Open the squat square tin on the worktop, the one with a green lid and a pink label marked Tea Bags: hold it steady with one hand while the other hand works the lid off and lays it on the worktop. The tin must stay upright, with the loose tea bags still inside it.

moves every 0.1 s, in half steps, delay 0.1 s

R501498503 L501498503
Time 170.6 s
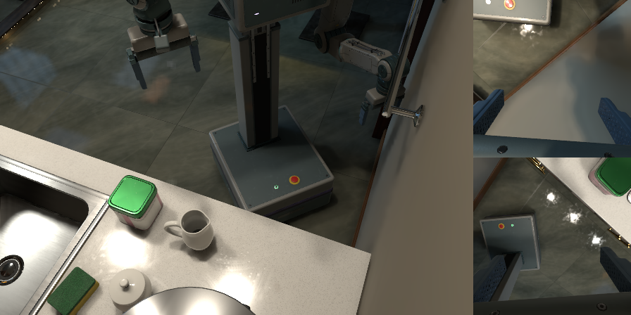C554 R455649412500600500407500463110e390568469 L601761471500600500593500537110e570737550

R501496503 L501500503
R501490503e500492500 Le499492502
R502482504e502484501 Le497484505
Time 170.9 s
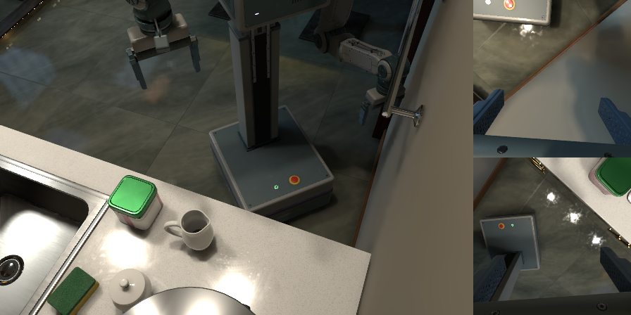C554 R455649412500600500407500463110e390568469 L601761471500600500593500537110e570737550

R502474504e501476498 Le498476508
R502468504e501470498 Le497468510
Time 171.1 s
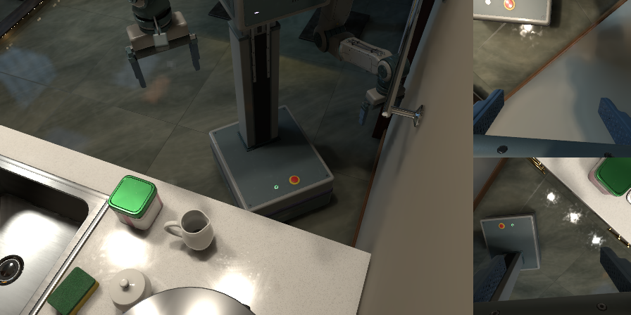C554 R455647412500600500407500463110e390567469 L601761471500600500593500537110e570736550

R502462504e501464498 Le496462511
R501458503e501458498 Le496456511
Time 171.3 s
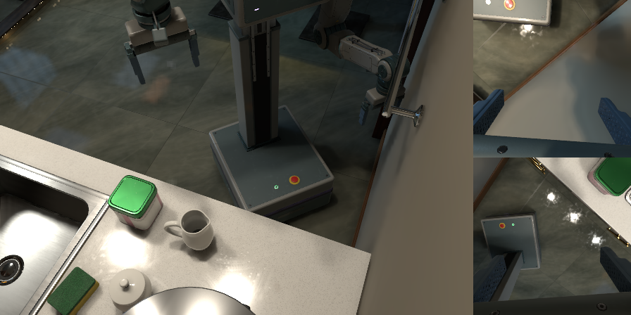C554 R455645412500600500407500463110e390565469 L601761471500600500593500537110e570734551

R501454503e501454498 Le496452511
R501450503e500452500 Le496450511
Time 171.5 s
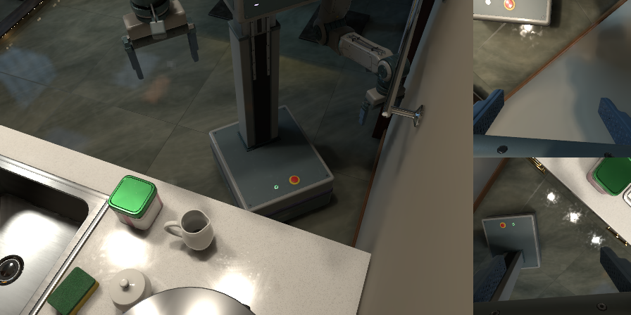C554 R455641412500600500407500463110e390561469 L601761471500600500593500537110e569730552

R502448504e500450500 Le497450510
R502446504e502450501 Le497450510
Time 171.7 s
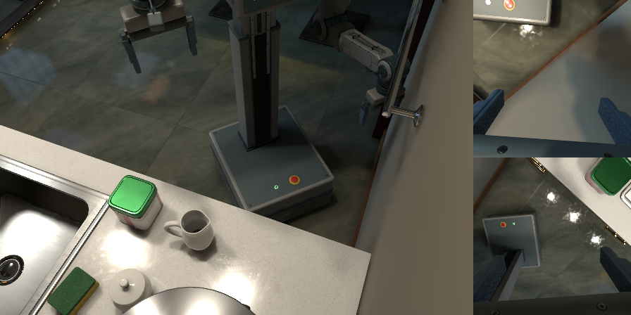C554 R455635412500600500407500463110e390555469 L601761471500600500593500537110e568723554

R502448504e500450500 Le498450508
R501450503e499452497 Le498450508
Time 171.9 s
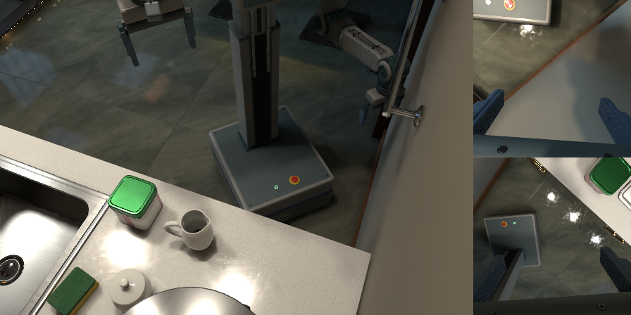C554 R455632412500600500407500463110e390552469 L601761471500600500593500537110e568721554

R501454503e499456497 Le499452506
R501460503e499462497 Le498460503
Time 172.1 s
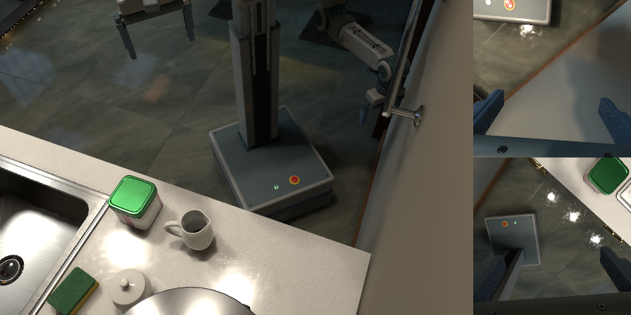C554 R455628412500600500407500463110e390548469 L601761471500600500593500537110e568716555

R501466503e500468500 Le499468502
R502474504e500474500 L502496501e499476502
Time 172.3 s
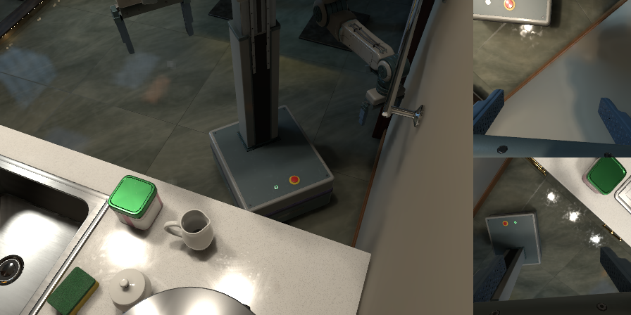C554 R455624412500600500407500463110e390544469 L601761471500600500593500537110e568712555

R502480504e500482500 Le500482500
hold
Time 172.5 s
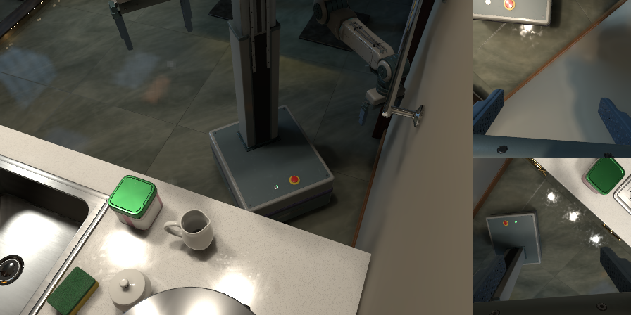C554 R455622412500600500407500463110e390542469 L601761471500600500593500537110e568710555

hold
hold
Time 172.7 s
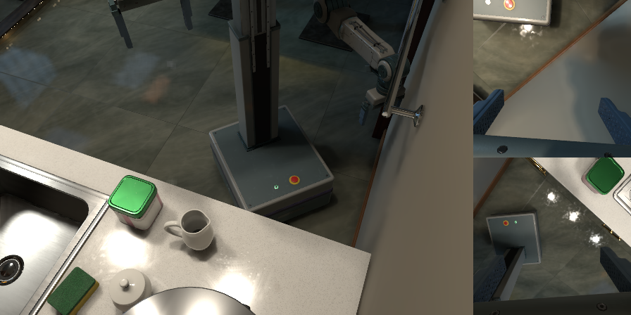C554 R455622412500600500407500463110e390541469 L601761471500600500593500537110e568709555

hold
R502496504
R507498504499504497500
R515500502500510493500
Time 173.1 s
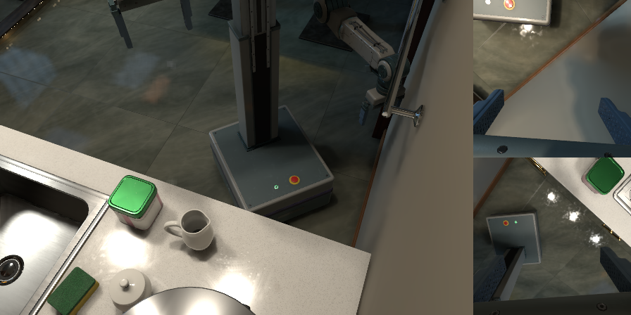C554 R455622412500600500407500463110e390541469 L601761471500600500593500537110e568709555

R523504500501516487500
R529508499501522482500
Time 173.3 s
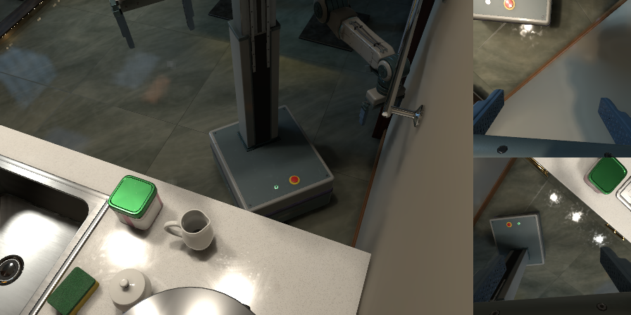C554 R457622412503600500406503467110e390541468 L601761471500600500593500537110e568709555

R537510497502528478500
R547510496505534473500
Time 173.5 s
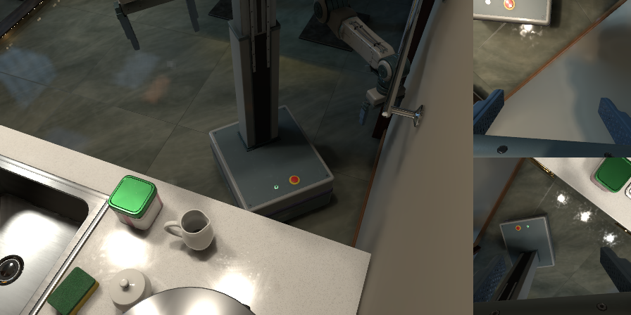C554 R459623411509600500404508473110e389542467 L601761471500600500593500537110e568709555

R554508495507540469500
R562506493510546464500
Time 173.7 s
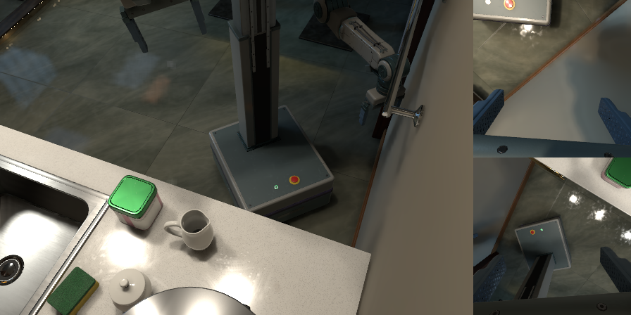C554 R464624411517599500403517484110e388544466 L601761471500600500593500537110e568709555

R568504492515554460500
R572500489520560456500
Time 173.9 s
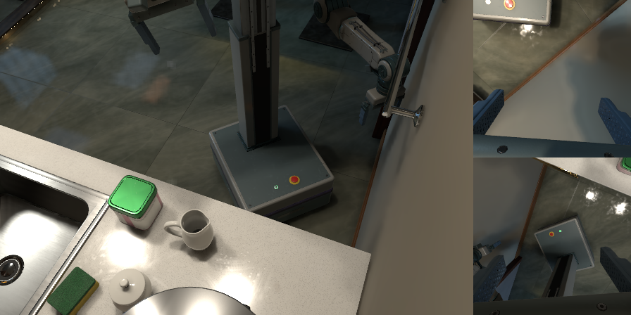C554 R469625410528596500404528499110e387546465 L601761471500600500593500537110e568709555

R574496486524564452500
R574490481531570449500
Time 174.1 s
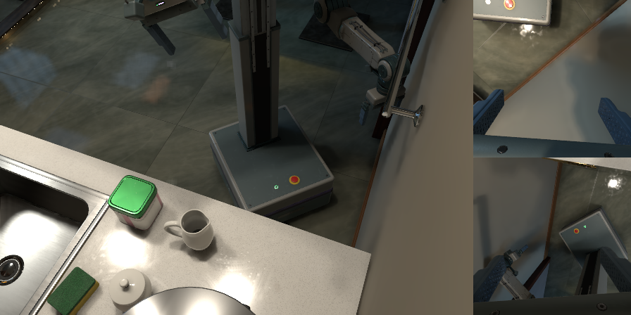C554 R476625408541591500411540519110e385549463 L601761471500600500593500537110e568709555

R574484477537574445500
R573476472546578443500
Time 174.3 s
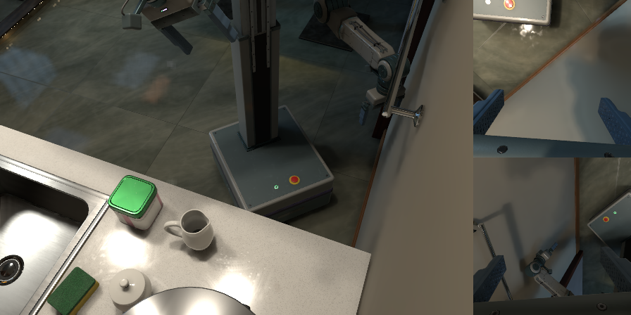C554 R482625406555584498425550542110e383554460 L601761471500600500593500537110e568709555

R567470466553580439500
R560468459561582437500
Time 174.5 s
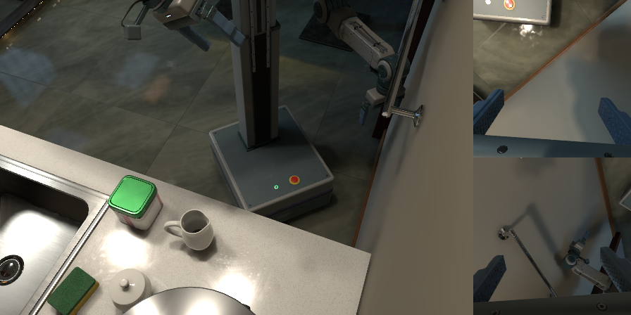C554 R488623404568573494447554566110e381558458 L601760471500600500593500537110e568709555

R550464451569582432500
R538464441575582429500 L499498502
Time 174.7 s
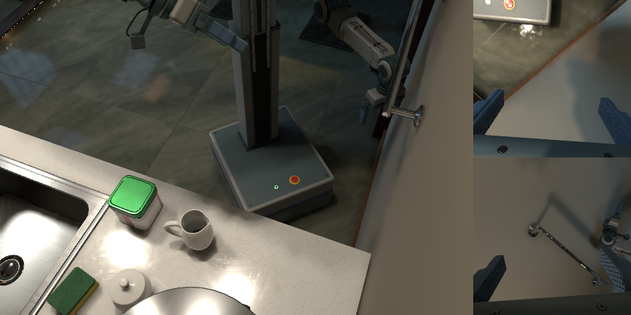C554 R494620400579560489477547585110e378565456 L601761471500600500593500537110e568709555

R525464436582582426500
R512468430587580424500
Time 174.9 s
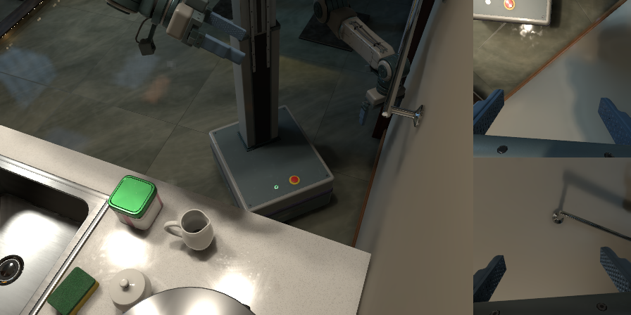C554 R497617394587545480509526596110e376571454 L601761471500600500593500537110e568709555

R496474425592576420500
R482484421596574418500
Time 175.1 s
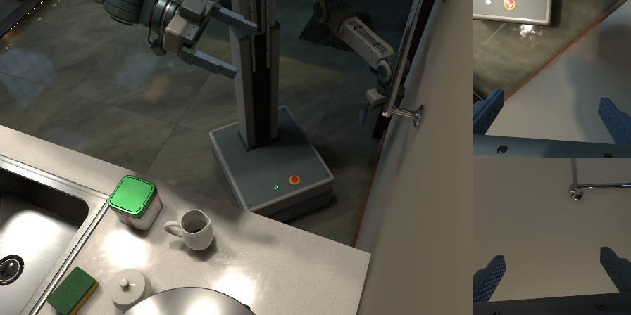C554 R497614385590528465540485591110e373581452 L601760471500600500593500537110e568709555

R467496419596572413500
R452508420597572411500e486582496
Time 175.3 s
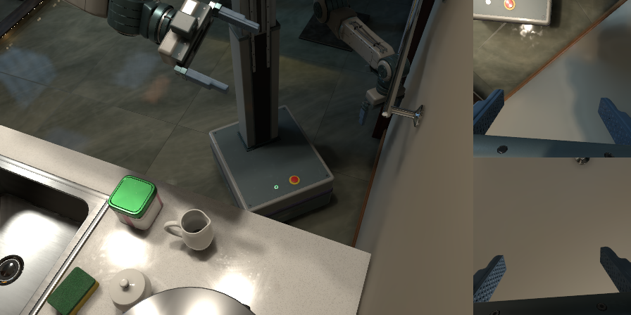C554 R496613380588519456548457576110e372585452 L601761471500600500593500537110e568709555

R441524423594570409500e488580497
R431536428592568406500e492576502 Le500500500
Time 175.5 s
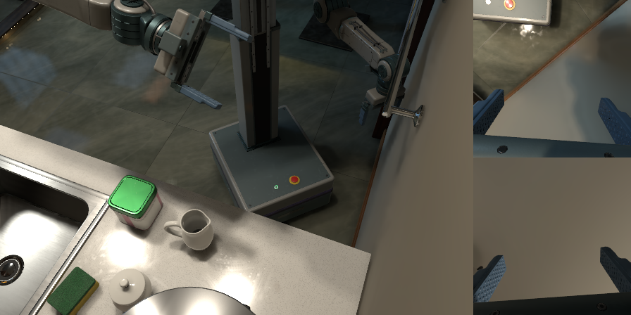C554 R491615372580512442545424547110e371593451 L601761471500600500593500537110e568709555

R423550438587568405500e491578507
R417562448584566406500e492578505
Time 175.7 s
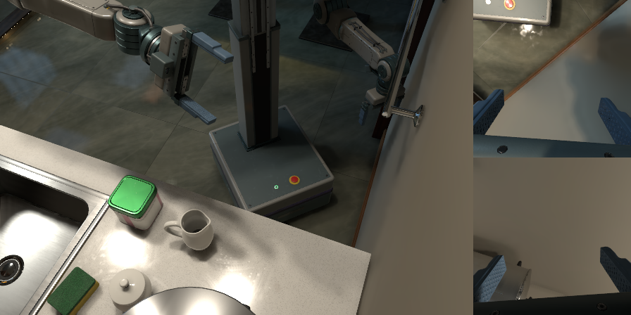C554 R485619365569508429526405515110e370600451 L601760471500600500593500537110e568710555

R414578460582566407500e495578509
R413588471576566408500e497576510
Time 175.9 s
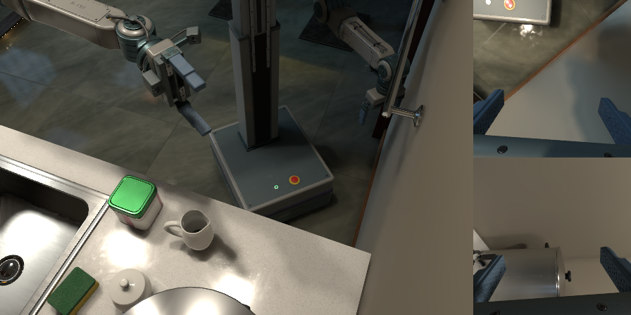C554 R477625360556510418498401486110e370607452 L601760471500600500593500537110e568709555

R414596484570568411500e498572515
R417600495564568417500
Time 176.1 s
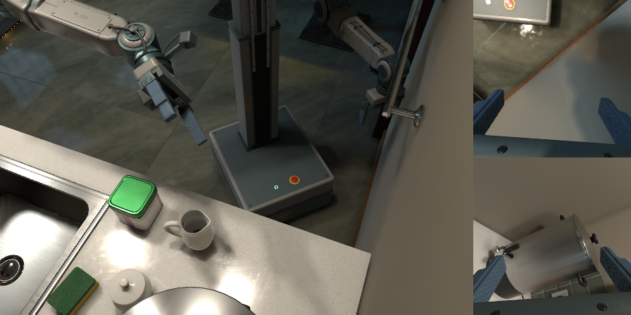C554 R470633358542517411465412467110e369614453 L601761471500600500593500537110e568708555

R420602508556568422500
R425604520553568427500
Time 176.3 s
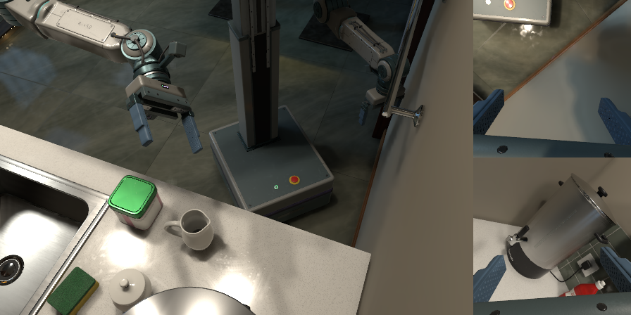C554 R462643357529525408437432462110e369621454 L601761471500600500593500537110e568709555

R429606530549568434500
R432606539546568439500
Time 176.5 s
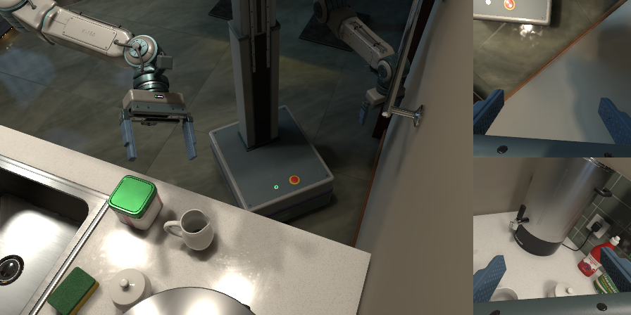C554 R455652358516535408417454468110e370627456 L601761471500600500593500537110e568709555

R435608550542566446500
R436608560538566455500
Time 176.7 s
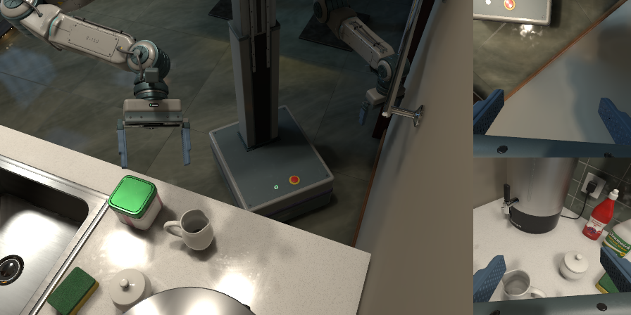C554 R449662362505546412405475482110e370633458 L601761471500600500593500537110e568709555

R442602566536562463500
R448592567533558473500
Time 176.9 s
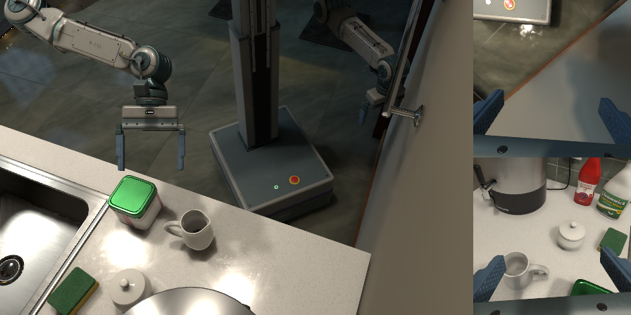C554 R443672367494557418401489500110e370636460 L601761471500600500593500537110e568709555

R456580565530550481500
R463568562525542485500
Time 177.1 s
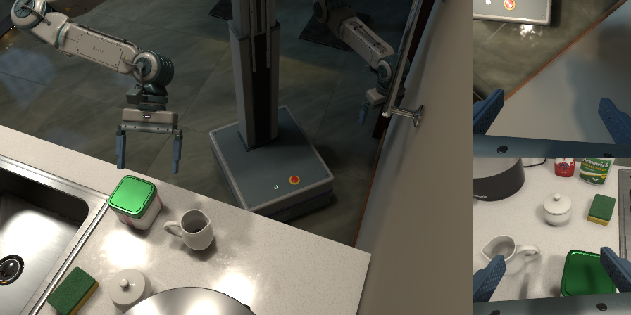C554 R439681373486565426401497516110e371641462 L601761471500600500593500537110e568709555

R471552552521534489500
R479538543516526493500
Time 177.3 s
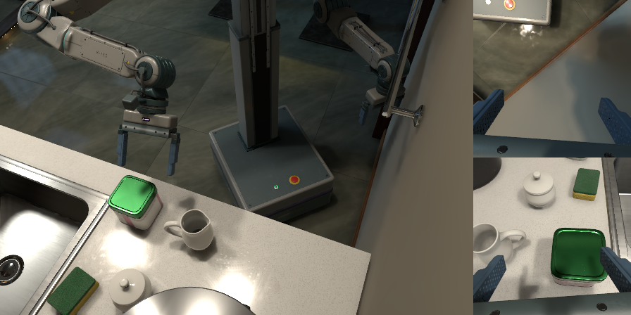C554 R436687378480571433404500528110e372645465 L601761471500600500593500537110e568709555

R487528534512520496500
R491516523508512498500
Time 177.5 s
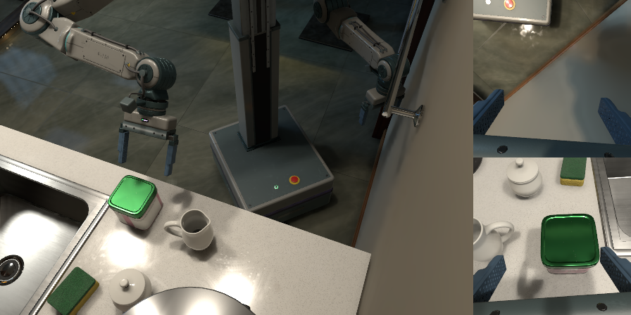C554 R434691382476576439407500537110e373648467 L601761471500600500593500537110e568709555

hold
hold
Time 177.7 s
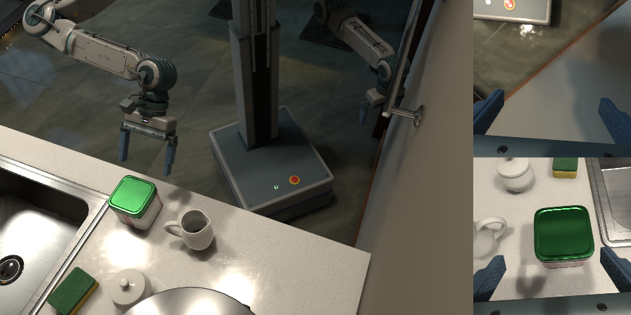C554 R433692383475577441408500539110e373648467 L601761471500600500593500537110e568709555

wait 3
R502494504
R503494507
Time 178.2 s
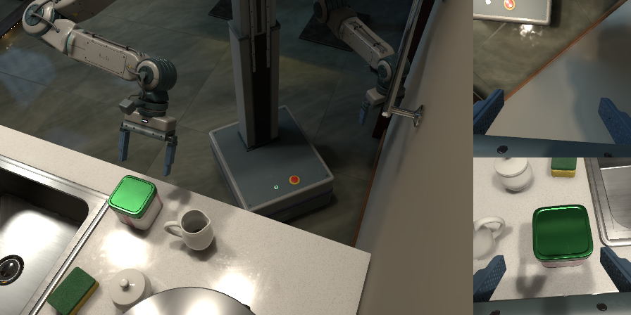C554 R433692383475577441408500539110e373648467 L601761471500600500593500537110e568709555

hold
R502496504
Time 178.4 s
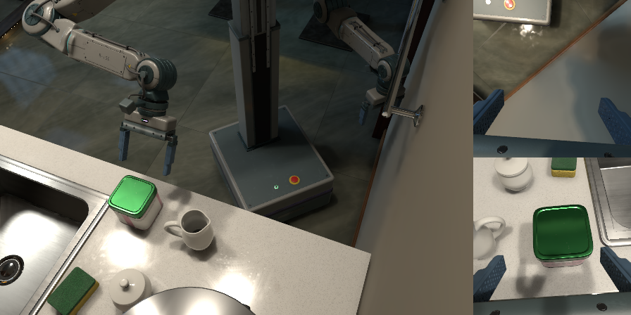C554 R433692383475577441408500539110e373648467 L601761471500600500593500537110e568709555

hold
hold
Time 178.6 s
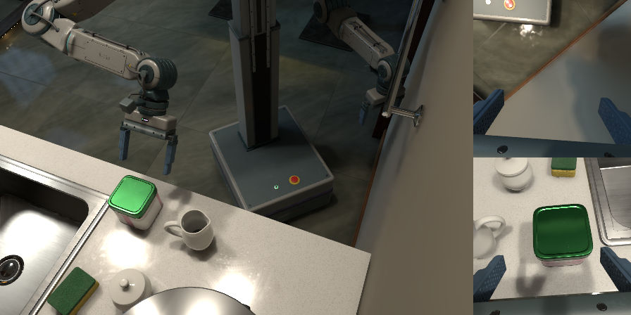C554 R433692383475577441408500539110e373648467 L601761471500600500593500537110e568709555

R501496503
R496500500
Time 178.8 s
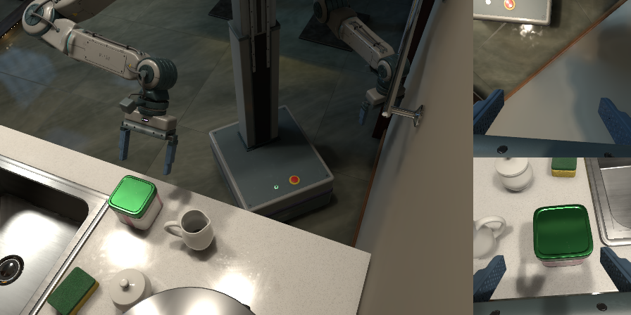C554 R433692383475577441408500539110e373648467 L601761471500600500593500537110e568709555

R487508490
R476518478
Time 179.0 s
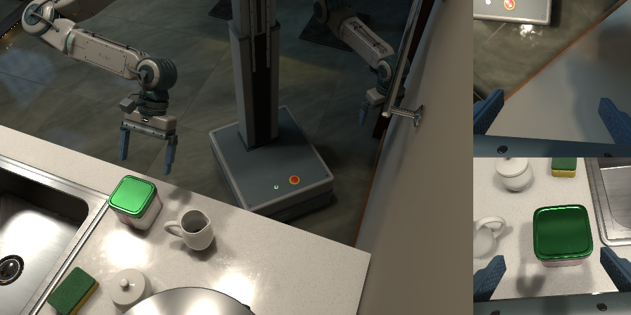C554 R433692383475577441408500539110e372647467 L601761471500600500593500537110e568709555

R462530466498500499500
R457538458
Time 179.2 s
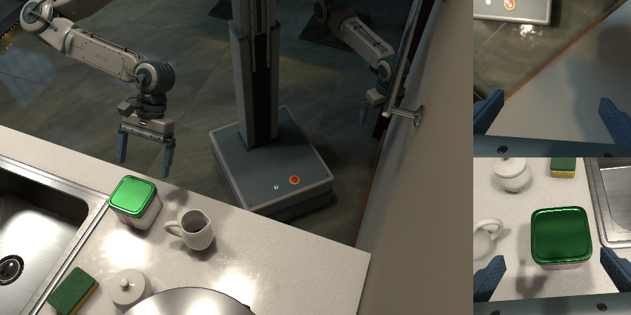C554 R431693381475577441408500539110e372646466 L601761471500600500593500537110e568709555

R465544458
R477542465
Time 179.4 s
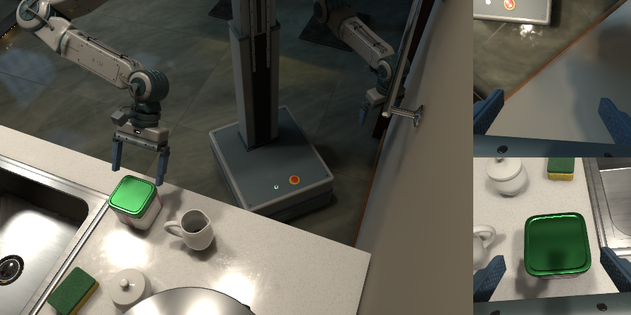C554 R427697377475577441408500539110e371644466 L601761471500600500593500537110e568709555

R485538470
R490528478
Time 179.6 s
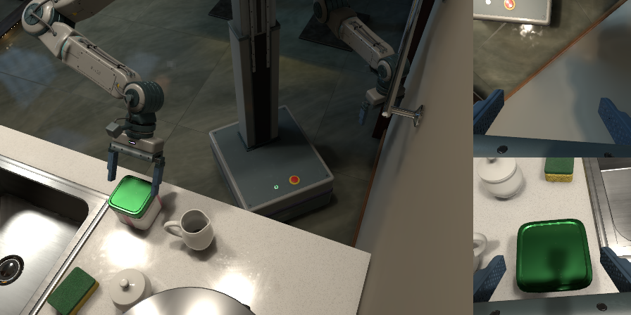C554 R424701374475577441408500539110e373649468 L601761471500600500593500537110e568709555

R496516488
hold
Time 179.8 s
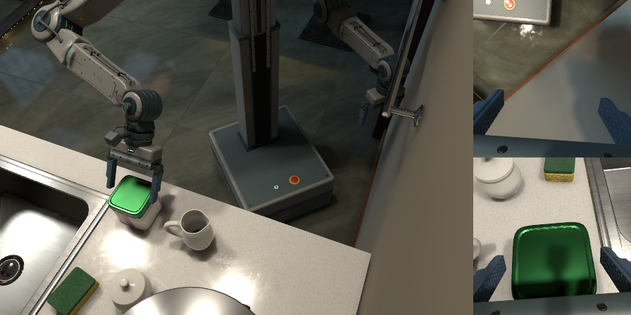C554 R423705371475577441408500539110e375655469 L601760471500600500593500537110e568709555

hold
R501496503500500500460
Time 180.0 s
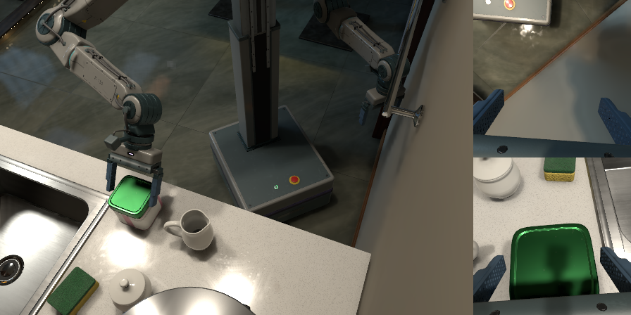C554 R423706370475577441408500539110e376657470 L601761471500600500593500537110e568709555

R501496503500500500460
R501496503500500500460
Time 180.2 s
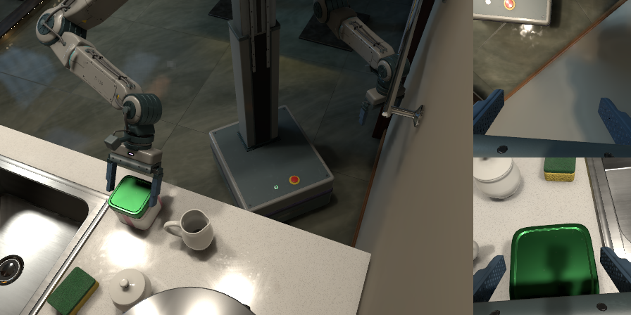C554 R423706370475577441408500539110e376657470 L601761471500600500593500537110e568709555

R502496501500500500460
R501496503500500500490
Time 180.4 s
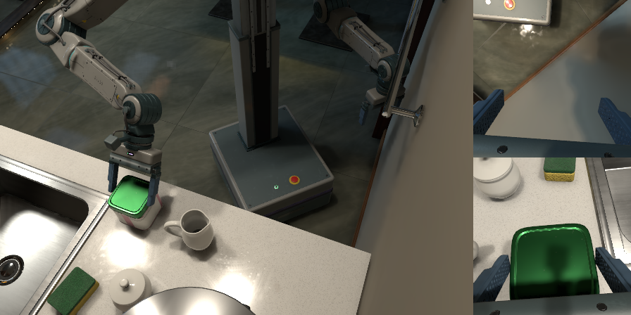C554 R423706370475577441408500539099e376657470 L601761471500600500593500537110e568709555

R501496503500500500490
R501490503500500500490
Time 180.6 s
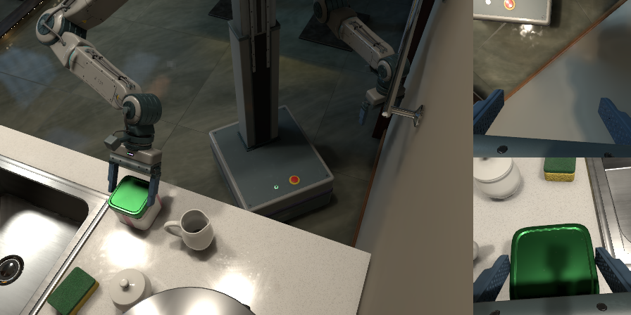C554 R423706370475577441408500539098e376656470 L601761471500600500593500537110e568709555

R502472504
R502454504
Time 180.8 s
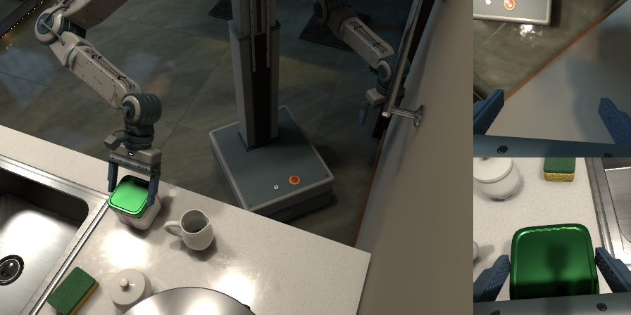C554 R423705370475577441408500539098e376656469 L601761471500600500593500537110e568709555

R501442503
R501446503
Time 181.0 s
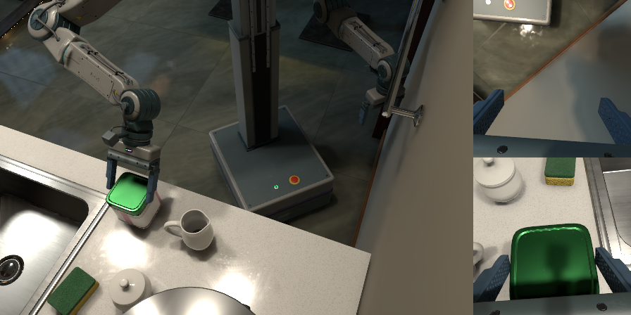C554 R423701370475577441408500539098e374652468 L601761471500600500593500537110e568709555

hold
R502484504
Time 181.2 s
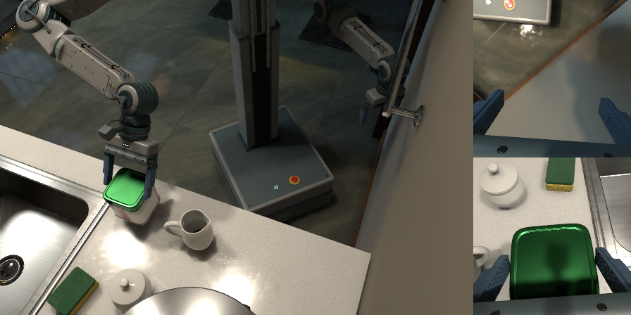C554 R423696370475577441408500539098e371642464 L601761471500600500593500537110e568709555

hold
hold
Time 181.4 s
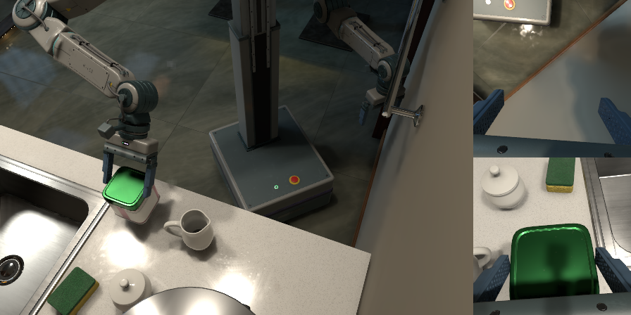C554 R423696370475577441408500539098e371642464 L601761471500600500593500537110e568709555

R501496503
R507494504499498502500 L496500502501498503500
R519492507499492502500 L485502505503496507500
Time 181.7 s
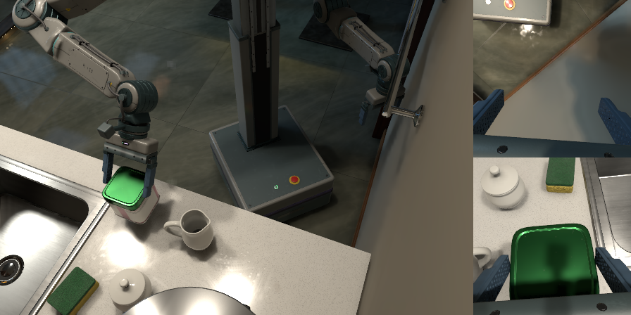C554 R423696370475577441408500539098e371642464 L601761471500600500593500537110e568709555

R539488512500482500500 L468504511509492512500
R565484520498472499500 L446508516515488518500
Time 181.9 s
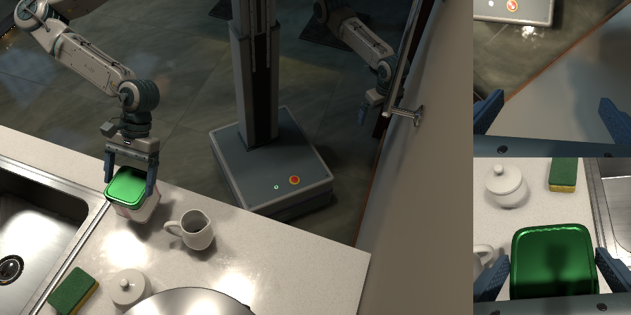C554 R425695371476577440407500537098e371643464 L599761472498600501592501538110e568709555

R585482525498462499500 L430510519521484524500
R598480531498456499500 L419512522525480529500
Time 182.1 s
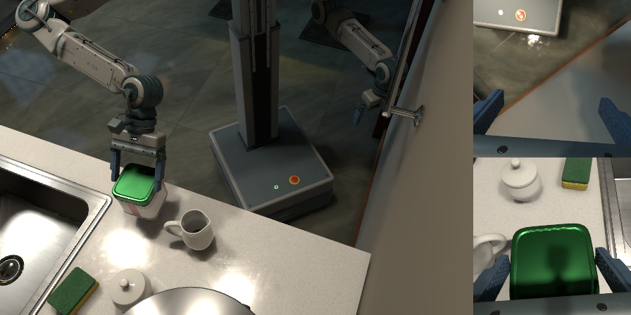C554 R431694373482577438404500528098e372644464 L594762473492599506591505542110e566709554

R603480531500454500500 L415512521525478532500
R603482534500454500500 L414512519524478533500
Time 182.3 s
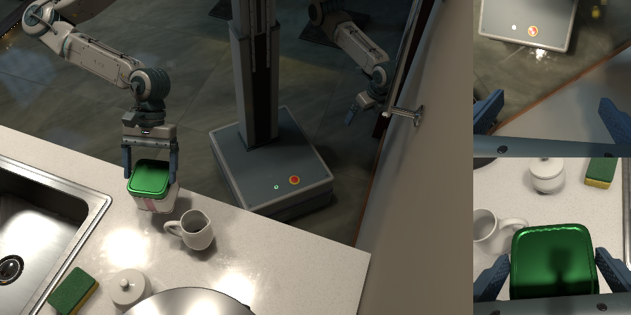C554 R440693375491576436401500514098e373648466 L587763475482598513587509548110e563709552

R602488536500454500500 L416512515523480532500
R600494539498454499500 L418510509525480532500
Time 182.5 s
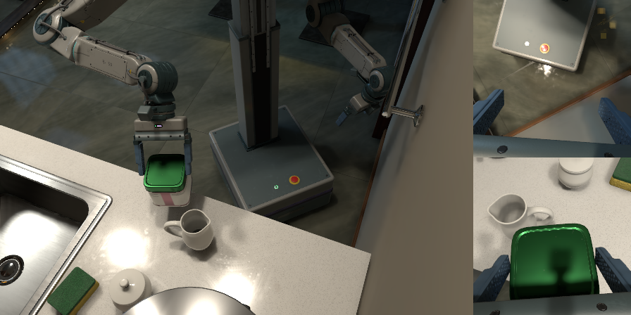C554 R449691378500577436400500500098e376655467 L579764476472594519582514555110e561709550

R595502543498454499500 L418510504525480532500
R592510548500454500500 L421508499525478532500
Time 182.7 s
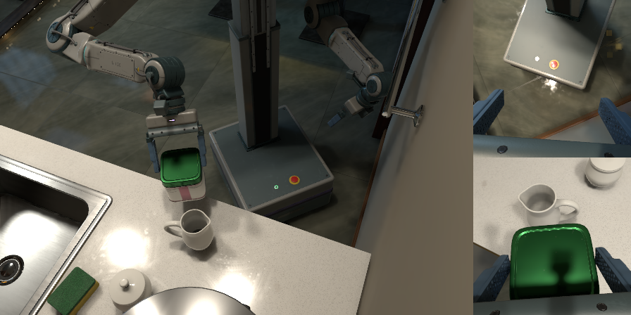C554 R457691381509577436401500486098e380663469 L571765477461589524577517561110e559709548

R587520552500454500500 L423508496525478532500
R585528556500454500500 L427508489524478533500
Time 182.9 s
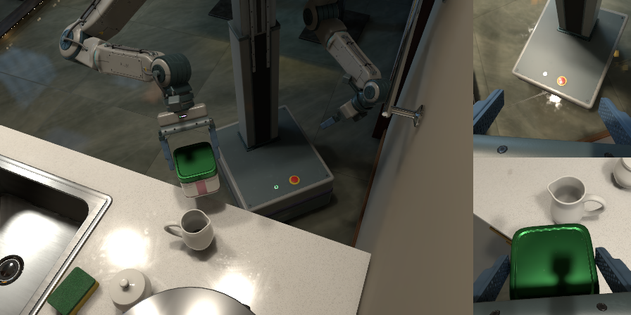C554 R467693387520577439405500468098e387674474 L563767476449581528569520569110e558709544

R581536560500454500500 L430508484523478532500
R578546565500454500500 L431508479524478531500
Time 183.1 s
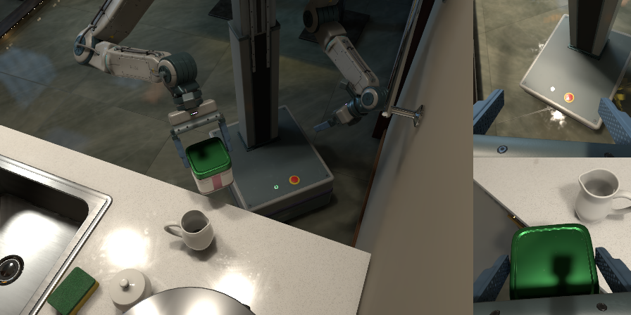C554 R473696390527577442409500458098e390678476 L558767475441575530564521574110e558709542

R572556571500454500500 L432506473524480531500
R567566575500454500500 L433506467525480532500
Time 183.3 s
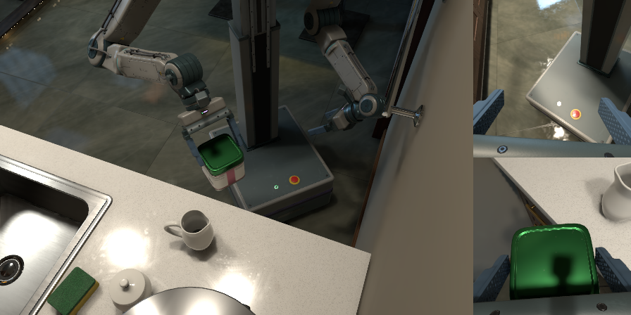C554 R480700396535577446416500446098e396684482 L551768473433567531557520579110e558709539

R562576579500454500500 L437506462524478533500
R557586583500456500500 L440506457525478532500
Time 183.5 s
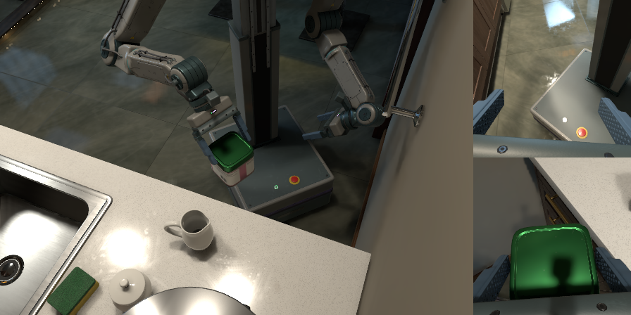C554 R485707403542577452425500434098e401690490 L545769470425557532550519584110e559709535

R550592584500458500500 L442504453524478531500
R543596584500460500500 L446504447524478531500
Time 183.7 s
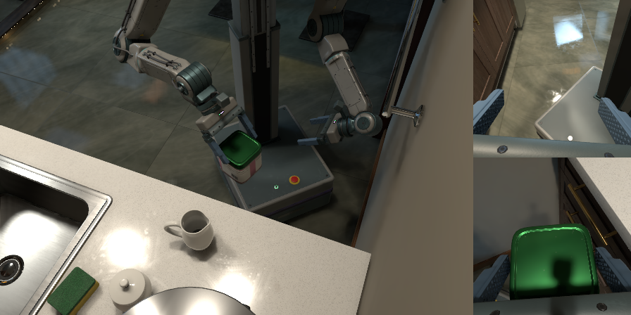C554 R491715410548577458434500425098e408694499 L540770466417547531542517589110e560709530

R537598585500460500500 L448504443524478531500
R533600585500462500500 L449506437524478531500
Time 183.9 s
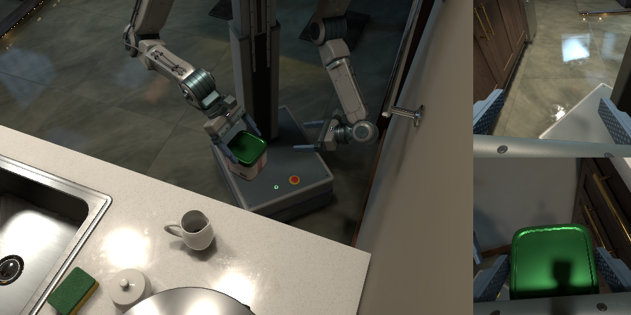C554 R494724417553577464444500417098e413697508 L535770461411536528535514593110e561709524

R534600583500462500500 L451506433524478531500
R532602582500464500500 L453506434522480529500
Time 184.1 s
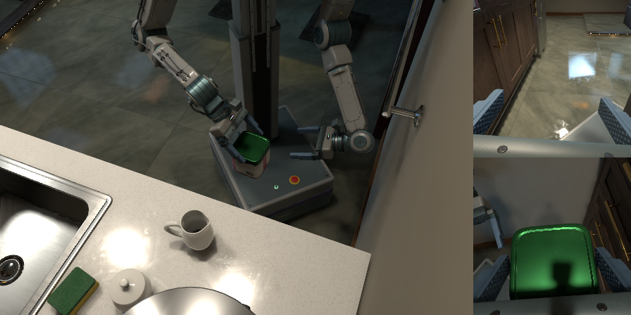C554 R497733425557577471454500411098e418698516 L530771455406526524527510596110e563708517

R532600582500464500500 L459504440521482527500
R531598581500464500500 L468502453517484522500
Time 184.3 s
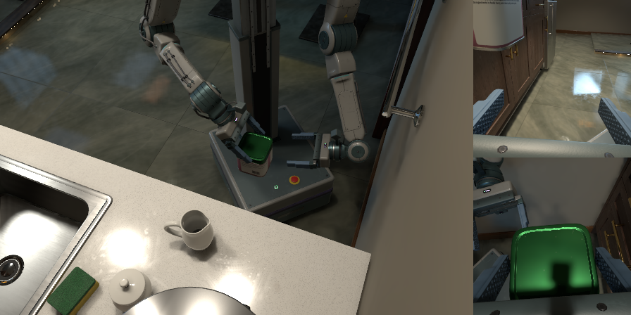C554 R500743432560576477465500407098e423698523 L526772449403515520521505598110e566706508

R527588575500466500500 L479500469512488514500
R521570559500474500500 L489500487
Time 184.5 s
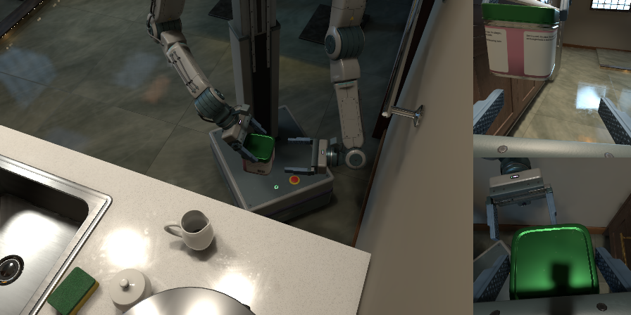C554 R503754440563576486478500403098e431699529 L523772444401506515515500599110e571701496

R514546543500482500500
R507522523
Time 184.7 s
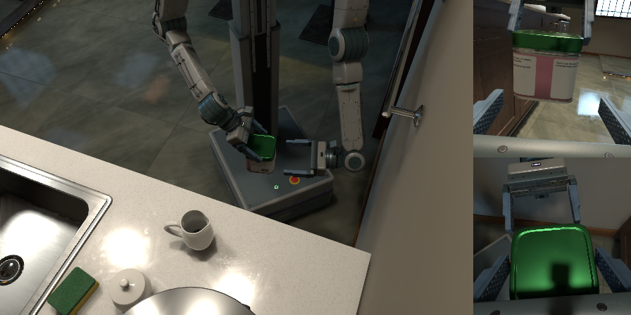C554 R505758444564576489483501402098e433699531 L522772443401505514514500599110e571700494

hold
hold
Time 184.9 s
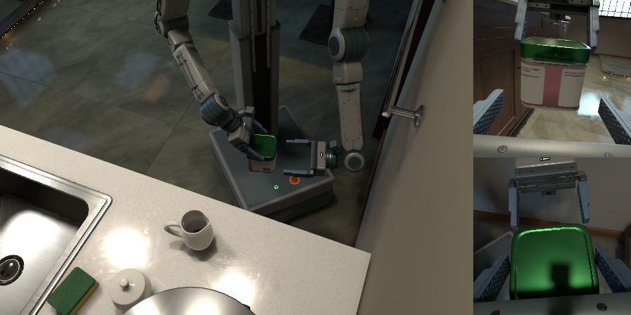C554 R505760446564576491485501401098e434699532 L522772443401505514514500599110e571700494

R500498500
hold
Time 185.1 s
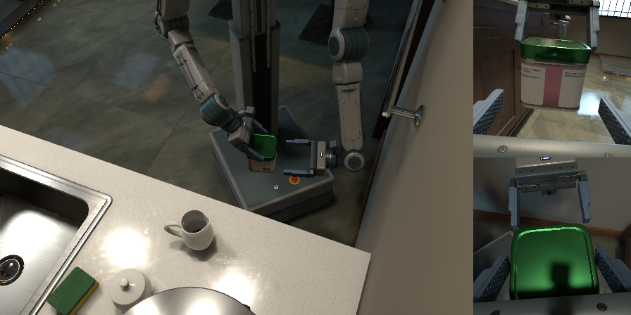C554 R505760446564576491485501401098e434699532 L522772443401506514514500599110e571700494

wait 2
R499498502 L501496503
hold
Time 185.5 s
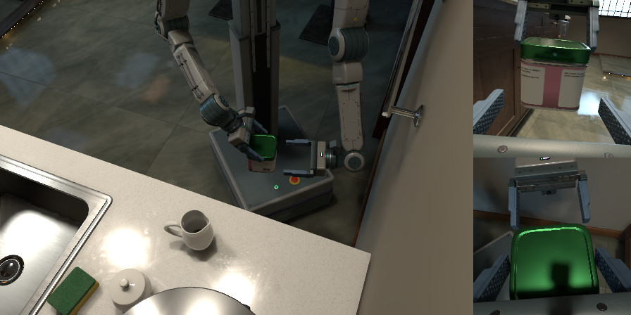C554 R505760445564576491485501401098e434699532 L522772443401506514514500599110e571700494

L501496503
hold
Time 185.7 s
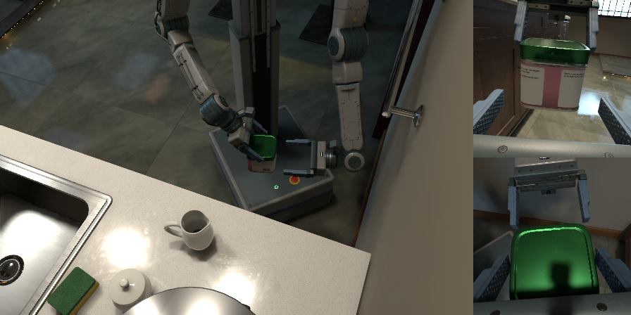C554 R505760445564576491485501401098e434699532 L522772443401506514514500599110e571700494

hold
R517498499
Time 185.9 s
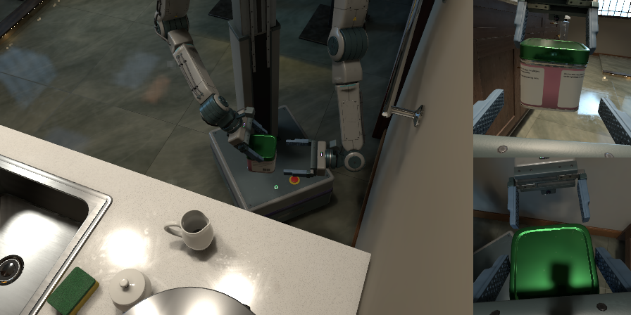C554 R505760445564576491485501401098e434699531 L522772443401506514514500599110e571701495

R535498496
R561496492
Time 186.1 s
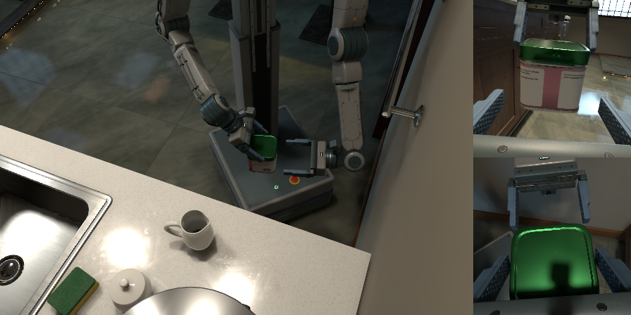C554 R507760445564576491485501401098e437700531 L522772443401506514514500599110e571701495

R578496491
R589496488
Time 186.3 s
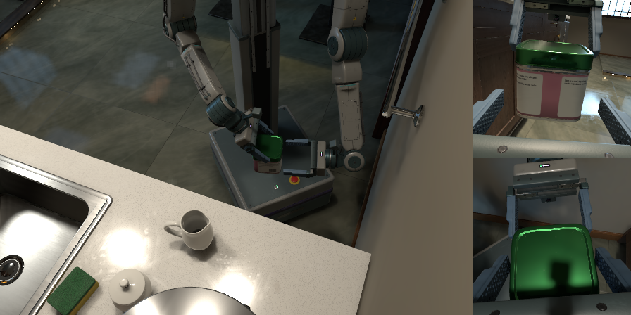C554 R512760444564576491485501401098e441701532 L522772443401506514514500599110e571701495

R589498488
R576496490
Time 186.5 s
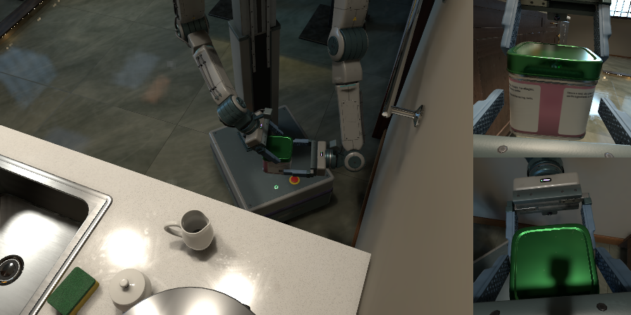C554 R520760443564576491485500401098e451703532 L522772443401506514514500599110e571701495

R558496493
R532496498
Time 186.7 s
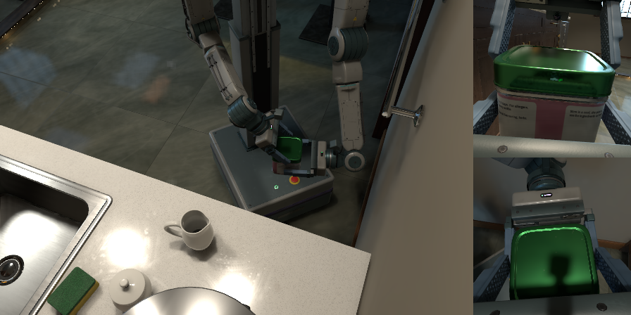C554 R527760442564576491485501401098e460704531 L522772443401505514514500599110e571701495

R513498501
hold
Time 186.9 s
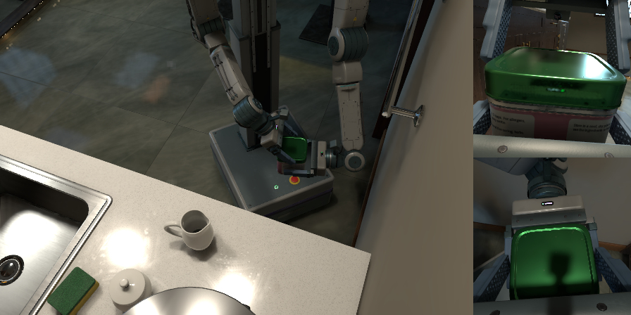C554 R530760442564577491485501401098e464704531 L522772443401505514514500599110e571701495

L498498503500500500460
L499498502500500500460
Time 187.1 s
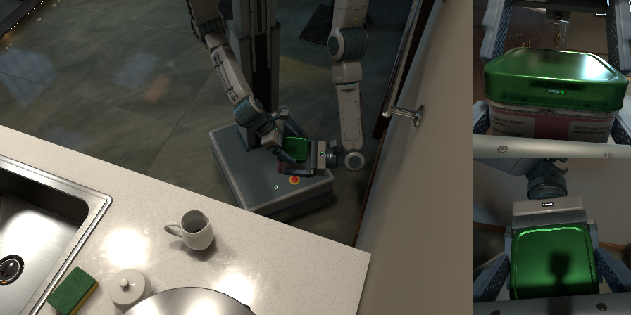C554 R530760442564576491485501401098e465704531 L522772443401506514514500599110e571701495

L501498503500500500460
hold
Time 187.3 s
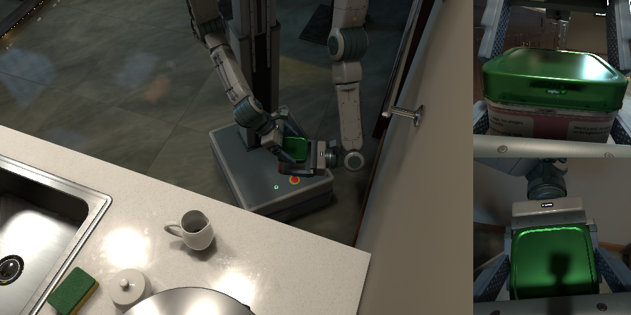C554 R530760442564576491485501401098e465704531 L522772443401505514514500599110e571701495

hold
L500496504500500500460
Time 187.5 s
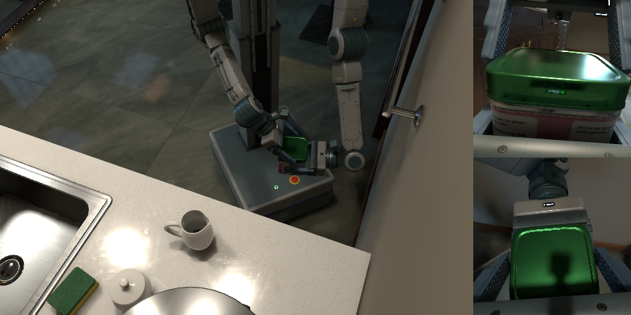C554 R530760442564576492485501401098e465704531 L522772443401506514514499599091e571701495

R498496499 L501496503500500500490
R498488499 L498498503500500500490
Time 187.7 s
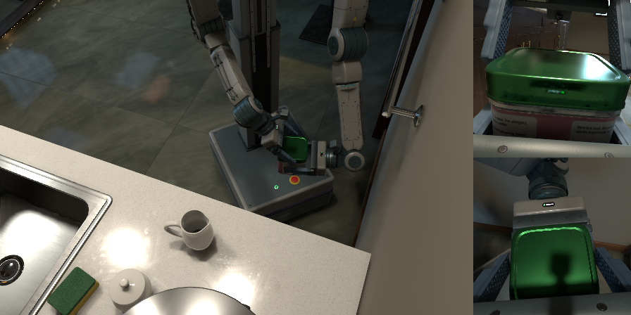C554 R530760442564576492486501401098e465704531 L522772443401506514514499599091e571701495

R498480499497500501500 L499498502499500502490
R500472500
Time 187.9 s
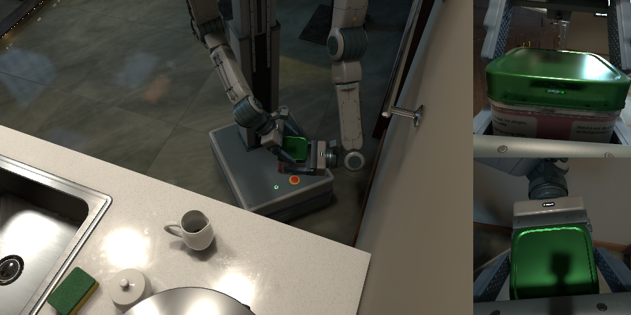C554 R530760442564577492485501401098e464704531 L522772443401505514514500599091e571701495

R500464500 L502502504
R500456500
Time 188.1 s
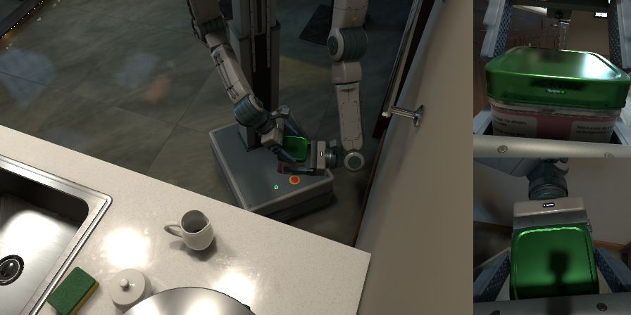C554 R530758442564577491485500401098e465704531 L522772443401505514514500599091e571701495

R499462502
R499464502
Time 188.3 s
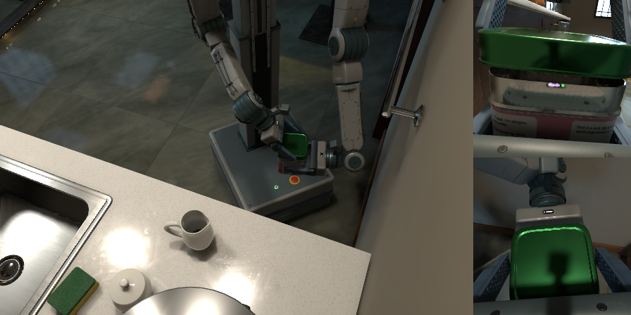C554 R530754442564576491486500401098e465703532 L522772443401505514514500599091e571700494

R500464504
R501474503
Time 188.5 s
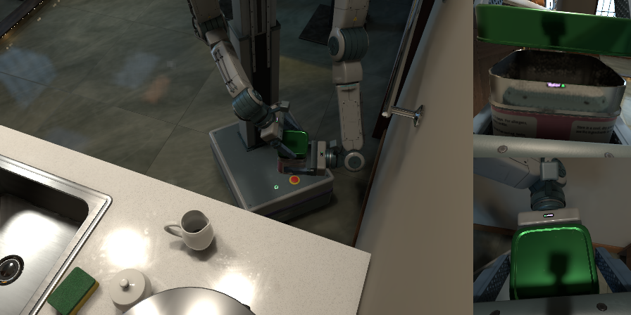C554 R530751442564576491485500401098e466703532 L522772443401505514514500599091e571700494

hold
hold
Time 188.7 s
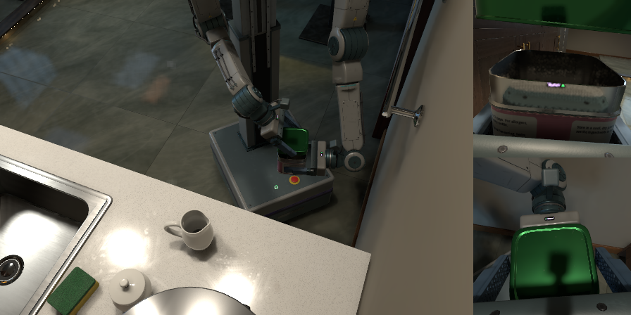C554 R530749442564576491486500401098e466703533 L522772443401505514514500599091e571700494

hold
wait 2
R498490487500506500500
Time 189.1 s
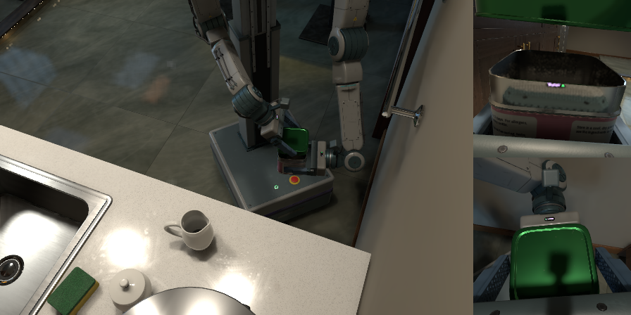C554 R530749442564576491486500401098e466703533 L522772443401505514514500599091e571700494

R499482471500514500500
R498470445500524500500
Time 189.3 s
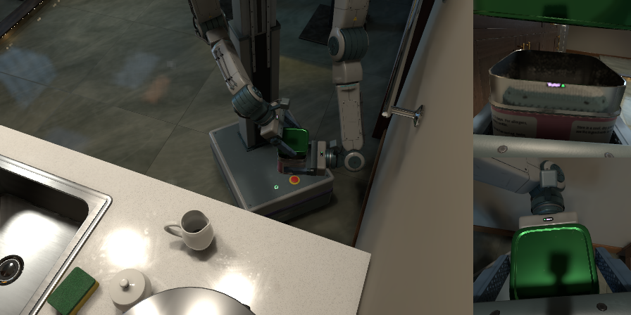C554 R530748441564576490484500401098e466703533 L522772443401505514514500599091e571700494

R498462426500534500500
R497454412500540500500
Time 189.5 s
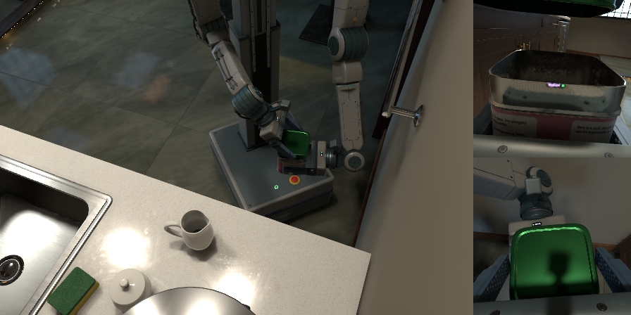C554 R529746435563576485476500403098e467704531 L522772443401505514514500599091e571700494

R497450405500542500500
R495450404500544500500
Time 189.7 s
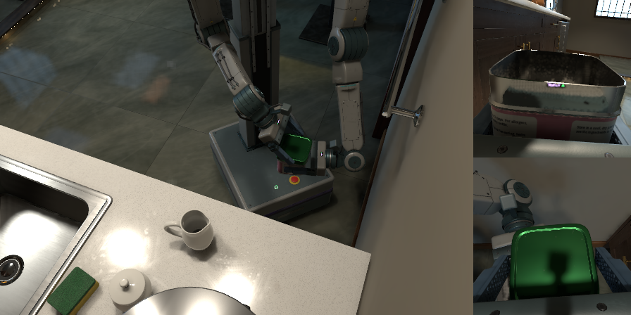C554 R529741425559577475461501408098e469706524 L522772443401505514514500599091e571700494

R493450403499544502500
R491452406497546501500
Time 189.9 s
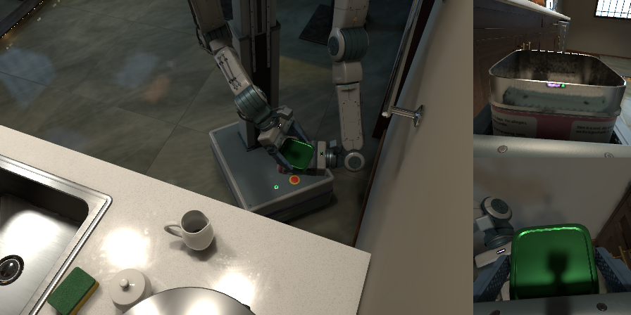C554 R529736416555577468449501414098e471707519 L522772443401505514514500599091e571700494

R488452407498546499500
R486456407500546500500
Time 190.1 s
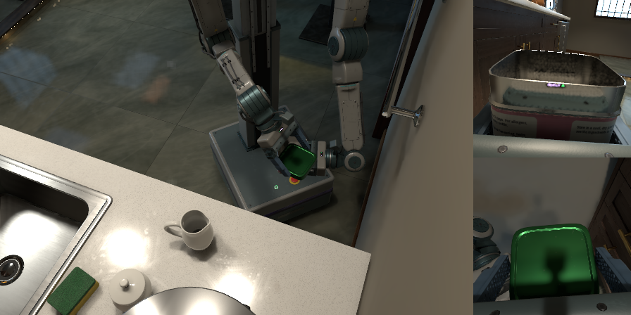C554 R528733409551577461440500420098e472708517 L522772443401505514514500599091e571700494

R481458407500544500500
R478460408500544500500
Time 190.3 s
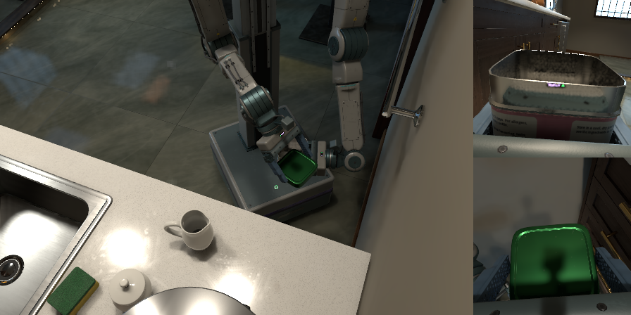C554 R527730401546577455429501430098e474709511 L522772443401505514514500599091e571700494

R477462409499544502500
R475464410499544502500
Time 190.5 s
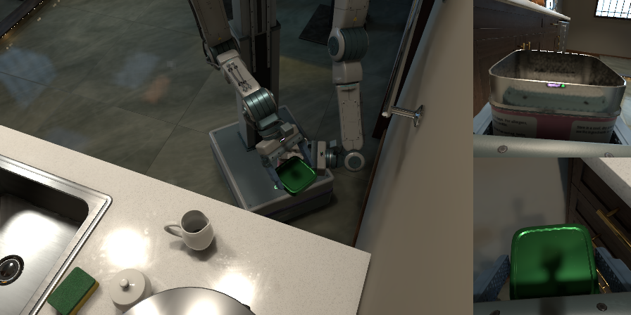C554 R525726392539577449420501440098e476709505 L522772443401505514514500599091e571700494

R474466412499544502500
R468466413498546499500
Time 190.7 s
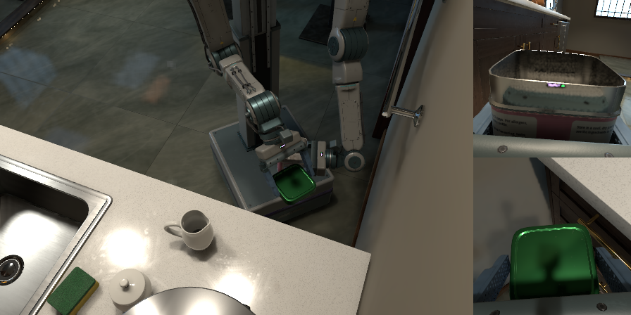C554 R523724384531577444413500451098e478709498 L522772443401505514514500599091e571700494

R465468414498546499500
R463470415500544500500
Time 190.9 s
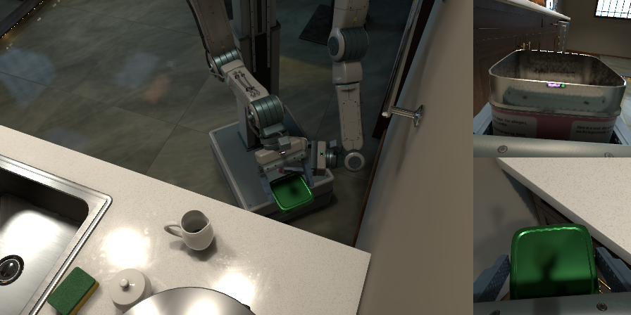C554 R520721376523577440407500464098e479709491 L522772443401505514514500599091e571701494

R462472416500544500500
R459474417500544500500
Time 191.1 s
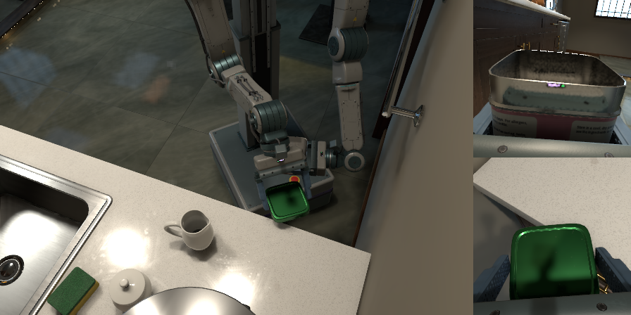C554 R517719368515577438403501477098e480709484 L522772443401505514514500599091e571701495

R458478419499546502500
R455478419499544502500
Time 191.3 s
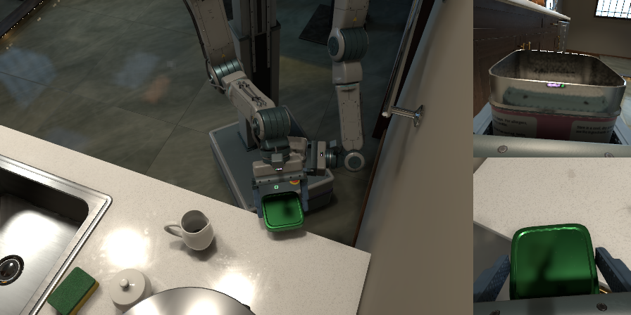C554 R513717361506577436400501491098e480708477 L522772443401505514514500599091e571701495

R454480421499544502500
R451480422500544500500
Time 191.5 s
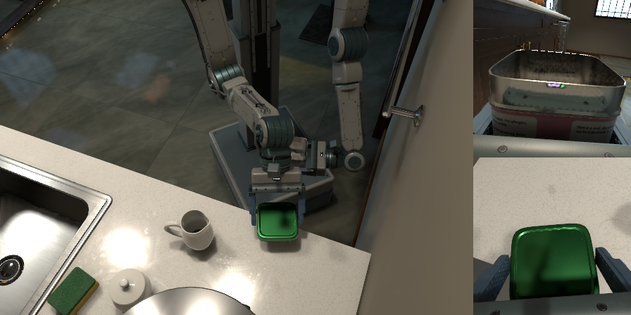C554 R509715353497577436400500505098e480706469 L522772443401505514514500599091e571701495

R452484425500544500500
R453500430500540500500
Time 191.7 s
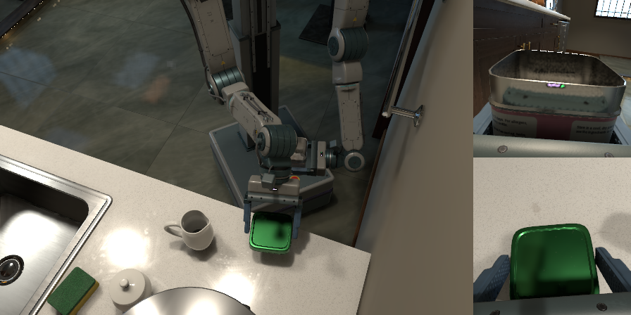C554 R504713344486577438403500522098e480702458 L522772443401505514514500599091e571701495

R462520440498536499500
R473540460500524500500
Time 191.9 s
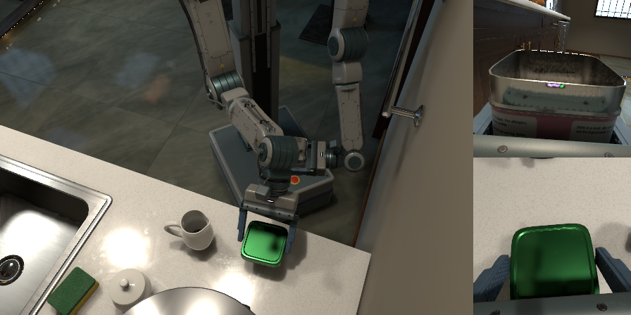C554 R500715338479577440406500534098e480700452 L522772443401505514514500599091e571701495

R486550480500512500500
R496544495
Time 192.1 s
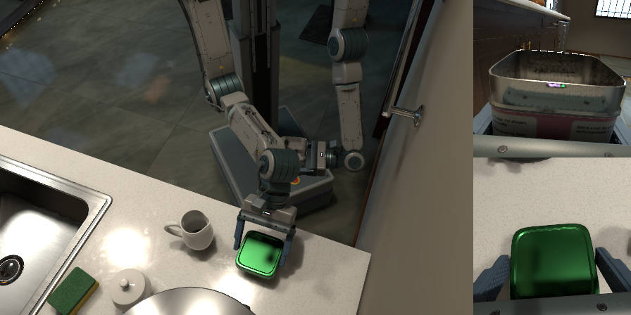C554 R498718335476577441408500538098e480699450 L522772443401505514514500599091e571701495

R499532502
R501516503
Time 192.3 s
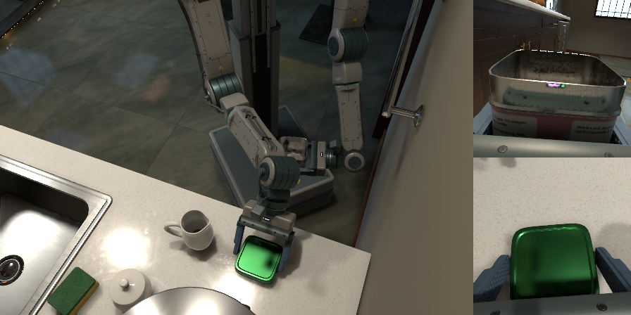C554 R498723335475577441408500539098e479699450 L522772443401505514514500599091e571701495

hold
hold
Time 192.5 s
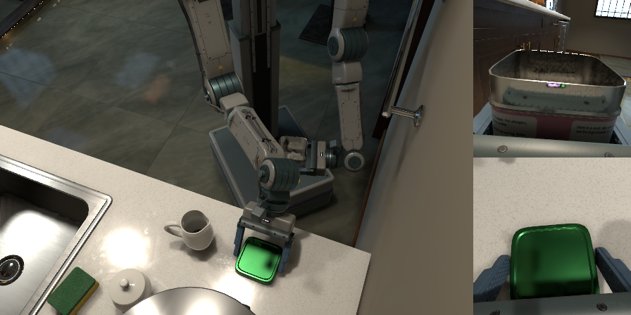C554 R498724335475577441408500539098e479699450 L522772443401505514514500599091e571701495

R501500503500502500511
hold
hold
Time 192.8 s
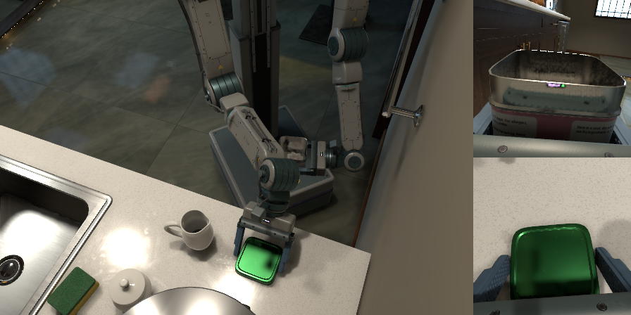C554 R498724335475577441408500539098e479699450 L522772443401505514514500599091e571701495

hold
R501494503
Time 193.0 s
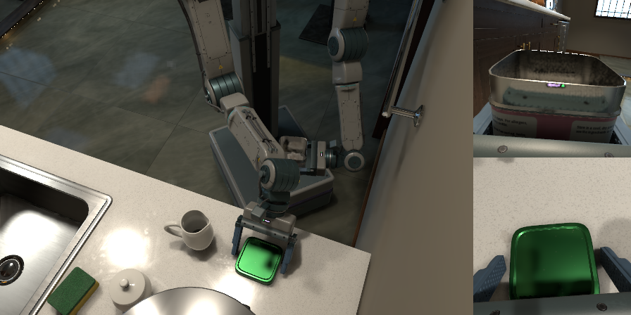C554 R498725335475577441408500539109e479699450 L522772443401505514514500599091e571701495

R501476503
R501458505500498500500
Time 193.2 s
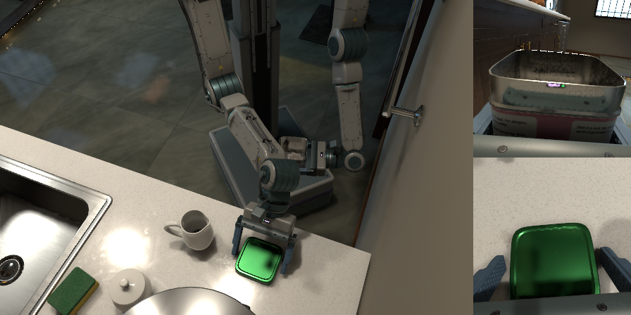C554 R498724335475577441408500539109e479699450 L522772443401505514514500599091e571701495

R505442519498490499500
R509440540500480500500
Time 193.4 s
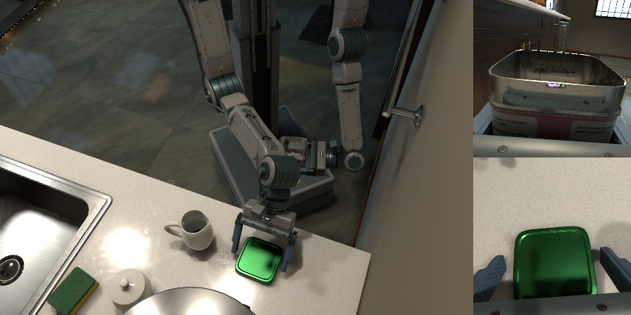C554 R498720335475577441408500539109e480699450 L522772443401505514514500599091e571701495

R511466563499470502500
R515498579499462502500
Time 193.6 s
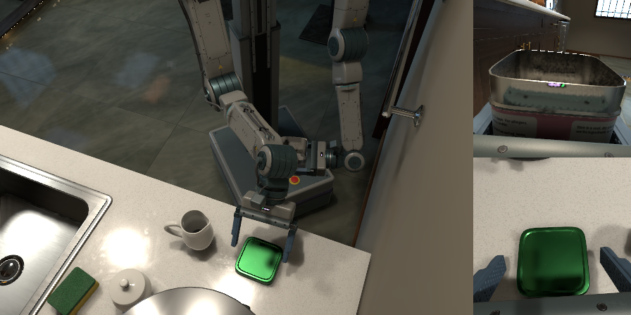C554 R499715339480577439405500532109e479700452 L522772443401505514514500599091e571701495

R519522588500456500500
R520528591500454500500
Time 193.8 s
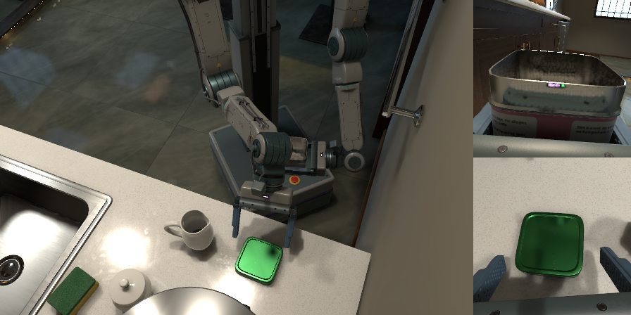C554 R501717348489577437401500517109e475705463 L522772443401505514514500599091e571701495

R520530591500454500500
R520532591498456499500
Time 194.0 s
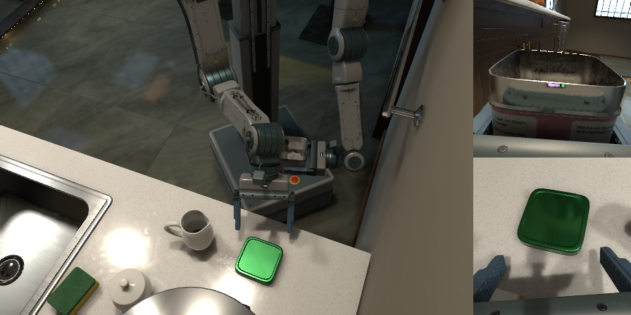C554 R502719354496577436400500506109e474706467 L522772443401505514514500599091e571701495

R522532592498456499500
R521530594500454500500
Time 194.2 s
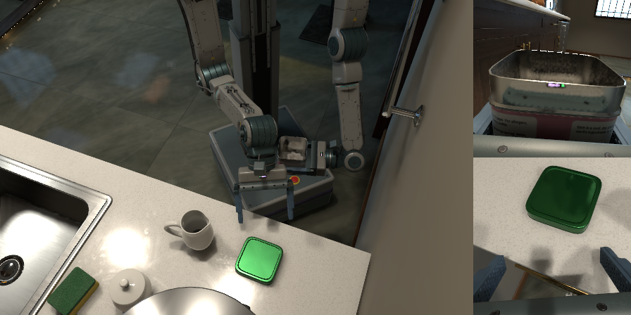C554 R504723364507576436401500489109e469709480 L522772443401505514514500599091e571701495

R521530594500454500500
R519530593500454500500
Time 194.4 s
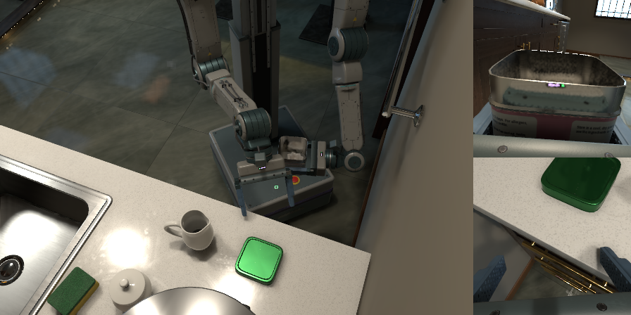C554 R506725372516576437403500474110e465710487 L522772443401505514514500599091e571701494

R520534596503456499500
R520534598503456499500
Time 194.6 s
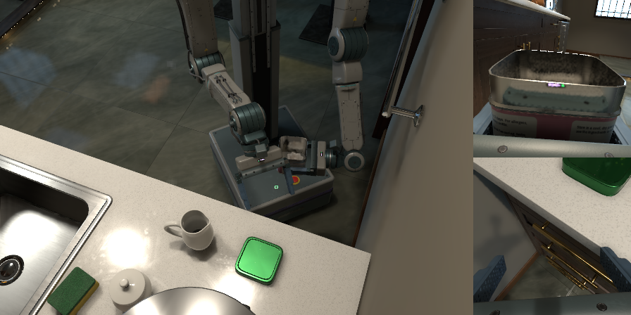C554 R508729381525576441408500461109e462711495 L522772443401505514514500599091e571701494

R520530596501456498500
R520532596500456500500
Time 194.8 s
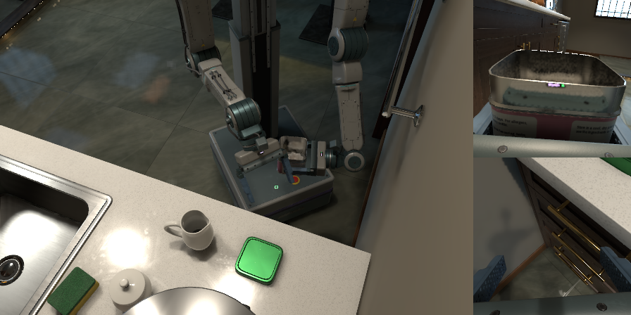C554 R509731387531577444412500452109e460710498 L522772443401505514514500599091e571701494

R518532595500454500500
R520530596500454500500
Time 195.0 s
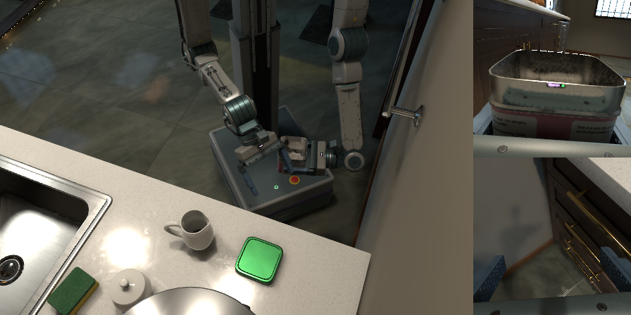C554 R511734398540577450422500437109e456709508 L522772443401505514514500599091e571700494

R519530597500454500500
R518530599500456500500
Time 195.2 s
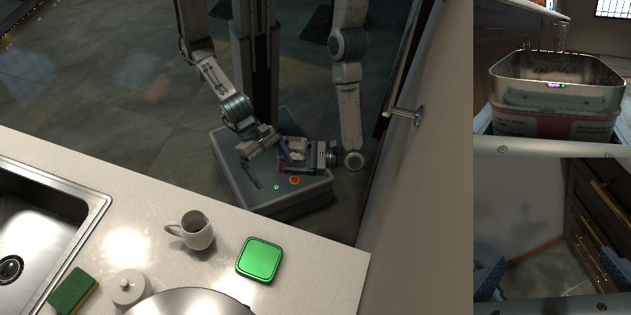C554 R512737404545577454429500429109e455709511 L522772443401505514514500599091e571700494

R518530599501456498500
R516530598501454498500
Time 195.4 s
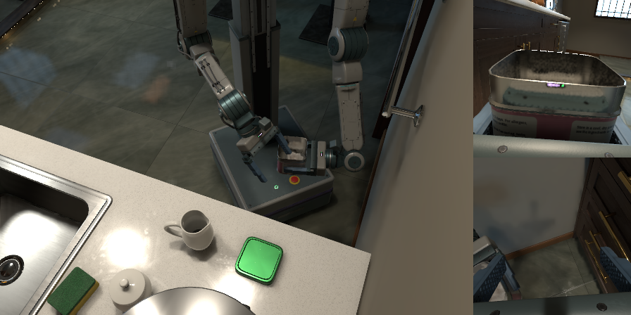C554 R514740413551577461440500420109e453708517 L522772443401505514514500599091e571700494

R516530598500454500500
R516532598500454500500
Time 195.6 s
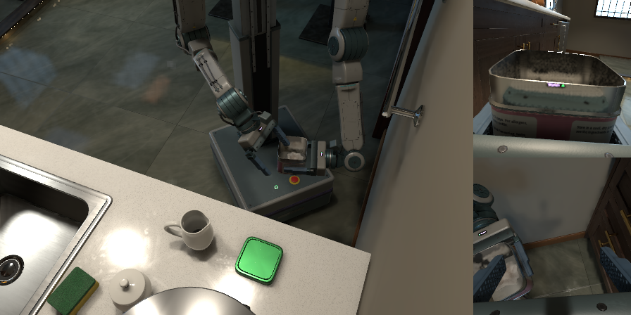C554 R515742422557576469452500412109e451706522 L522772443401505514514500599091e571700494

R515530595500456500500
R515528591500458500500
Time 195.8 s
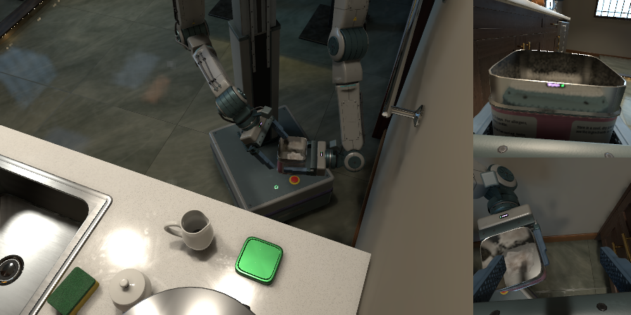C554 R517746432561576479468500405109e451704528 L522772443401505514514500599091e571700494

R511522574500466500500
R509516555500474500500
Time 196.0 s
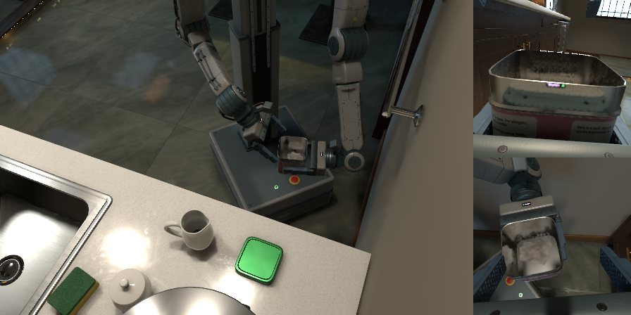C554 R518748438563576485477500403109e451703530 L522772443401505514514500599091e571700494

R504508533
hold
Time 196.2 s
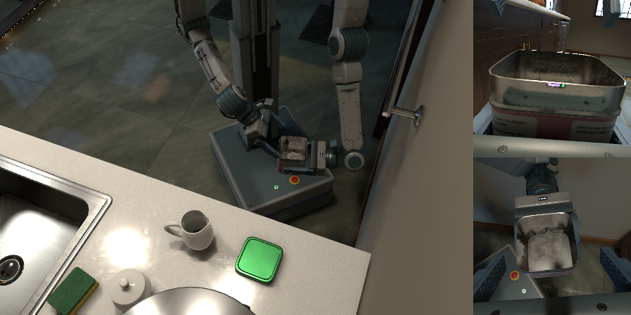C554 R519750443564576489484500401109e452702533 L522772443401505514514500599091e571700494

hold
hold
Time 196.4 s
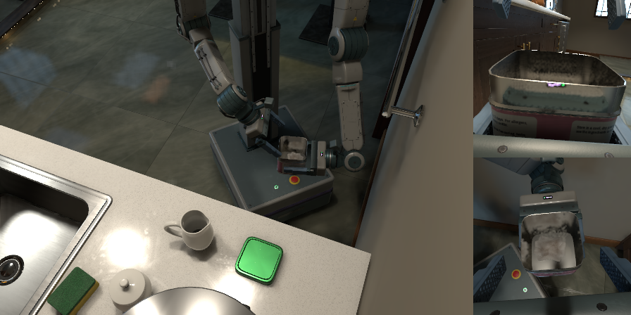C554 R519750444564576490485500401109e452702533 L522772443401505514514500599091e571700494

R509510501
R517520499
R530534497
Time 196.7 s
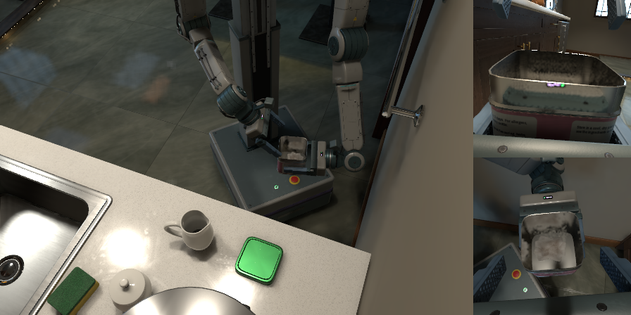C554 R519750443564577490485500401109e452702533 L522772443401505514514500599091e571700494

R535540496500498500500
R537542497
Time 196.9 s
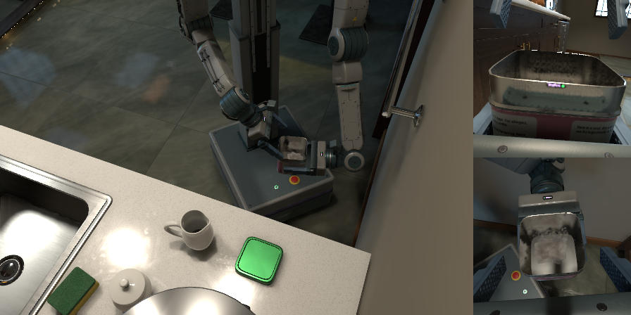C554 R522754443564576490485500401109e457703533 L522772443401505514514500599091e571700494

R534540497
R530534497
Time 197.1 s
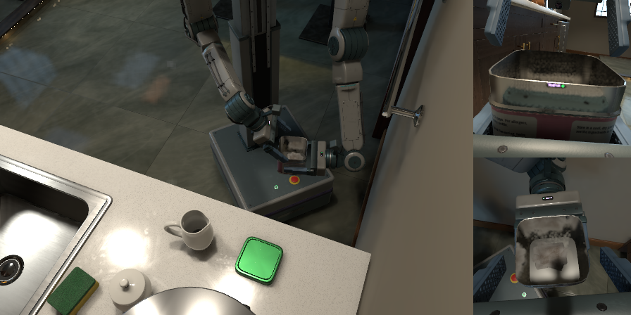C554 R526758443564576491486500401109e461703532 L522772443401505514514500599091e571700494

R525530497
hold
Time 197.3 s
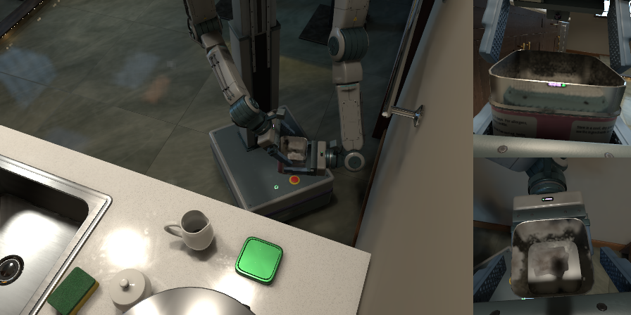C554 R528762442564576491486500401109e463704531 L522772443401505514514500599091e571700494

R507506500
hold
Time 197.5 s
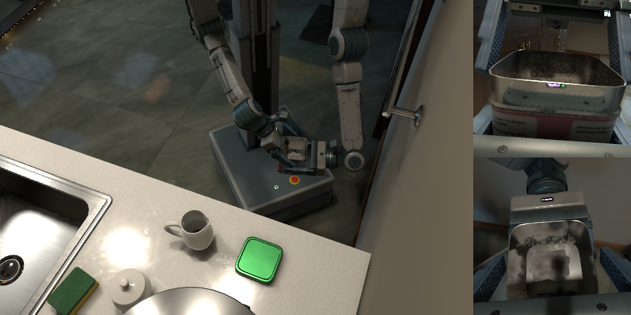C554 R530763442564576491486500401109e464704530 L522772443401505514514500599091e571700494

R499498502500500500460
R499498502500500500460
R499498502500500500460
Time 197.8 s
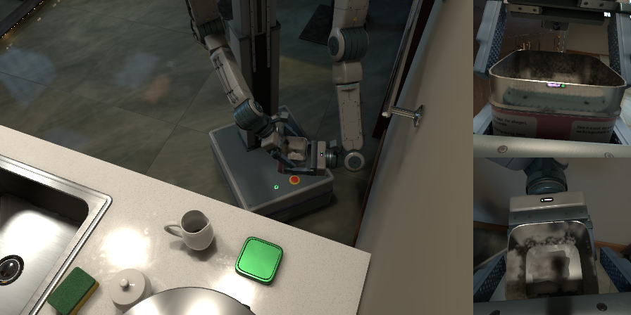C554 R530763442564576491486500401109e464704530 L522772443401505514514500599091e571700494

hold
hold
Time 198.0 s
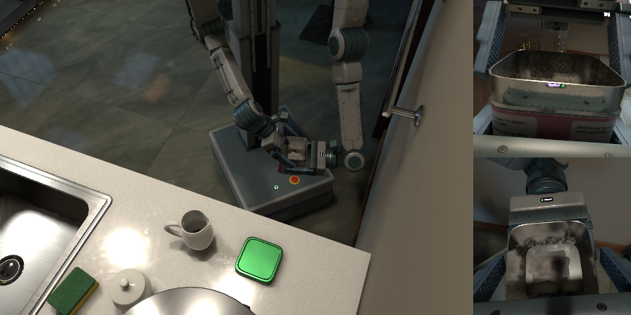C554 R530763442564576491486500401097e464704530 L522772443401505514514500599091e571700494

R501498503500500500460
R500498500500500500490
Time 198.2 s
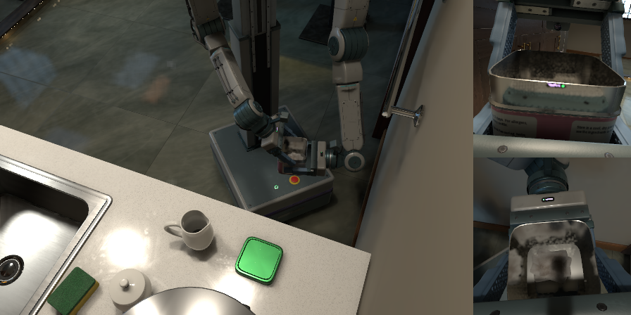C554 R530763442564576491486501401091e464704530 L522772443401505514514500599091e571700494

R500498500500500500490
R500498500500500500490
L500498504498502499500
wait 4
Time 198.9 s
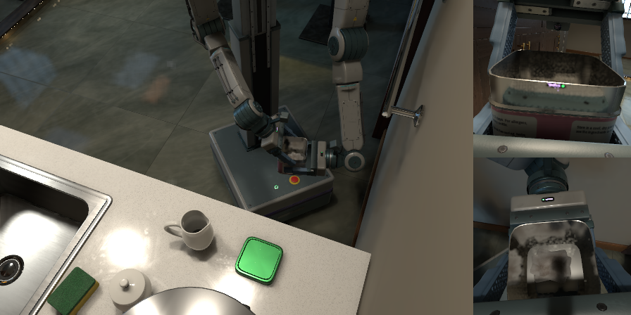C554 R530763442564576491486501401091e464704530 L522772443401505514514499599091e571700494

hold
L501498503498500499519
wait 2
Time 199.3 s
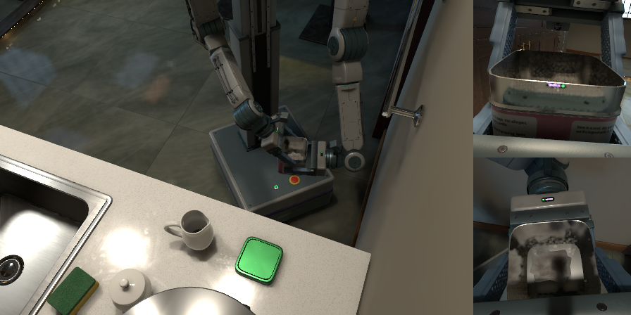C554 R530763442564576492486501401091e464704530 L522772443401505514514499599091e571701495

hold
L498498503
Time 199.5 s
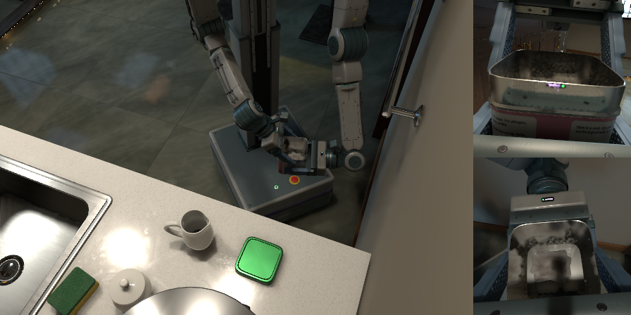C554 R530763442564576491486501401091e464704530 L522772443401505514514499599106e571701495

hold
R491498504
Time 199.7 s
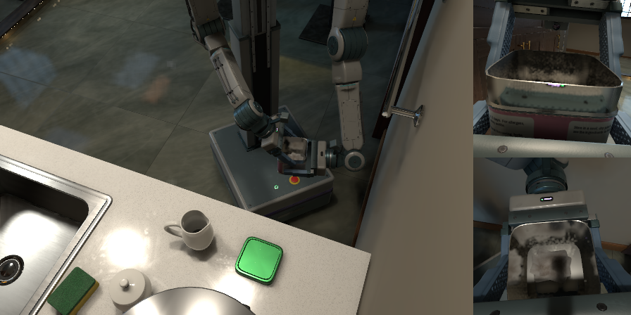C554 R530763442564577492486501401091e464704530 L522772443401506514514500599110e571701495

R474498505
R444498511
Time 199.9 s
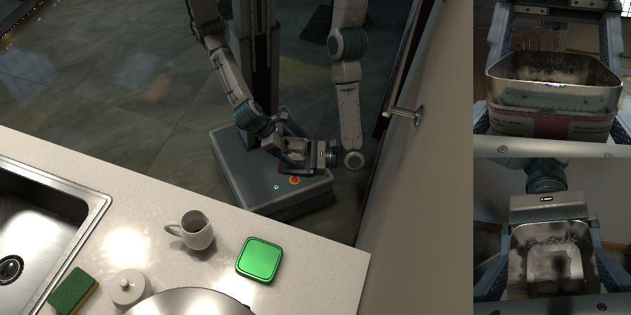C554 R528763442564577492486501401091e462704530 L522772443401506514514500599110e571701495

R415496514
R393494515498502499500
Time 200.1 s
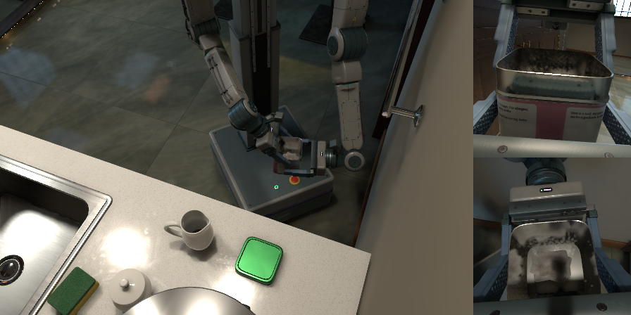C554 R522763443564577491486501401091e455703531 L522772443401506514514500599110e571701495

R381488512500506500500
R389470499500516500500
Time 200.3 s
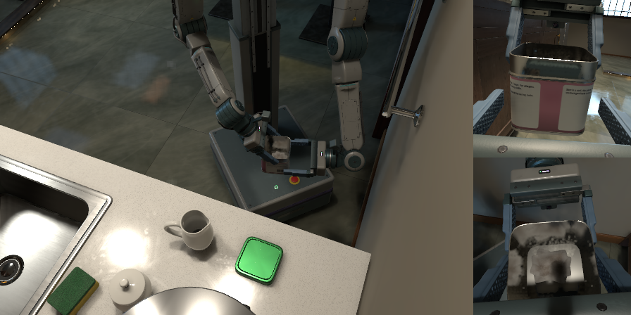C554 R511763444564576490485501401091e442701531 L522772443401506514514500599110e571701495

R411448477500530500500
R435430461500540500500
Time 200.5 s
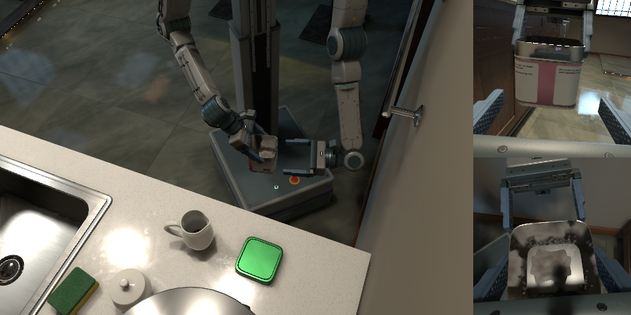C554 R502759443563577486477501403091e431698531 L522772443401506514514500599110e571701495

R449422453500544500500
R453422453498544499500
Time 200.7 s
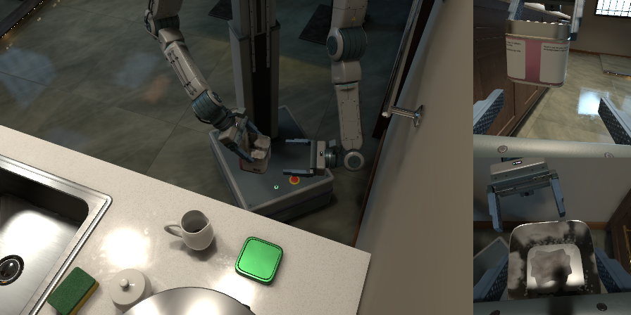C554 R498754439561577480467501406091e427697531 L522772443401506514514500599110e571701495

R452422452497544501500
R452422452500544500500
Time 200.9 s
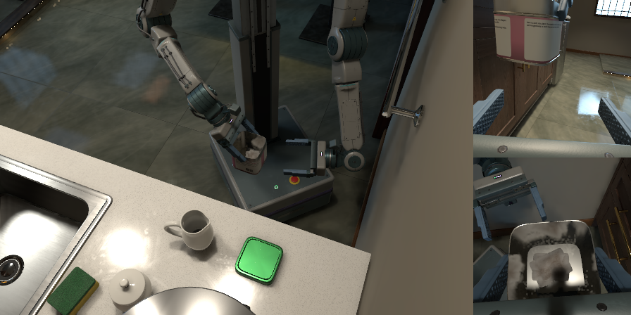C554 R494747435558577471455501411091e421694530 L522772443401506514514500599110e571701495

R452420452500544500500
R452420452500546500500
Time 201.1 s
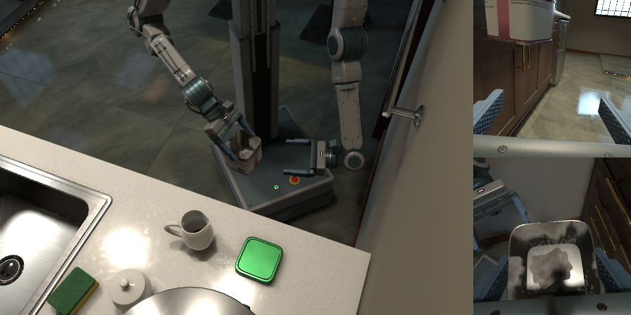C554 R489740430553577464443501418091e415692528 L522772443401506514514500599110e571701495

R452422452498546499500
R450424451498546499500
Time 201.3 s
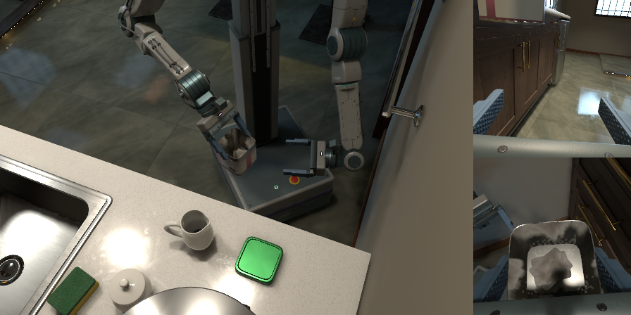C554 R484732425546577455429501429091e406688523 L522772443401506514514500599110e571701495

R447426452500546500500
R444428450500546500500
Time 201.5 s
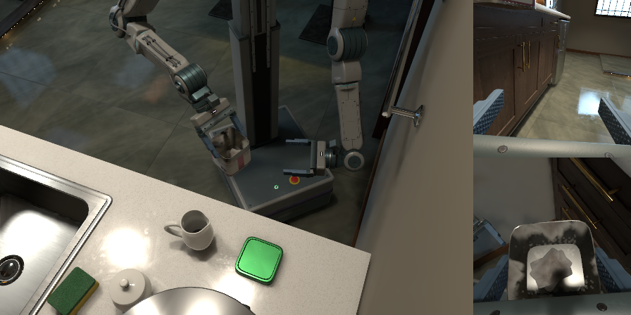C554 R480727421541577450423501437091e403687521 L522772443401506514514500599110e571701495

R441430446500544500500
R437434441498544499500
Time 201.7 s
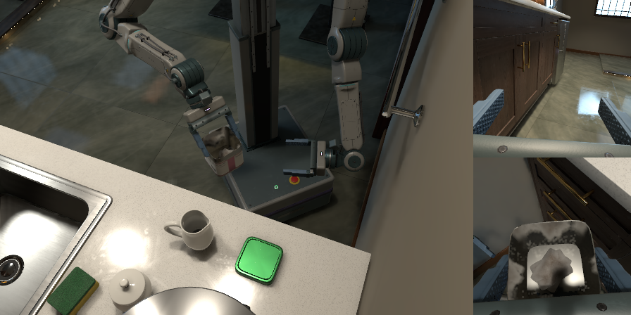C554 R474719415532577444413501451091e394682512 L522772443401506514514500599110e571701495

R434438439499546502500
R429442439499546502500
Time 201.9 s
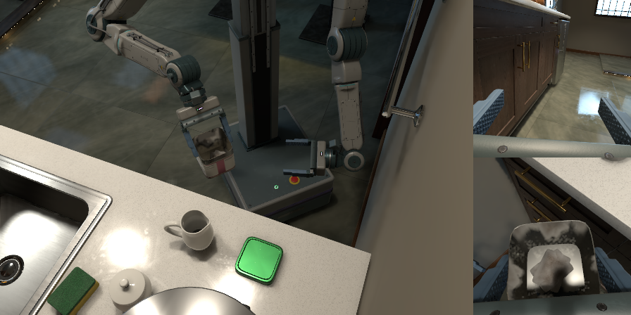C554 R469715411526577441408501460091e391680507 L522772443401506514514500599110e571701495

R426446437500546500500
R422450432498544499500
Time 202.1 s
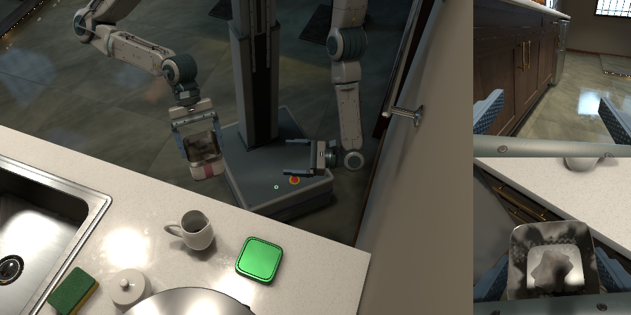C554 R461709404515577438403500477091e382671494 L522772443401506514514500599110e571701495

R419456428498546499500
R414460425499546502500
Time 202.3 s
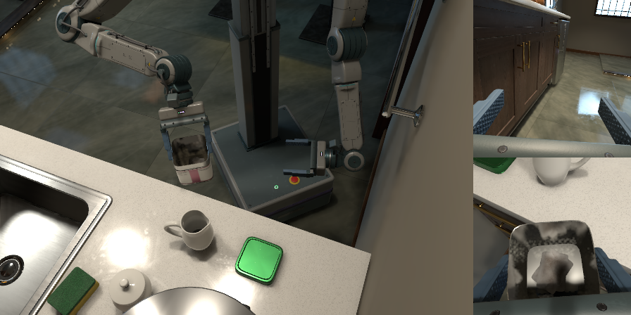C554 R456706399509577436401501487091e379667489 L522772443401506514514500599110e571701495

R411462423499546502500
R407466421500544500500
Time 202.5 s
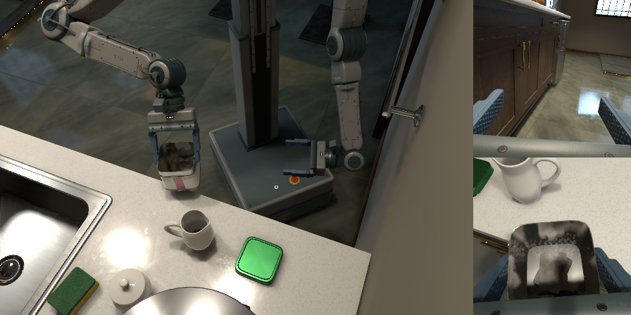C554 R448703392499577436400500502091e375659481 L522772443401506514514500599110e571701495

R406472420500544500500
R406482423500542500500
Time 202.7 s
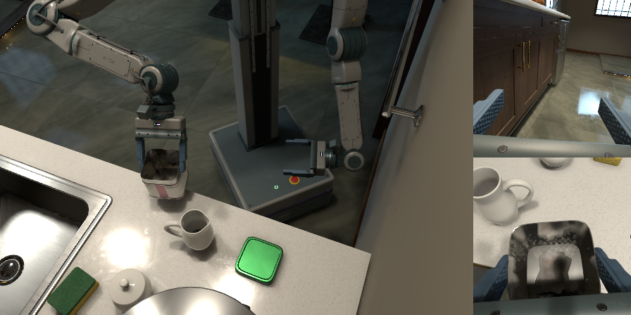C554 R439700384491577437401501515091e372651473 L522772443401506514514500599110e571701495

R411498426499538502500
R428518441499530502500
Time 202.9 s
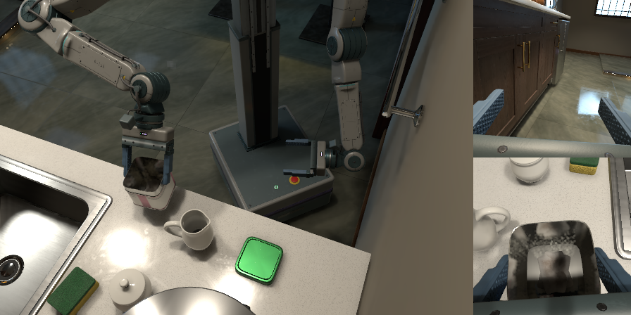C554 R431699377482577439404500528091e371645468 L522772443401506514514500599110e571701495

R454542463500520500500
R479550485
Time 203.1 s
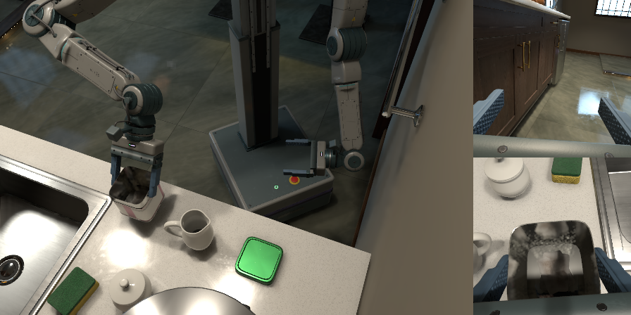C554 R424701371477577441407500537091e373648467 L522772443401506514514500599110e571701495

R494544499
R501526503
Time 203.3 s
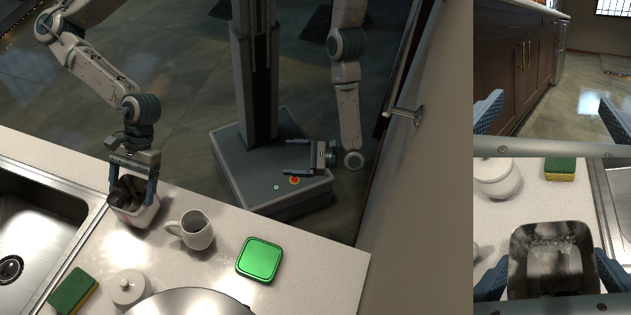C554 R423707370475577441408500539091e377658470 L522772443401506514514500599110e571701496

hold
hold
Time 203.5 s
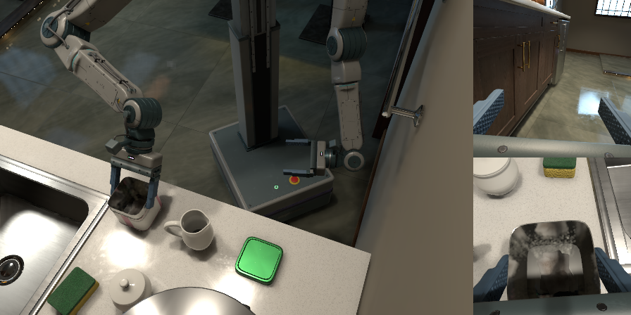C554 R423709370475577441408500539091e377660471 L522772443401506514514500599110e571701496

hold
R501500503500500500519
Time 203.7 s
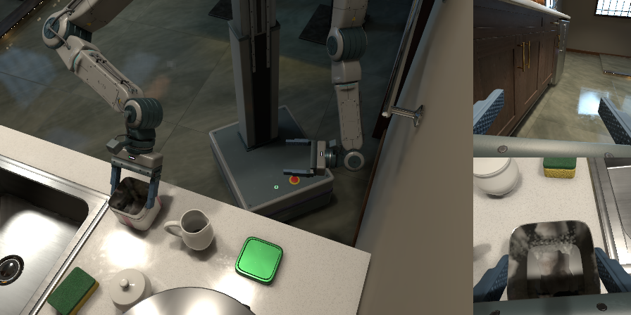C554 R423709370475576441408500539091e378660471 L522772443401506514514500599110e571701495

hold
hold
hold
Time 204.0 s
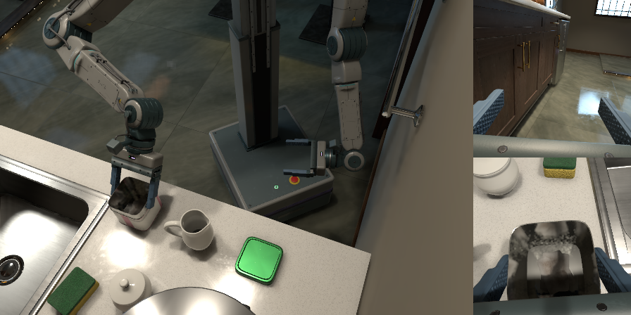C554 R423709370475577441408500539103e378661471 L522772443401506514514500599110e571701495

hold
R502496504
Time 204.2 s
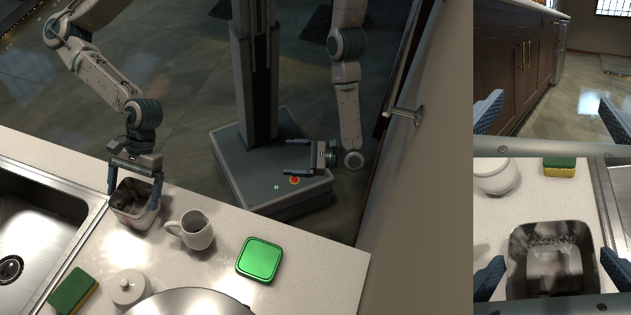C554 R423709370475577441408500539110e378661471 L522772443401506514514500599110e571701495

R504494505
R506486513
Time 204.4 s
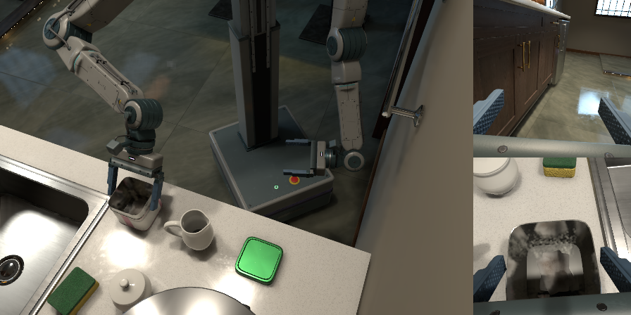C554 R423709370475577441408500539110e378661471 L522772443401506514514500599110e571701495

R510476522
R516458540
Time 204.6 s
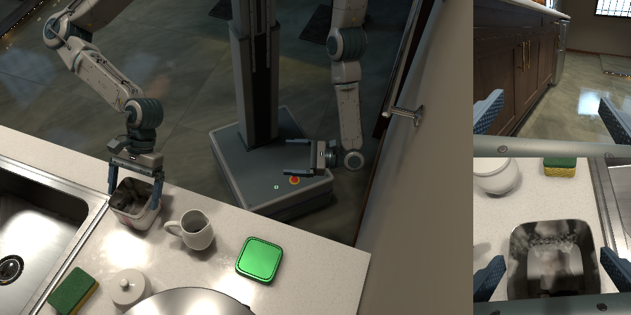C554 R423709371475577441408500539110e378661471 L522772443401506514514500599110e571701495

R524444554
R537432562
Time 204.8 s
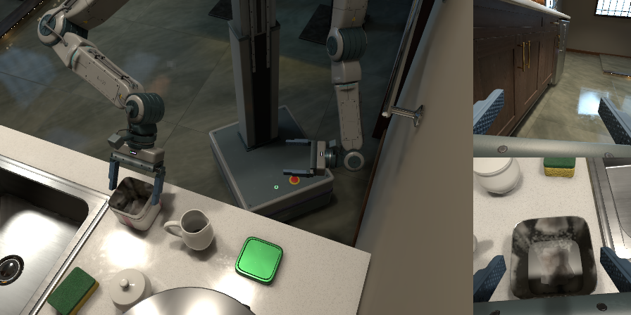C554 R424706373475576441408500539110e376656471 L522772443401506514514500599110e571701495

R548428564
R556430559
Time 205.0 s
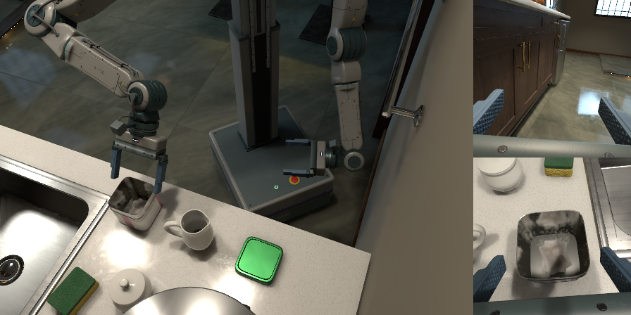C554 R427700378475576441408500539110e372648469 L522772443401506514514500599110e571701495

R554436553
R545448541
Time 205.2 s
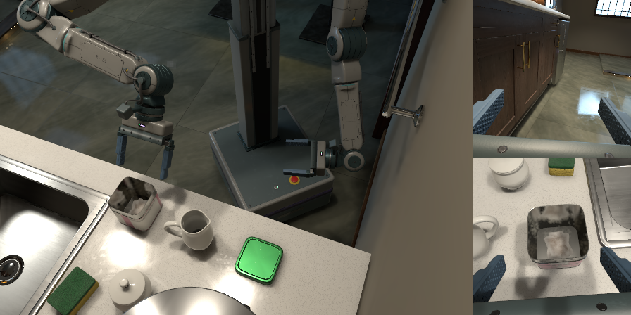C554 R433693385475576441408500539110e372646467 L522772443401506514514500599110e571701495

R532460528
R519478516
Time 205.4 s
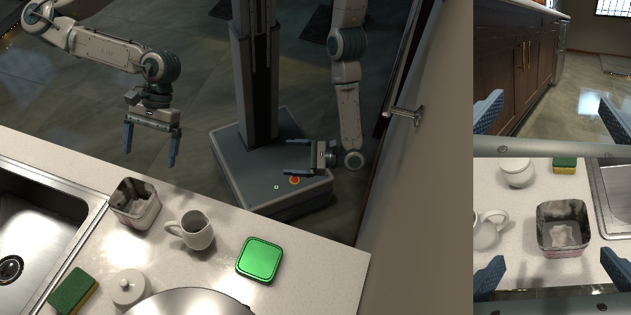C554 R437688388475577441408500539110e373650467 L522772443401506514514500599110e571701495

hold
R502496504
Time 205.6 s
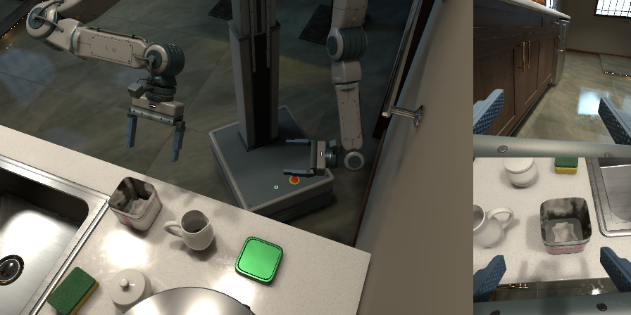C554 R438687389475577441408500539110e374652467 L522772443401506514514500599110e571701495

hold
hold
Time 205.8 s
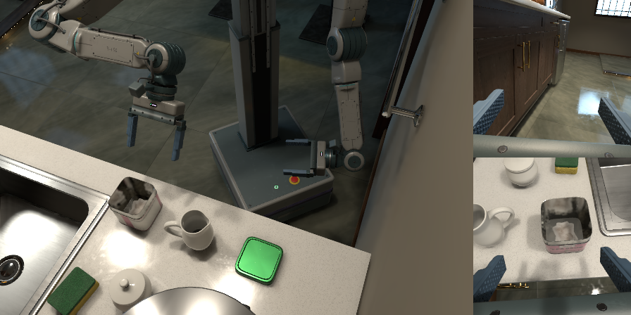C554 R438687389475577441408500539110e374652467 L522772443401506514514500599110e571701495

hold
hold
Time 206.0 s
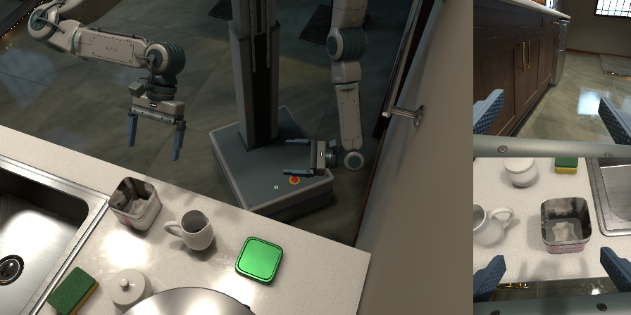C554 R438687390475577441408500539110e374652467 L522772443401506514514500599110e571701495

R502496504
hold
hold
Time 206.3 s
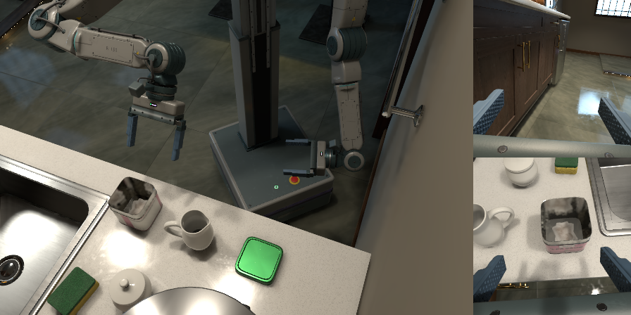C554 R438687390475577441408500539110e374652467 L522772443401506514514500599110e571701495

hold
hold
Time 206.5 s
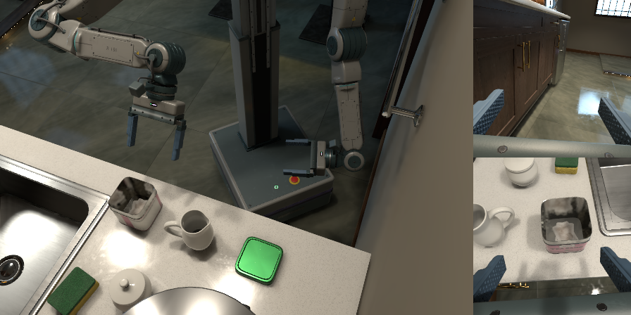C554 R438687390475577441408500539110e374652467 L522772443401506514514500599110e571701495

hold
hold
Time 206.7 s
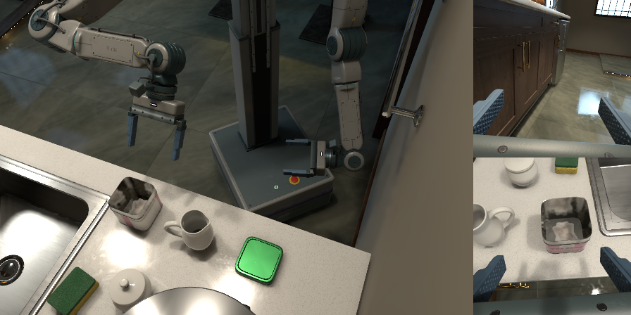C554 R438687390475577441408500539110e374652467 L522772443401506514514500599110e571701495

hold
hold
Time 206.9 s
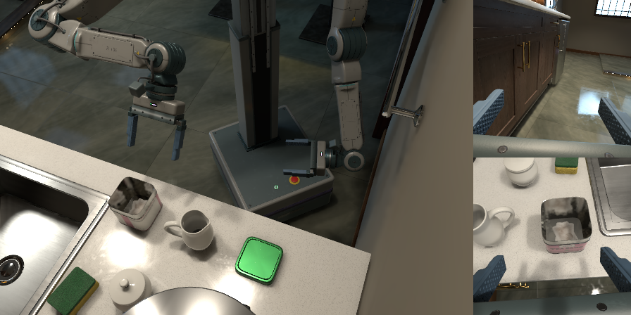C554 R438687390475577441408500539110e374652467 L522772443401506514514500599110e571701495

hold
hold
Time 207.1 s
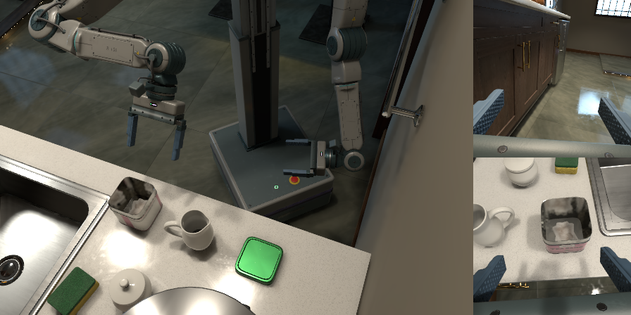C554 R438687390475577441408500539110e374652467 L522772443401506514514500599110e571701495

done
